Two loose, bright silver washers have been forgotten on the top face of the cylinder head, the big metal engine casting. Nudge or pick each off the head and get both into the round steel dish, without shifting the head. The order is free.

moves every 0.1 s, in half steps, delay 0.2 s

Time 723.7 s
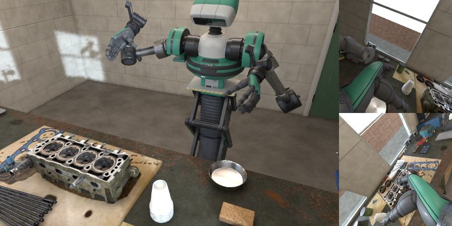C531 R447570501523536410405526486096t515488623i521606624m504606625r487607622l472604602e434606602 L553603445417549474477511597096t515512623i521394624m504394625r487393622l472396602e641643511

hold
Rm500498500
Ri498500500m500481499r500489501l500498501
Ri496500500m500456485r500458494l502476507
Ri495500500m502445462r502437467l506446496
Rm502460456r503450448l507439468
Ri498500500l505462455
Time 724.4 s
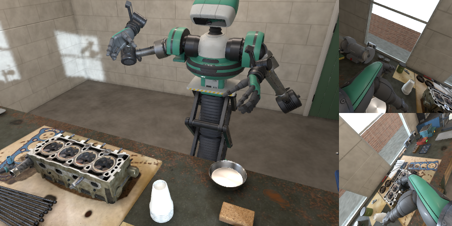C531 R447570501523537410405526486080t515488623i517606624m504561609r488562613l474576609e434606602 L553603445417549474477511597096t515512623i521394624m504394625r487393622l472396602e641643511

Rl501489465
Rm500499494l500500486
Ri500499500m500500495r500501495l500501494
R497508495501498502500t500506501i500494501 L500490500
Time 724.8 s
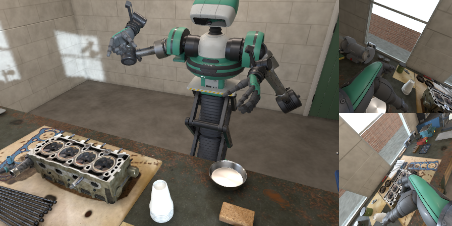C531 R447570501523537410405526486072t515488623i515605624m506543578r490539571l478538563e434606602 L553603445417549474477511597096t515512623i521394624m504394625r487393622l472396602e641643511

R489520486506496506500t500511501i500489501 L500476500
R479536473511492510500t500512501i500486498 L500456500
R472550461518486515500t500511499i500486492 L500442500
R468560454523482519500t500511493i500487484 L498434501
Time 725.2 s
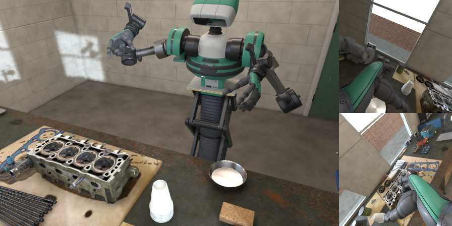C531 R446572499524539411404524485059t515496624i516596625m506543574r490540566l478539560e434607602 L553600445417549474477511597096t515512623i521394624m504394625r487393622l472396602e640642510

R465562451524482520500t500512485i500489485 L498432501
R466562452522482521500t501510484i501490491 L500436500
R468560454523480523500t501509489i501496498 L502442499
R469558456525480522500t500505495i500497500 L500454500
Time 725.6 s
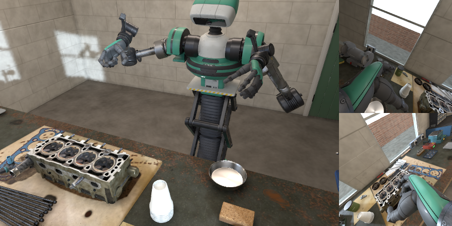C531 R439585490528555422404515476033t516512614i516578609m506543574r490540566l478539560e434608600 L553587445417549474476511597096t515512623i521394624m504394625r487393622l472396602e637636501

R470556455525482522500t500503498 L501464502
R471554457525482522500 L501478502
R473554456525480522500t500504499i501496498m500500499r500500498l500501499
R474552457523480523500t500502500i500499500m501500500r500500499 L500498500
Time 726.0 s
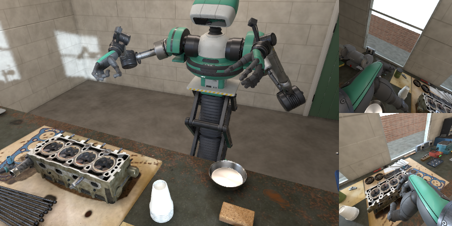C531 R432599481528574439407505463025t516519606i516573608m506543574r490540566l478539560e435610591 L553578445417549474476511597096t515512623i521394624m504394625r487393622l472396602e633629494

R474554457523482523500t500502500i500497499
R472554458523482523500t500500501i499502501m500500501r500500501l501500500
R471556457525480522500i500502500
R473556456525480522500
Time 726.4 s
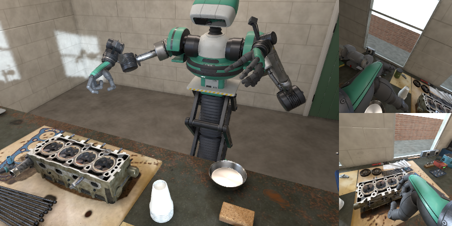C531 R427610473522587456413498451021t516521606i517571607m507543574r490540565l479540559e436611581 L553578445417549474476511597096t515512623i521394624m504394625r487393622l472396602e633629494

R473556456525482522500
R473560456523482523500
R472562454523480523500
R470566450523480523500
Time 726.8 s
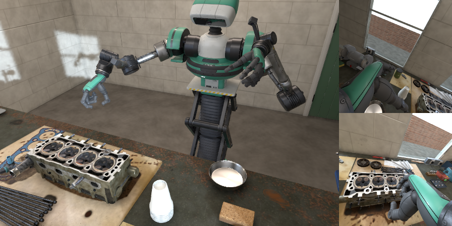C531 R421620465515595473420495440022t516521607i517573607m506544575r490540566l479539559e438611573 L553578445417549474476511597096t515512623i521394624m504394625r487393622l472396602e633629494

R469568449523482523500
R471568452521484520500
R474562457517488516500
R479550469509492511500
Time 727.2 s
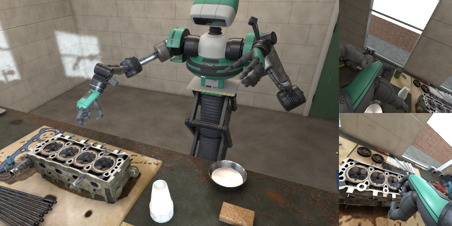C531 R414636455501600492431495428022t516521607i517573607m506544575r490540566l479539559e445610558 L553578445417549474476511597096t515512623i521394624m504394625r487393622l472396602e633629494

R484538477
R490522487
hold
hold
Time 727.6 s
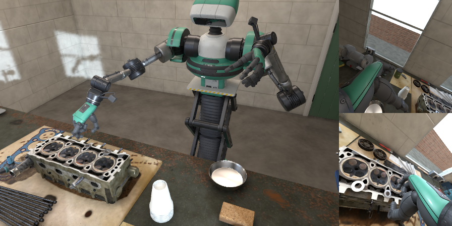C531 R411644450496600497434495425022t516521607i517573607m506544575r490540566l479539559e449610552 L553578445417549474476511597096t515512623i521394624m504394625r487393622l472396602e633629494

hold
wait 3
R499502498
R499514491
R500524484
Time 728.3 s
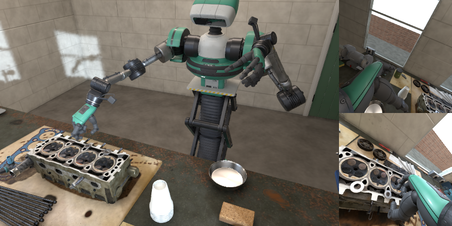C531 R410644450496600496434495425022t516521607i517573607m506544575r490540566l479539559e449610552 L553578445417549474476511597096t515512623i521394624m504394625r487393622l472396602e633629494

R500534484
R499536487
R500536493
R501528497
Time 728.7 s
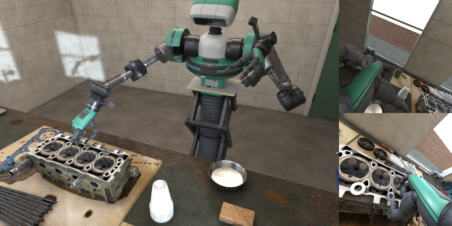C531 R410649447496600496434495425022t516521607i517573607m506544575r490540566l479539559e451610549 L553578445417549474476511597096t515512623i521394624m504394625r487393622l472396602e633629494

R500522500
R498516501
R500514500
R498510501
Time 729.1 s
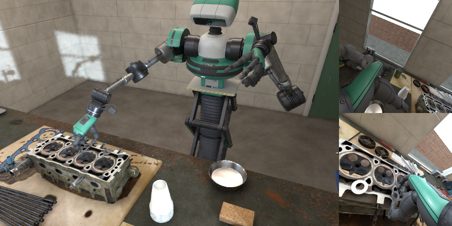C531 R410654446496600496434494425022t516521606i517573607m506544575r490540566l479539559e453612548 L553578446417549474476511597096t515512623i521394624m504394625r487393622l472396602e633629494

R497508499t501499501
R497506499
hold
hold
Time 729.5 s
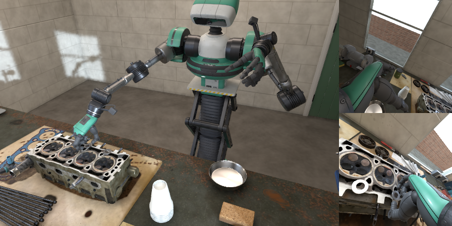C531 R410654446497600496434495425022t516521606i517573607m506544575r490540566l479539559e453612548 L553578446417549474476511597096t515512623i521394624m504394625r487393622l472396602e633629494

Rt501499502
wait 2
Rt502498502
Rt502499501
R500506500t501504501i500495501
Rt501505500
R500504500i501495500
Ri501495499
Ri501495500
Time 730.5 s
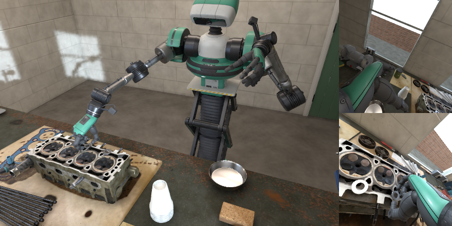C531 R410654446497600496434495425018t517523606i517570608m506544575r490540566l479539559e453612548 L553578446417549474476511597096t515512623i521394624m504394625r487393622l472396602e633629494

Rt500502501i500495500
Rt500503501i500495500
Rt500500501i500498499
Rt500502499i501496498m500500498r500500498l500500499
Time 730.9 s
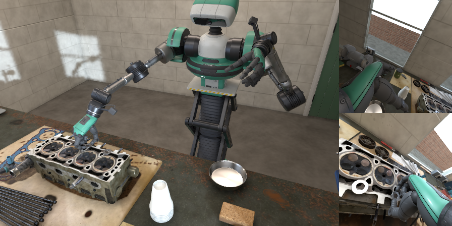C531 R410654446496600496434495425013t517526606i518565608m506543575r490540566l479539559e453612548 L553578446417549474476511597096t515512623i521394624m504394625r487393622l472396602e633629494

Rt500505498i501494497m500500497r500500497l500500497
Ri501494497m500500497
Rm500500497r500500497l501500497
Rm500500497r500500497
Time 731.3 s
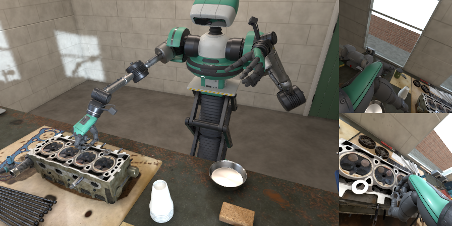C531 R410654446496600496434495425013t517526606i518565608m506544573r490540564l479539558e453612548 L553578446417549474476511597096t515512623i521394624m504394625r487393622l472396602e633629494

Rm500500497l501501498
Rm500500497r500500497l500500498
R500498500
R498490501m500500497r500501497l500500498
R498476501
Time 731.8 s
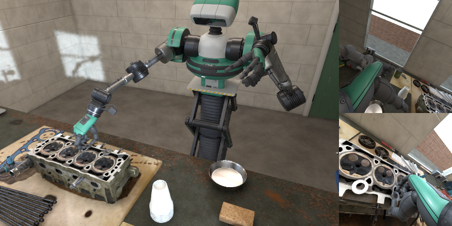C531 R410654446496600496434495425013t517527606i517565608m506544568r491540560l479540554e453612548 L553578446417549474476511597096t515512623i521394624m504394625r487393622l472396602e633629494

R502458499m500500497l500501498
R515446498m500501498r499501498
R542448493497500499500
R571460490492500502500
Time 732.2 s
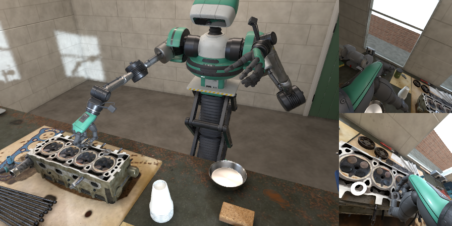C531 R410649446496600496434495425013t517527607i517565608m506544564r491541557l479540552e452610548 L553578445417549474476511597096t515512623i521394624m504394625r487393622l472396602e633629494

R597480486484498508500m500501499r500502499l500501500
R609494487474496511500
R615502489468492513500e492548540
R615502489467490511500e496542533
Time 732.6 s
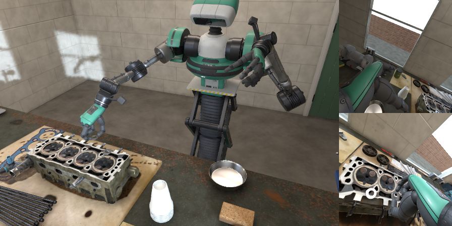C531 R425642443493599488435486425013t517527607i517565608m506545563r490543556l478541551e451616553 L553578445417549474477511597096t515512623i521394624m504394625r487393622l472396602e633629494

R616502486474488507500e507534515
R616500483482488501500e517528497
R617498481492486498500e526518482
R617500481498484497500e530512472
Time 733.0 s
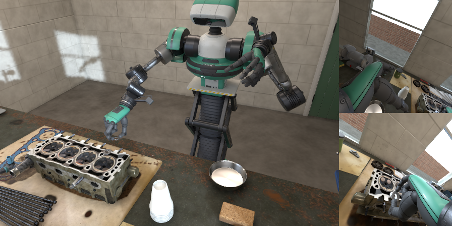C531 R445642441488594469440468426013t517527607i517565608m506545563r490543556l478542551e451622557 L553578446417549474477511597096t515512623i521394624m504394625r487393622l472396602e633629494

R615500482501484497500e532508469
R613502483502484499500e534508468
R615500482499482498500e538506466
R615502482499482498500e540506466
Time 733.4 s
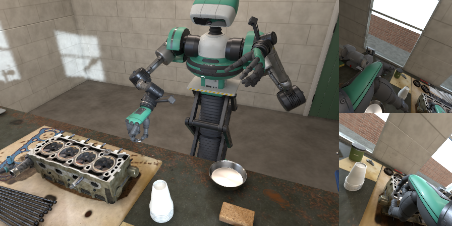C531 R472642436493593465448466421013t517527607i517565608m506545563r490543556l478542551e458625550 L553578445417549474476511597096t515512623i521394624m504394625r487393622l472396602e633629494

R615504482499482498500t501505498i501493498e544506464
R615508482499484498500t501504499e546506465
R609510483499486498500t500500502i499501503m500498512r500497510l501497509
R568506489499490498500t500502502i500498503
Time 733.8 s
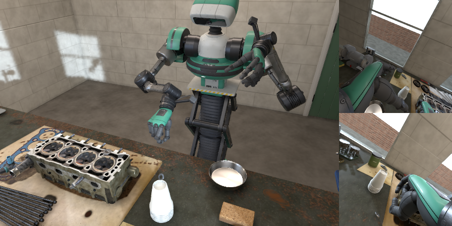C531 R495643433498593464458466416005t517532605i519557605m506545563r490543556l478542551e467626544 L553578445417549474476511597096t515512623i521394624m504394625r487393622l472396602e633629494

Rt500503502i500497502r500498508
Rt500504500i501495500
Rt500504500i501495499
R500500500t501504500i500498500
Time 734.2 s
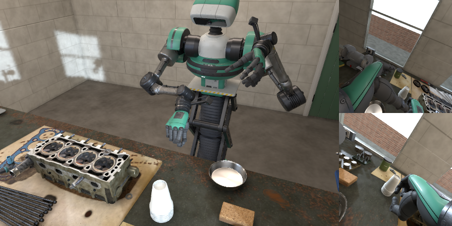C531 R507644431500593463463466414000t518534607i519556609m506543574r490540565l479539560e471627541 L553578445417549474476511597096t515512623i521394624m504394625r487393622l472396602e633629494

Rt518511502i498517510m499501512r500499504
Rt537524497i498549512m498521541r499504528l500499509
Rt542538485i504576496m497571547r495541553l494515536
Rt528547473i507564484m499602516r492594534l484555541
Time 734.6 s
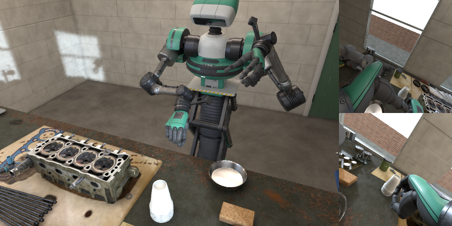C531 R507644431501593463463466414000t522540608i518556611m506543577r490540567l479539560e471627541 L553578445417549474476511597096t515512623i521394624m504394625r487393622l472396602e633629494

Rt501545469i509540479m500582489r494597501l479581514
Rt491529479r498557483l485564492
Rt494512489i502503497l495527486
Rt500496503i495483514m500486509r500496503l501504496
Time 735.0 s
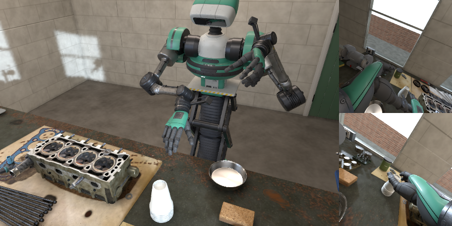C531 R507644431501593463463466414031t563596579i525639602m504644611r483633608l460605600e471627541 L553578445417549474476511597096t515512623i521394624m504394625r487393622l472396602e633629494

Rt497480512i491452527m499443518r502463516l503485509
Rt485466514i493424523m501406491r505418502l509450511
Rt472457504i497427509m502418459r506413466l516427485
Rt470461494m502457454r505445451l514442462
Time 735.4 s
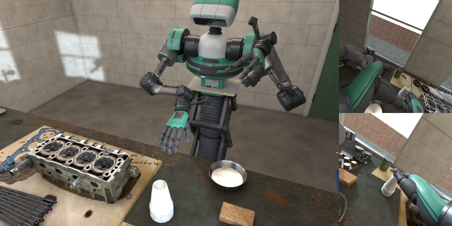C531 R507644431501593463463466414013t558596581i521622616m504626621r483627612l460613594e471627541 L553578445417549474476511597096t515512623i521394624m504394625r487393622l472396602e633629494

Rt480476493i500482496r502483464l512475460
Rt489488495i500495498m501498493
Rt494497498i500496499m500499495r500499493l501500493
R500498500t497499499i500499500m500500496r500500495
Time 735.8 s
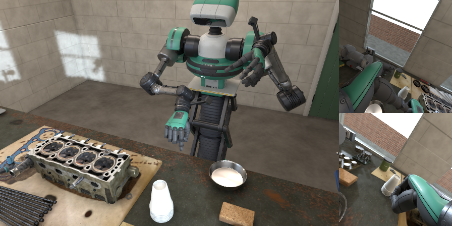C531 R507644431501593463463466414000t526546582i517551625m506544578r490540571l477539564e471627541 L553578445417549474476511597096t515512623i521394624m504394625r487393622l472396602e633629494

L500498500
Re498504497 Le496502493
R501498502
Re496514493 Le493506485
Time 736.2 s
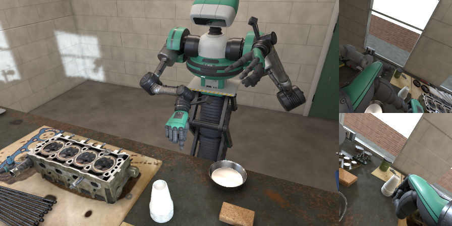C531 R507644431501593463463466414000t522544581i517548625m506544574r490540566l478539560e471627541 L553578445417549474476511597096t515512623i521394624m504394625r487393622l472396602e633629493

R500494500e498516492 L501494502e491504482
Re497522490 Le488508477
Re495520489 Le487506475
Re494524487 Le486510473
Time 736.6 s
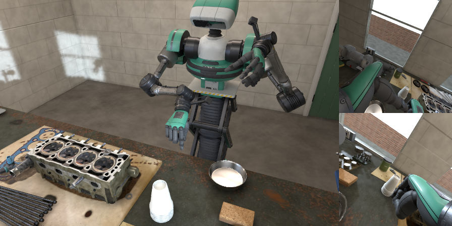C531 R507644431501593463463466414000t521544581i517548625m506544574r490540566l478539560e470630540 L553578445417549474476511597096t515512623i521394624m504394625r487393622l472396602e632630490

Re493526485 Le485510472
R500496500e494526483 Le482508471
Re494528483 L498496501e481508469
R500496500e495530480 Le480508468
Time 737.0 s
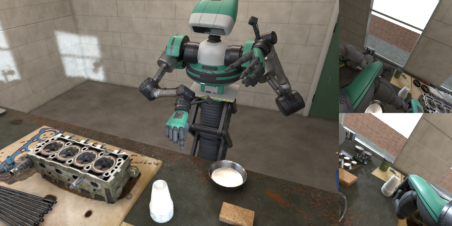C531 R507644431501593463463466414000t521544581i517548625m506544574r490540566l478539560e469635537 L553578445417549474476511596096t515512623i521394624m504394625r487393622l472396602e629632485

Re496532479 Le480508468
Re495532477 L501496502e479508469
Re495532477 Le479508469
Re497532476 Le480508470
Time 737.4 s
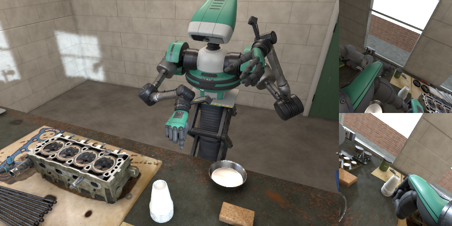C531 R507644431501593463463466414000t521544581i517548625m506544574r490540566l478539560e468642533 L553578445417549474476511596096t515512623i521394624m504394625r487393622l472396602e625634478

Re497530476 Le481506472
Re497530476 Le479506473
Re498530473 Le479506473
R500498500e498530473 Le477506474
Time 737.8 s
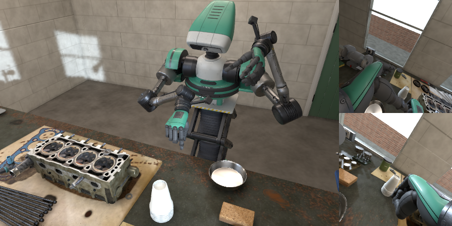C531 R507644431501593463463466414000t521544581i517548625m506544574r490540566l478539560e467648528 L553577445417550474476512596096t515512623i521394624m504394625r487393622l472396602e620635473

Re500528472 Le478506476
Re500528472 Le479504477
Re500528472 L501500502e479506477
Re499528471 Le479506480
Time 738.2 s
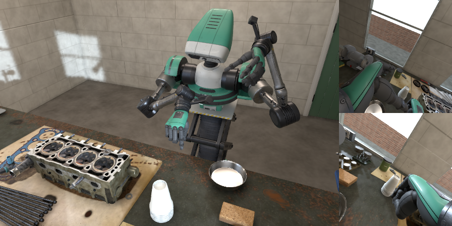C531 R507644431501593463463466414000t521544581i517548625m506544574r490540566l478539560e467653524 L553577445417550474476512596096t515512623i521394624m504394625r487393622l472396602e617635469

Re500528469 Le479504480
R500500500e502528468 L498500501e478504483
Re502526468 Le479504485
Re501520474 Le488502488
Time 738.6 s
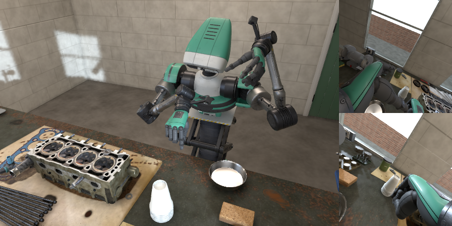C531 R507644431501593463463466413000t521544581i517548625m506544574r490540566l478539560e467660517 L553577445417550473476512596096t515512623i521394624m504394625r487393622l472396602e612636464

R500500500e502516480 Le499502494
Re502512485 Le502502496
Re502512487 L501502502e503504498
R500504500 L500504500501502502500
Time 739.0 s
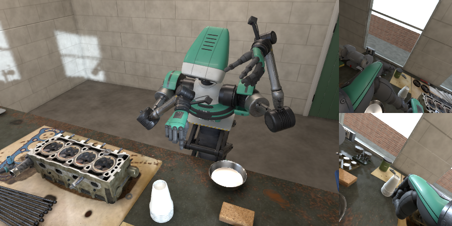C531 R507644431501593463463466413000t521544581i517548625m506544574r490540566l478539560e467664512 L553577445417550473476512596096t515512623i521394624m504394625r487393622l472396602e610636462

Re500506493 Le502504499
hold
hold
hold
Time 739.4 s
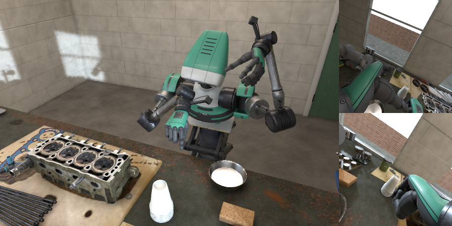C531 R507644431500593463463466414000t521544581i517548625m506544574r490540566l478539560e467665511 L553578446417549474477511597096t515512623i521394624m504394625r487393622l472396602e610637462

L500502500
hold
hold
R489512497503502505500e487494505
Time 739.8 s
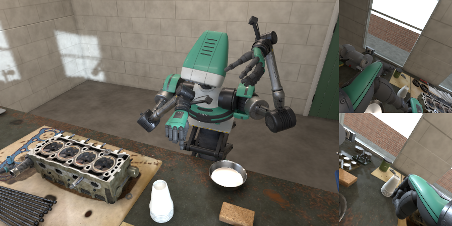C531 R507644431500593463463466413000t521544581i517548625m506544574r490540566l478539560e467665511 L553578446417549474477511597096t515512623i521394624m504394625r487393622l472396602e610637462

R476524495507504512500e471482510
R460536491510506520500e461470516
R449546489514506527500e457464518
R446548488516506530500e465464516
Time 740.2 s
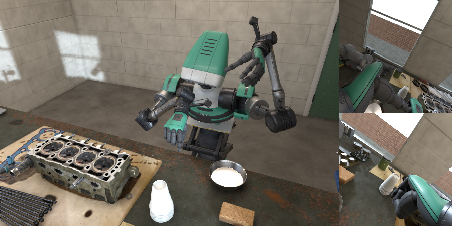C531 R503648430492594467464466413000t521544581i517548625m506544574r490540566l478539560e462662513 L553578445417549474477511597096t515512623i521394624m504394625r487393622l472396602e610637462

R446550488517508532500e482476509
R450546486518508534500
R450544483518508534500
R451542480518508534500
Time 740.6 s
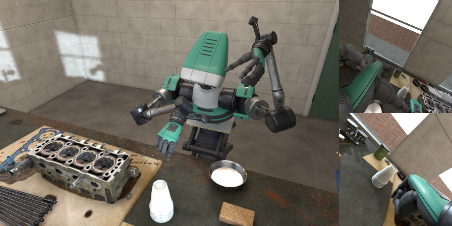C531 R492657428473594477466468411000t521544581i517548625m506544574r490540566l478539560e458657515 L553578445417549474477511597096t515512623i521394624m504394625r487393622l472396602e610637462

R451542476518508534500
R449542472518508534500
R447540469518506534500
R445538466515506533500
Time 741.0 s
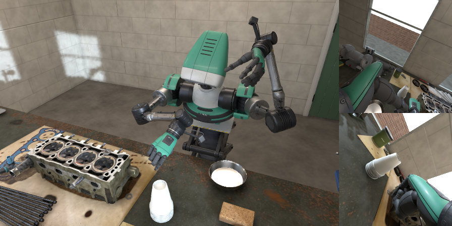C531 R481665424451587491468472410000t521544581i517548625m506544574r490540566l478539560e460656514 L553578445417549474477511597096t515512623i521394624m504394625r487393622l472396602e610637462

R444538464514506531500
R445534463512506523500
R449528465506504515500
R457522470
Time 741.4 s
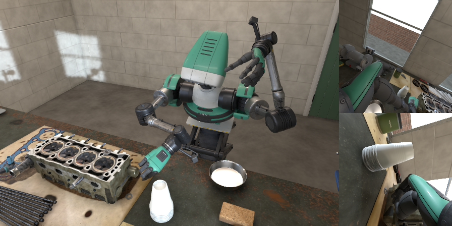C531 R469672417433574503469475408000t521544581i517548625m506544574r490540566l478539560e464655511 L553578445417549474477511597096t515512623i521394624m504394625r487393622l472396602e610637462

R467518476499498503500
R475512482
R481508488500500500500
R489504493
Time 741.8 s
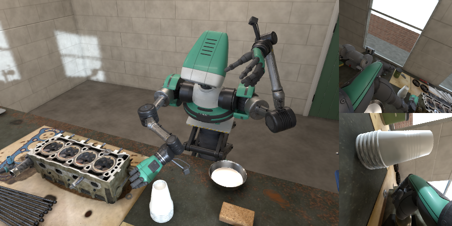C531 R460677411429571505470476408000t521544581i517548625m506544574r490540566l478539560e468656510 L553578445417549474477511597096t515512623i521394624m504394625r487393622l472396602e610637462

hold
hold
hold
hold
R497506499
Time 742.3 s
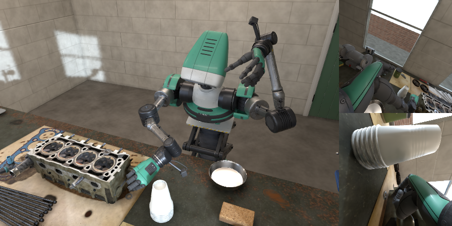C531 R459677410430571505469476408000t521544581i517548625m506544574r490540566l478539560e468656509 L553578445417549474477511597096t515512623i521394624m504394625r487393622l472396602e610637462

R493516497
R490526494
R490528494500498500500
R493528497
R496524500
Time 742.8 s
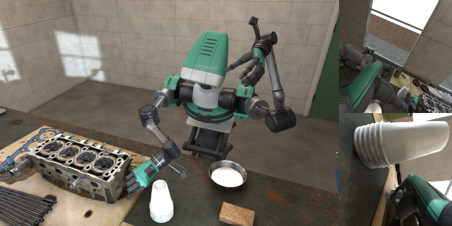C531 R457681409430571505469476408000t521544581i517548625m506544574r490540566l478539560e468658509 L553578445417549474477511597096t515512623i521394624m504394625r487393622l472396602e610637462

R500516500
R500512500500500500500
R498510501
R497508499i500499500
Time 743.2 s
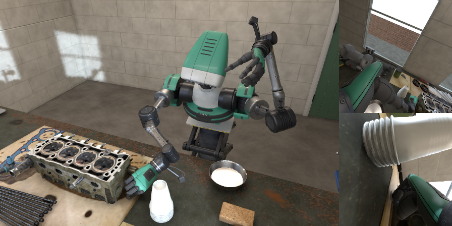C531 R457684409429571504470475408000t521544581i517548625m506544574r490540566l478539560e468660510 L553578446417549474477511597096t515512623i521394624m504394625r487393622l472396602e610637462

R497506499
hold
hold
R503506501
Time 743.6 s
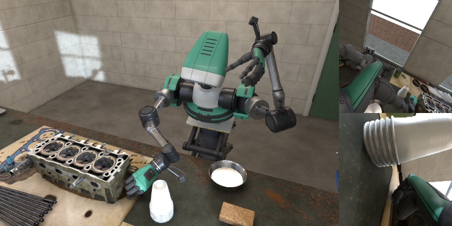C531 R457684409429570504470475408000t521544581i517549625m506544574r490540566l478539560e468660510 L553578446417549474477511597096t515512623i521394624m504394625r487393622l472396602e610637462

R511504503498500497500i500498499
R521504504497498495500
R530502508496498493500
R532502511497498490500i501496499
R534502514494498490500
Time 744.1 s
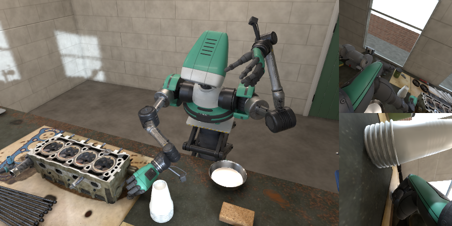C531 R459684409430572502470474408000t521544581i517550625m506544574r490540566l478539560e467660510 L553578446417549474477511597096t515512623i521394624m504394625r487393622l472396602e610637462

R534502517494498490500i501495499
R535502519493498488500
R533502520495498487500i501495498
R531504521493498488500i501495498
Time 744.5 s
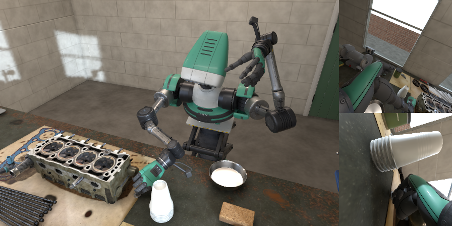C531 R465684412434575499470472409000t521544581i517550625m506544574r490540566l478539560e466662511 L553578446417549474477511597096t515512623i521394624m504394625r487393622l472396602e610637462

R530504524493496488500i500496499
R527500526493496488500i500499500
R527500526493498488500
R527500526494498490500
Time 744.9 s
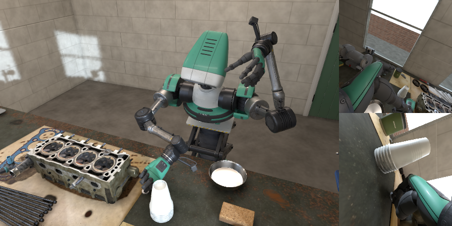C531 R472684415441580493470470410000t521544581i518546624m506544574r490540566l478539560e462664513 L553578445417549474477511597096t515512623i521394624m504394625r487393622l472396602e610637462

R527500526494498490500i500499500
R527502526494498490500
R525502527494498490500
R525502527494496490500
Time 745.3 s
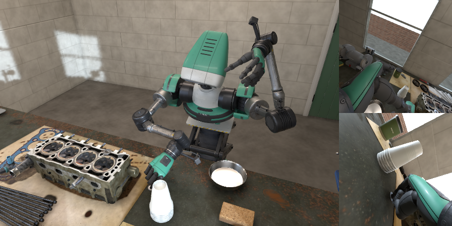C531 R478684421448584487469467411000t521544581i517547624m506544574r490540566l478539560e458668516 L553578445417549474477511597096t515512623i521394624m504394625r487393622l472396602e610637462

R525504527494498490500
R525502527494498490500i500501500
R524502525495498491500
R519500521496498493500
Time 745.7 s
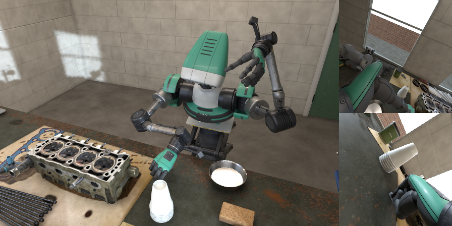C531 R483684426454587482469465412000t521544581i517547624m506544574r490540566l478539560e457670518 L553578446417549474477511597096t515512623i521394624m504394625r487393622l472396602e610637462

R514500515i500502501
Ri500502501
hold
Ri500499500
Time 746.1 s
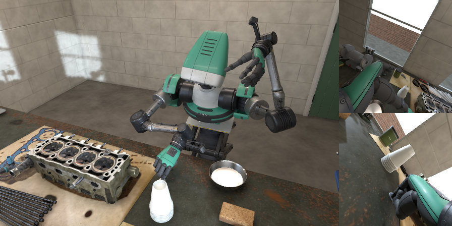C531 R487684430458588479468464412000t521544581i517548625m506544574r490540566l478539560e455672520 L553578445417549474477511597096t515512623i521394624m504394625r487393622l472396602e610637462

hold
R500498500
R498490501504498491500
R497480499509496483500
R495472499512494474500
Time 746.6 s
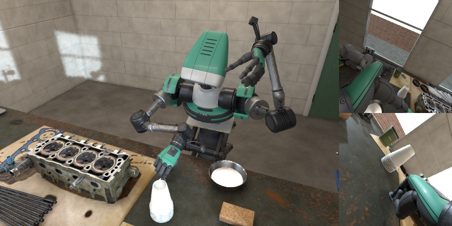C531 R487684430460589480468466412000t521544581i517548625m506544574r490540566l478539560e455672520 L553578445417549474477511597096t515512623i521394624m504394625r487393622l472396602e610637462

R493470500514494468500
R489472502514492466500
R489472502514492466500
R490472503514492468500
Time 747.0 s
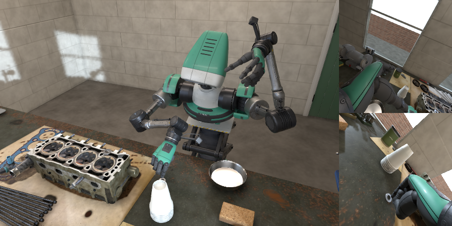C531 R487679430479597487466481408000t521544581i517548625m506544574r490540566l478539560e454670520 L553578445417549474477511597096t515512623i521394624m504394625r487393622l472396602e610637462

R491474505513494471500
R493484504508496481500
R497492502
hold
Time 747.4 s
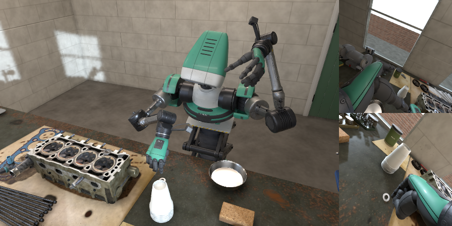C531 R486674431499600495468495405000t521544581i517548625m506544574r490540566l478539560e454669520 L553578445417549474477511597096t515512623i521394624m504394625r487393622l472396602e610637462

hold
Rt499500502i499503501
Rt499498518i498517504
Rt497481538i498532504
Rt496458540i499548499l501500500
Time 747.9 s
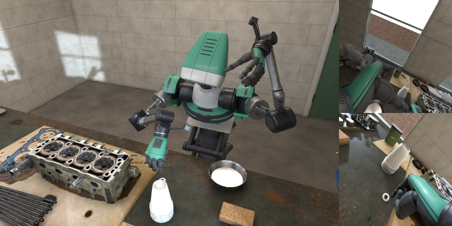C531 R486674431499600495468495405000t521544581i517549625m506544574r490540566l478539560e454669520 L553578445417549474477511597096t515512623i521394624m504394625r487393622l472396602e610637462

Rt495448523
Rt497466506
Rt499482498i500512497
Rt500493498
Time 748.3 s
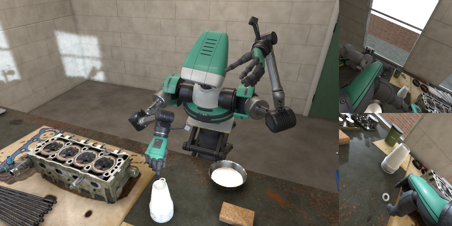C531 R486674431499600495468495405047t516507625i515594627m506544574r490540566l478539560e454669520 L553578445417549474477511597096t515512623i521394624m504394625r487393622l472396602e610637462

Rt500495499
hold
Rt500501501i500498501
R504508500t500511502i500489502
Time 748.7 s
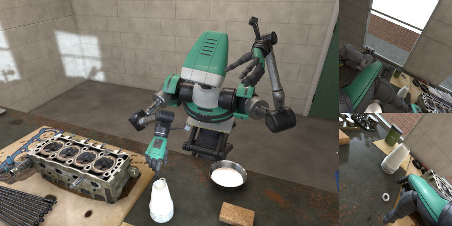C531 R486674431499600495468495405071t515488623i515605624m506544574r490540566l478539560e454669520 L553578445417549474477511597096t515512623i521394624m504394625r487393622l472396602e610637462

R508522498501500502500t500511501i500484499
R510532497t500513501i500486497
R507532496i500490490
R505520497i501489484
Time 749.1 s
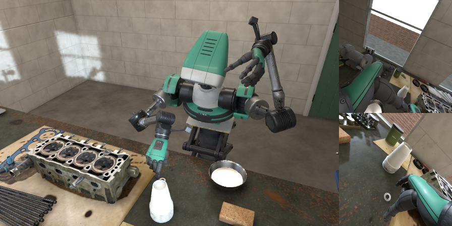C531 R487678431498600496468495405052t515499626i515589624m506544574r490540566l478539560e454671520 L553578445417549474477511597096t515512623i521394624m504394625r487393622l472396602e610637462

R503508501t500501497i501489487
Rt500505493i501491493
Rt500510485i500497498
Rt500510484i500498500
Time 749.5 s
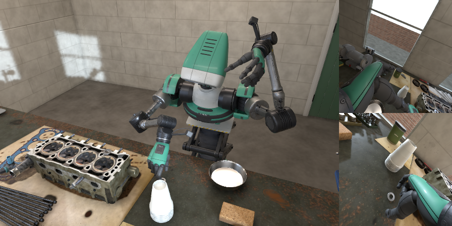C531 R488681431498600496468495405039t516506623i516575608m506544574r490540566l478539560e455672520 L553578445417549474477511597096t515512623i521394624m504394625r487393622l472396602e610637462

Rt500509488i500499500
Rt499499502i500498499
Rt500501503i501496499m500500498r500500499l501500498
Rt500501499i500500499m500500501r500500501l501500500
Ri500499500m500499500r500501500
R500500500t500504497i500497499m500500498r500501498l500501498
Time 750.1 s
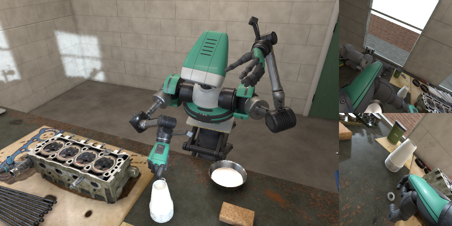C531 R487681431498600496468495405027t515515611i517572607m506544574r490540566l478539559e455672520 L553578445417549474477511597096t515512623i521394624m504394625r487393622l472396602e610637462

Rt501506497i501495499m500500497r500500497l501500497
Rt501502499i500503501m500500501r500500501l500500501
Rt501500499r500500502l500500502
Ri499504501r500500502l500500502
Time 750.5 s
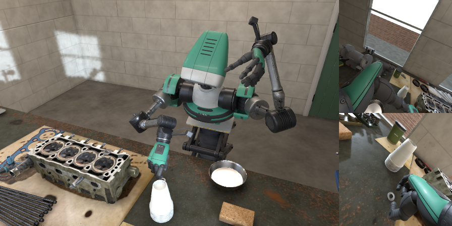C531 R487681430498600496468495405019t516522606i517569607m506543572r490540564l479539558e455672520 L553578445417549474477511597096t515512623i521394624m504394625r487393622l472396602e610637462

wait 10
R500502500
R498514497
R494528494498500501500
R494534494
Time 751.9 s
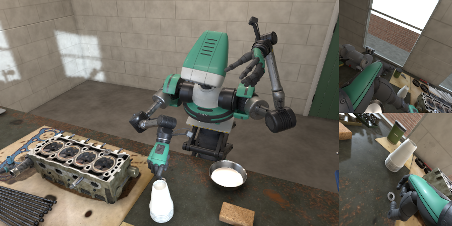C531 R487681430498600496468495405022t517521606i517573608m506543574r490540566l479539560e455673520 L553578445417549474477511597096t515512623i521394624m504394625r487393622l472396602e610637462

R495532496
R498526497
R499520498
R500512500
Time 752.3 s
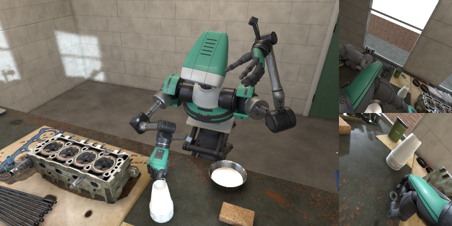C531 R487687429498600495468495405022t517521606i517573608m506543574r490540566l479539560e454675522 L553578445417549474477511597096t515512623i521394624m504394625r487393622l472396602e610637462

Rt500500501
R500508500
hold
R499506498t500499502
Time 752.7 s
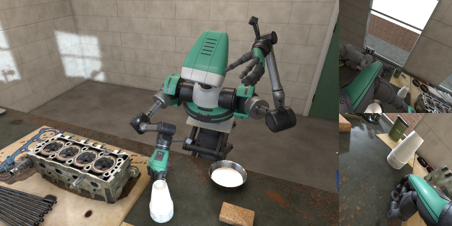C531 R487688429498600495468494405021t516522605i517573608m506543574r490540566l479539560e454676522 L553578446417549474477511597096t515512623i521394624m504394625r487393622l472396602e610637462

R497504499t501499502
hold
Rt501498502
R500506500
hold
Rt500499502
Rt501504501i501495500
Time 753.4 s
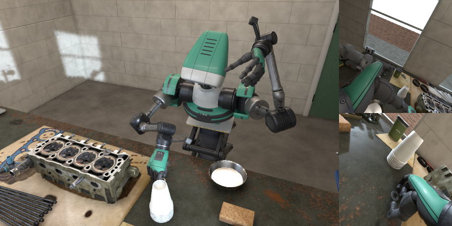C531 R486688429498600495468495405022t517521606i517573608m506543574r490540566l479539560e454676522 L553578446417549474477511597096t515512623i521394624m504394625r487393622l472396602e610637462

R500504500t501505500
Ri501495500
Ri500495500
Ri500495500
Rt500502500i500495500
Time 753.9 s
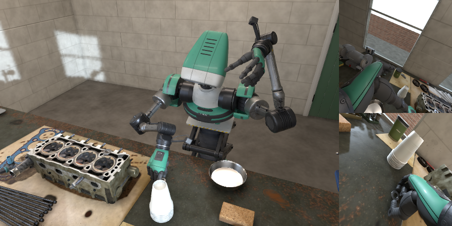C531 R486688429498600495468495405014t517525606i518567608m506543574r490540566l479539560e454676522 L553578446417549474477511597096t515512623i521394624m504394625r487393622l472396602e610637462

Rt500501501i500499500
Rt500501500i500498499
Rt500503499i501495498m500500497r500500498l500500498
Rt500504498i501493496r500500497l501500497
Ri501493497m500500497r500500497
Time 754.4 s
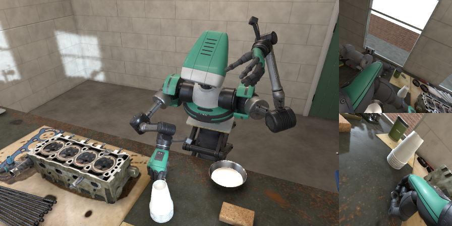C531 R487688429498600495468494405013t517526606i517565608m506543574r490540566l479539560e454676522 L553578446417549474477511597096t515512623i521394624m504394625r487393622l472396602e610637462

Rm500500497r500500497l501501497
Rm500500497r500500497
Rm500500497r500500497l500500498
Rm500500497r500500497l500500498
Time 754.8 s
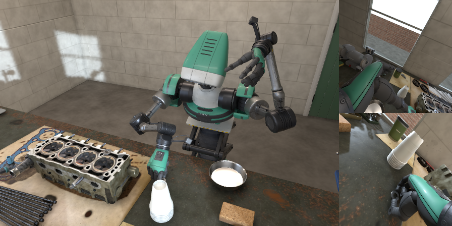C531 R486688429498600495468494405012t517527606i517565608m506543570r490540562l479540556e454676522 L553578446417549474477511597096t515512623i521394624m504394625r487393622l472396602e610637462

R500498500
R500488500m500500497r500501497l500501498
R500474500
R500456500
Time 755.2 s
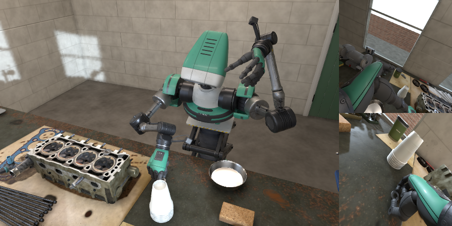C531 R486688429498600495468495405012t518527606i517565608m506543566r490540558l479540553e454676522 L553578445417549474477511597096t515512623i521394624m504394625r487393622l472396602e610637462

R500438500m500501498r500501499l500501499
R500422500t499501499i501495497
R507412500t499500499i501496498m500501500r499501500
R536416497m500500502r499501501l501500501e523444472
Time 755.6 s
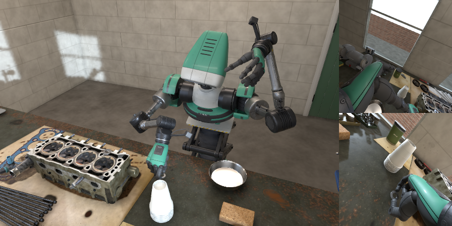C531 R486676429498600495468494405013t518527606i517565608m506544563r490542557l478541552e456670519 L553578445417549474477511597096t515512623i521394624m504394625r487393622l472396602e610637462

R569432494496500498500e523436472
R596460494485500498500t500502499i501496498e517448481
R609488496475500496500t499501499i500497499e518482487
R615500497468498493500m500500501r500500501l500499501e523510488
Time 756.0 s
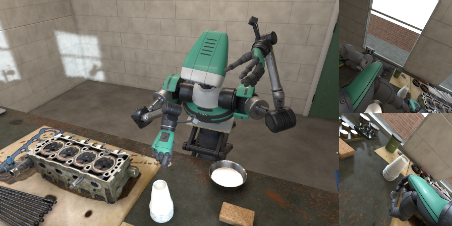C531 R498663428499600491468491406013t517526606i518565608m506544565r490542558l479541552e459659514 L553578445417549474477511597096t515512623i521394624m504394625r487393622l472396602e610637462

R614502495466498490500
R614502495472498489500t500501499m500500501
R614502492479498489500
R614498492489496490500
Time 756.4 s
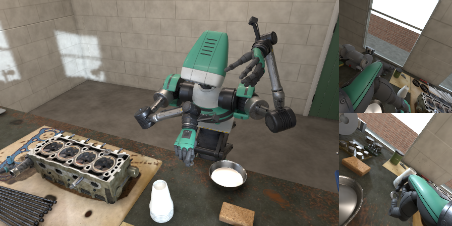C531 R521663426504595470468473409013t517526606i517565608m506544566r490542559l478541553e466662511 L553578445417549474477511597096t515512623i521394624m504394625r487393622l472396602e610637462

R613500491496496493500e566474474
R611504492499498494500e558446477
R603512492499498494500e553436483
R580530494t500502499i501496498e541452490
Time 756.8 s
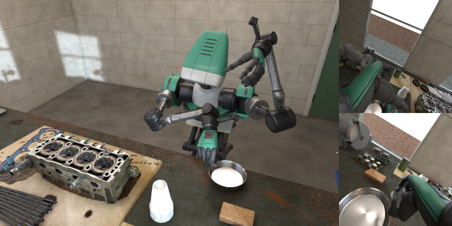C531 R544663424510593466468471410013t517526606i517565608m506544566r490542559l478540553e479657506 L553578445417549474477511597096t515512623i521394624m504394625r487393622l472396602e610637462

R555538495500498496500m500500499r500500499l501501499e526464496
R530544499t500503499i501495498m500500498r500500498e509478499
R512534500501500497500t500504498r500501498l500501498e500482500
R502520499i501494497m500501498r500501498e496490500
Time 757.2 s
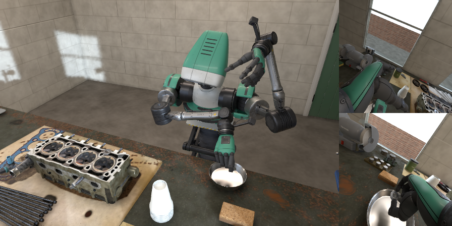C531 R557670423513593466468471410013t518526606i518565608m506544566r490542558l478541553e485651504 L553578445417549474477511597096t515512623i521394624m504394625r487393622l472396602e610637462

Rt499502498i501495498
Rt499500499i501497499m501500500r500499500
Rm500499502r500499502l501499501
Rl501499502
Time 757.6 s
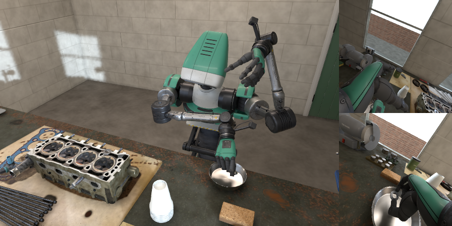C531 R557673423513593466468472410013t518527606i518565608m506545564r490543556l478542551e485648504 L553578445417549474477511597096t515512623i521394624m504394625r487393622l472396602e610637462

Rt499502499i500496499m500500502r500500502
R499504503
R500516504e497494502
R502528508e495490503
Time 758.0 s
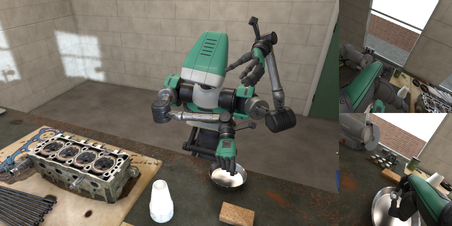C531 R557673423513593466468472410013t517527607i518565609m507544566r490542559l479541553e485648504 L553578445417549474477511597096t515512623i521394624m504394625r487393622l472396602e610637462

R504532507e492496502
R505534509e496508500
R503528505
R500518504500498500500t500501499i501497498
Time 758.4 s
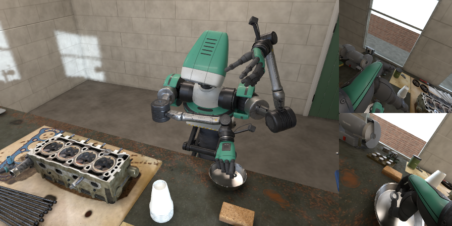C531 R558680425513593466468472410013t517527607i517565609m507544566r490542559l479541553e484648505 L553578445417549474477511597096t515512623i521394624m504394625r487393622l472396602e610637462

R500508504t500501500i500499500
Rt500499500i500501500
Rt500498500i500502500
Rt500497500i500503500
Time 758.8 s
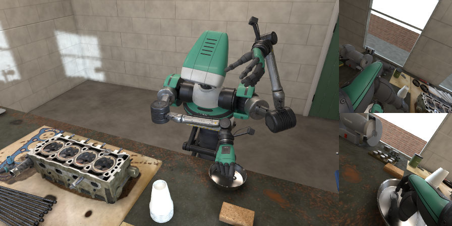C531 R558682425514593466468472409013t517527607i517565609m507544566r490542559l479541553e483649505 L553578445417549474477511597096t515512623i521394624m504394625r487393622l472396602e610637462

Rt499493501i499508500m500499503r500500502l500500502
Rt499492500i499509499m500499505
Rt499495500m500500506
Rm500500505r500500502l500500502
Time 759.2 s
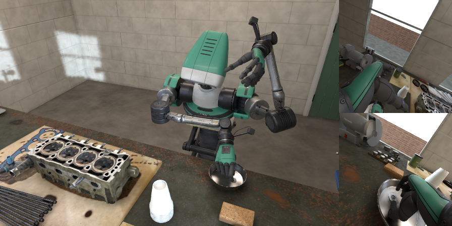C531 R558682425514593466468472409023t516520607i517573609m507543569r490542560l478541555e483649505 L553578445417549474477511597096t515512623i521394624m504394625r487393622l472396602e610637462

hold
R500488500r500500502
R500472500r500500502l500500502
R500446500e504462502
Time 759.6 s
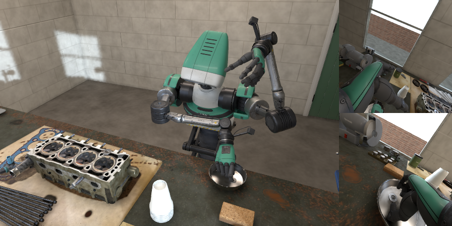C531 R558681425514593466468472409027t516518607i517576608m507543574r490542563l478541557e483649505 L553578445417549474477511597096t515512623i521394624m504394625r487393622l472396602e610637462

R498426501e504434507
R488408503r500499501l501499501e499412514
R468400505501502502500e483430519
R440408505r500499501e462462518
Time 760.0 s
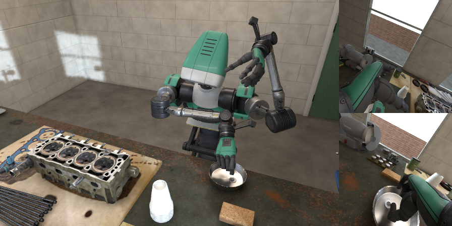C531 R558671425513593466469472409027t516518607i517576608m507543574r490542564l478540558e484642505 L553578445417549474477511597096t515512623i521394624m504394625r487393622l472396602e610637462

R416428508500502504500r500499501l500499501e442482520
R400446508500502507500e430484528
R395454511500502507500
R392462513501502506500
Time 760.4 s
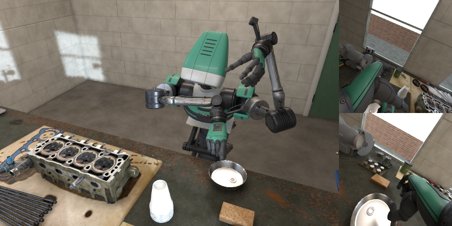C531 R542653426510594466468471410027t516518607i517576608m507543574r490540566l478539560e473631511 L553578445417549474477511597096t515512623i521394624m504394625r487393622l472396602e610637462

R389468513501502506500
R388472511500504507500e431494544
R389478513500504507500
R389480513501504509500
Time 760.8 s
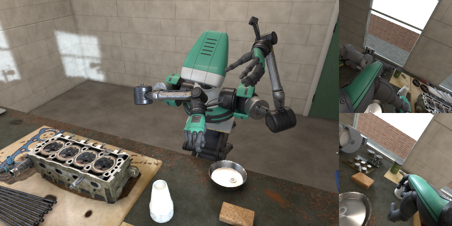C531 R520646429506594466468469410027t516518607i517576608m507543574r490540566l478539560e459630518 L553578445417549474477511597096t515512623i521394624m504394625r487393622l472396602e610637462

R389482513502504508500
R388488511501504506500e447506548
R386490512501504506500e447508552
R386492512501502509500e452510552
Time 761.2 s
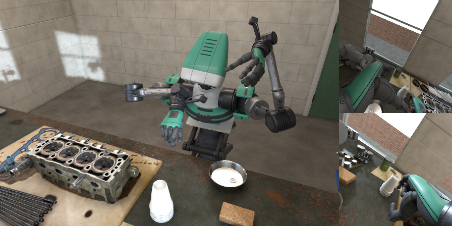C531 R500643431501594466467468411027t516518607i517576608m507543574r490540566l478539560e450631525 L553578445417549474477511597096t515512623i521394624m504394625r487393622l472396602e610637462

R387496514501502509500e459510548
R386496512506504506500
R385498510514504503500
R384500509523504500500
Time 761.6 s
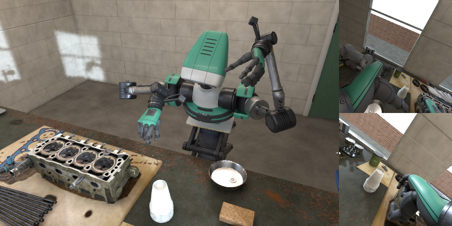C531 R474641433495594468467468411027t516518607i517576608m507543574r490540566l478539560e438633538 L553578445417549474477511597096t515512623i521394624m504394625r487393622l472396602e611637462

R383500507531502498500
R386500508532502495500
R390500507529500494500e510488489
R405508508520500495500e505492497
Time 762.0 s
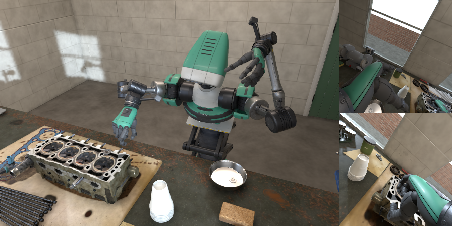C531 R451642435496599486465486407027t516518607i517576608m507543574r490540566l478539560e437634539 L553578445417549474477511597096t515512623i521394624m504394625r487393622l472396602e611637462

R423520508
R450528506503502501500
R473534505
R491524501
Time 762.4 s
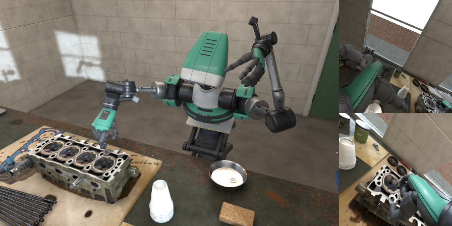C531 R436644437499600495465495406027t516518607i517576608m507543574r490540566l478539560e438633539 L553578445417549474477511597096t515512623i521394624m504394625r487393622l472396602e610637462

R500512500
hold
hold
hold
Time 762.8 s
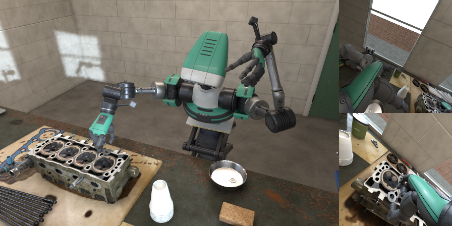C531 R434649437498600496465495407027t516518607i517576608m507543574r490540566l478539560e436636540 L553578445417549474477511597096t515512623i521394624m504394625r487393622l472396602e610637462

hold
R500502500
R499516498
R496530498500498500500
R496532498
R496526498
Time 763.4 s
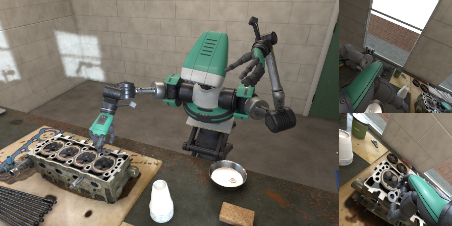C531 R433651437498600496465495407027t516518607i517576608m507543574r490540566l478539560e435637541 L553578445417549474477511597096t515512623i521394624m504394625r487393622l472396602e610637462

R500514500
R501508502
R501506502
R500506500
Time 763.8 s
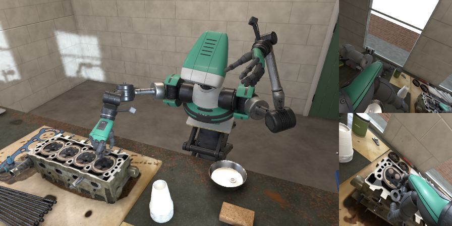C531 R433655437498600495465495406027t516518607i517576607m507543574r490540566l478539560e435639541 L553578445417549474477511597096t515512623i521394624m504394625r487393622l472396602e610637462

R500506500500500500500
Ri499499501
hold
hold
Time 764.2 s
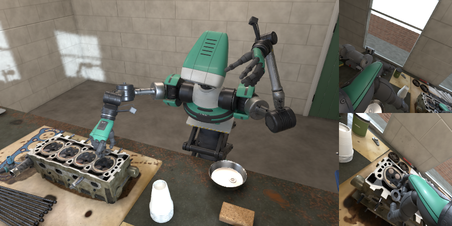C531 R433655437498600494465494406027t516518607i517576607m507543574r490540566l478539560e434639541 L553578446417549474477511597096t515512623i521394624m504394625r487393622l472396602e610637462

Rt501504500i500497501
Rt501505500i501495501
R500504500
Ri500495501
Ri500495501
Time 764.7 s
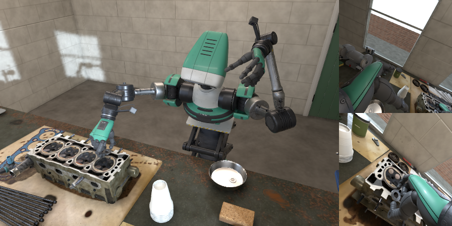C531 R433655437498600494465494406022t517522607i517573607m507543574r490540566l478539560e434639541 L553578445417549474477511597096t515512623i521394624m504394625r487393622l472396602e610637462

hold
Rt499496499i500495500
Rt500500499i500499500
Rt500503499i500498499m500500499r500500499l501501499
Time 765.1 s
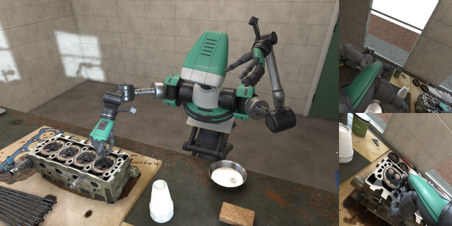C531 R433655437498600494465494406019t517522607i517568607m507543574r490540566l478539560e435639541 L553578445417549474477511597096t515512623i521394624m504394625r487393622l472396602e610637462

R501502502t500506499i500497499m500500497r500500497l501500497
Rt500505499l501500497
Ri500495499m500500497r500500497
R500502500i501495499m500500497r500500497l500500497
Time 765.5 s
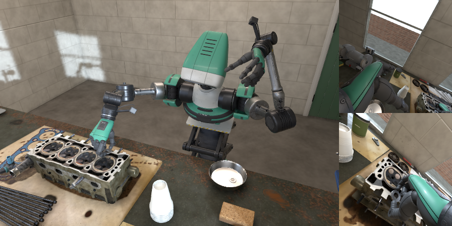C531 R433655437498600495465494406017t517524606i517568607m507544571r490540563l479539557e435639541 L553578445417549474477511597096t515512623i521394624m504394625r487393622l472396602e610637462

Rm500500497
Rt500502499m500500497r500501497l500501498
R500500500
R500494500
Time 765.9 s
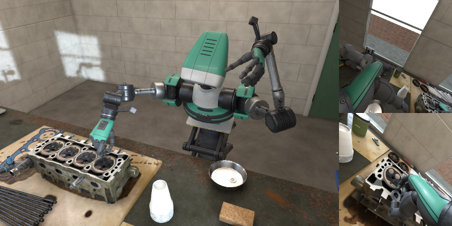C531 R433655437498600495465494406016t517525606i517568607m507544568r490540560l479539555e435639541 L553578446417549474477511597096t515512623i521394624m504394625r487393622l472396602e610637462

R500484500
R503466501
R507448500
R528442500t500503499i501494497m500501499r499501499l500501499
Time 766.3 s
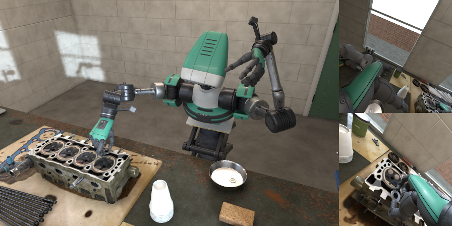C531 R433653437498600495465495406016t517525606i517568608m507544567r490541559l479540554e435638541 L553578445417549474477511597096t515512623i521394624m504394625r487393622l472396602e610637462

R558452496496500500500t500505499i501492497m500501498
R589470493488500503500
R608486494478500506500m500501498r500501498l500501498e494498510
R619496497472498507500e492500514
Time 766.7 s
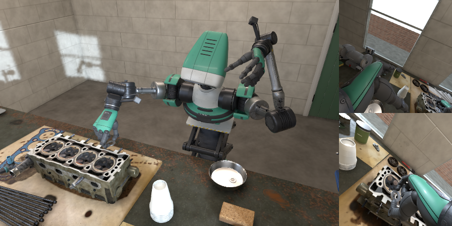C531 R443643436497600491465491407016t517525607i517568608m507545565r490542558l478541553e438634538 L553578445417549474477511597096t515512623i521394624m504394625r487393622l472396602e610637462

R620500498466498506500
R619498497470498501500
R618504495479496496500
R618504490489496493500e527492463
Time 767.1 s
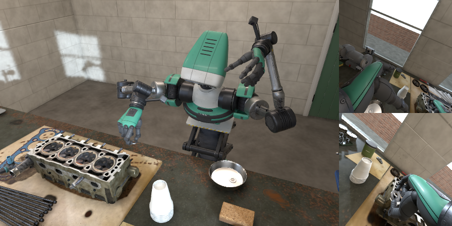C531 R464642435493596473467472410017t517525607i517568608m507545564r490543557l478542551e437634540 L553578445417549474477511597096t515512623i521394624m504394625r487393622l472396602e610636462

R618506490496496493500e535484458
R619508492500496493500
R619510492500496493500
R616516491499496491500
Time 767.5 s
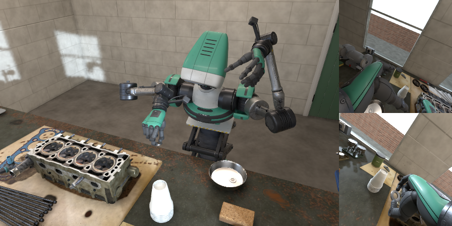C531 R491644432498594466468468411017t517525607i517568608m507545564r490543557l478542551e443633531 L553578445417549474477511597096t515512623i521394624m504394625r487393622l472396602e610637462

R613520491499496491500e551496453
R613526491500496493500e557494455
R613530491500496493500e561498454
R614534492499496494500e564506455
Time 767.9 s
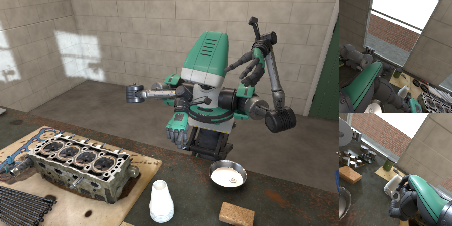C531 R514648431504594466468469410017t517525607i517568608m507545564r490543557l478542551e454632521 L553578445417549474477511597096t515512623i521394624m504394625r487393622l472396602e610637462

R611538492499498494500e566508458
R605544493499498494500
R594556493500498493500
R572564496
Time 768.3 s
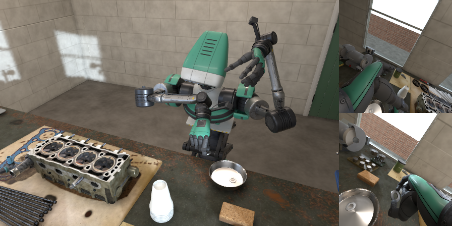C531 R536656429509594466469471410017t517525607i517568608m507545564r490543557l478542551e468633512 L553578445417549474477511597096t515512623i521394624m504394625r487393622l472396602e610637462

R547568497500500496500
R525560499e511524491
R512548500e504516495
R503528501
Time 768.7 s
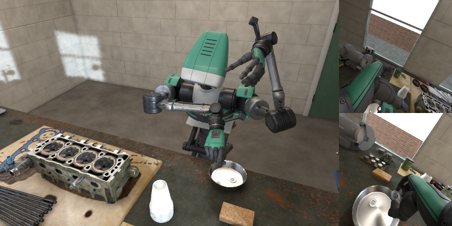C531 R547667428512594467468472410017t517525607i517568608m507545564r490543557l478542551e474638509 L553578445417549474477511597096t515512623i521394624m504394625r487393622l472396602e610637462

R501514502
hold
hold
hold
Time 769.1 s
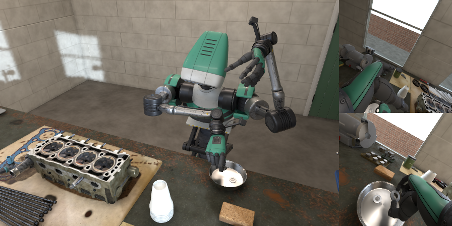C531 R548673428512593466468472410017t517525607i517568608m507545564r490543557l478542551e475640508 L553578445417549474477511597096t515512623i521394624m504394625r487393622l472396602e610637462

hold
hold
R498496501
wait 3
R500516500
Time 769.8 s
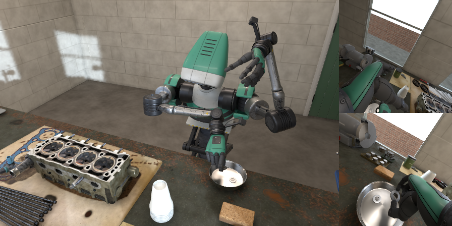C531 R548672428512593466468472410017t517525607i517568608m507545564r490543557l478542551e474640508 L553578445417549474477511597096t515512623i521394624m504394625r487393622l472396602e610637462

R502532499
R502540499
R500536500
R500530500
R500522500t499504499i501494498m500500499
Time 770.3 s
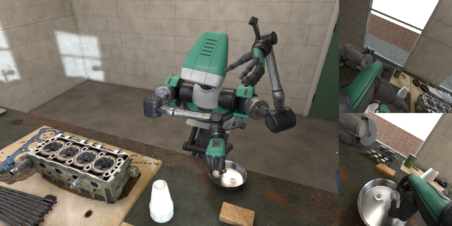C531 R548677428512594467468472410017t517525607i517568608m507545564r490543557l478542551e474643508 L553578445417549474477511597096t515512623i521394624m504394625r487393622l472396602e610637462

R500510500501498502500t500501499i501498499
Rt500499500i500501500m500500501
Rt500498500i500501500m500500501
Rt500497500i500502500
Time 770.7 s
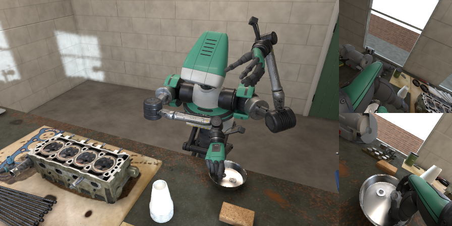C531 R548682428512594467468472409017t517525607i517568608m507545563r490543557l478542551e474645507 L553578445417549474477511597096t515512623i521394624m504394625r487393622l472396602e610637462

Rt499495500i499506500m500499503r500499502l500499502
Rt499495500i499507500m500499505l501498503
Rm500500506r500498506l501497504
Rm500500506r500500504l501499504
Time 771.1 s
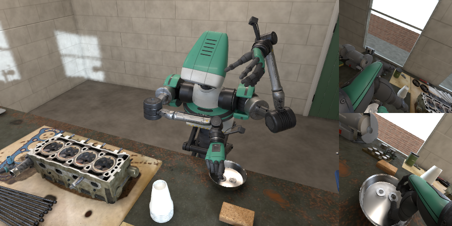C531 R548682428511594467469472409021t517521607i517571608m507545565r490542557l478542552e474645507 L553578445417549474477511597096t515512623i521394624m504394625r487393622l472396602e610637462

Rm500499505r500500503l500500503
R500488500r500500502l500500503
R500470500r500500502e499482503
R499444503r500500502e500470504
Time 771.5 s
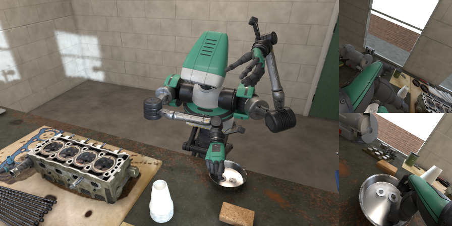C531 R548682428511594467469472409027t516518607i516576608m507544573r490541562l478539557e474645507 L553578445417549474477511597096t515512623i521394624m504394625r487393622l472396602e610637462

R498420504r500500502l501500501e501462506
R487402505t499495503i499505503e494458510
R470396508t499490511i499511512e482454517
R451402515t500488515i499515516r500499501
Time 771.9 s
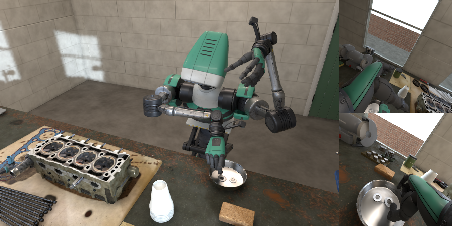C531 R548670428511594467469472409027t516518607i516576608m507543574r490541565l479539559e474638509 L553578445417549474477511597096t515512623i521394624m504394625r487393622l472396602e610637462

R440416520t500488513i500510512
R439440522t501492507i500504505
R449456516i500502501
R467474511t500498501
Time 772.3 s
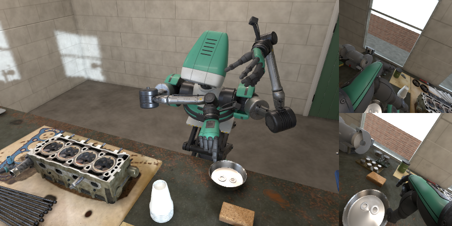C531 R539653431511594467469472409048t515505622i515592624m507543574r490540566l479539559e468632512 L553578445417549474477511597096t515512623i521394624m504394625r487393622l472396602e610637462

R484488505t500498500
Rt499499500
hold
hold
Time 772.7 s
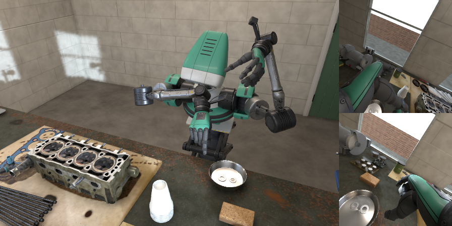C531 R532647433512594467469472409054t516500625i515594625m507543574r490540566l479539559e463631516 L553578445417549474477511597096t515512623i521394624m504394625r487393622l472396602e610637462

hold
hold
hold
hold
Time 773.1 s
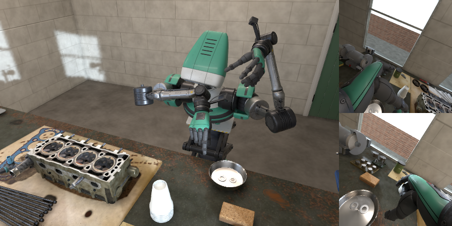C531 R532647433511594467469472409054t515500625i515594625m507543574r490540566l479539559e463631516 L553578445417549474477511597096t515512623i521394624m504394625r487393622l472396602e610637462

hold
hold
hold
hold
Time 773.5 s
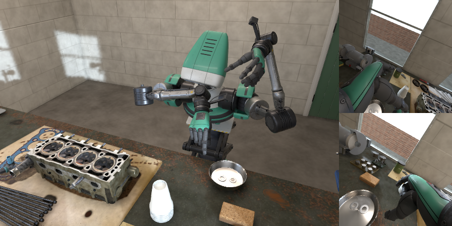C531 R532647433511594467469472409054t515500625i515594625m507543574r490540566l479539559e463631515 L553578445417549474477511597096t515512623i521394624m504394625r487393622l472396602e610637462

done
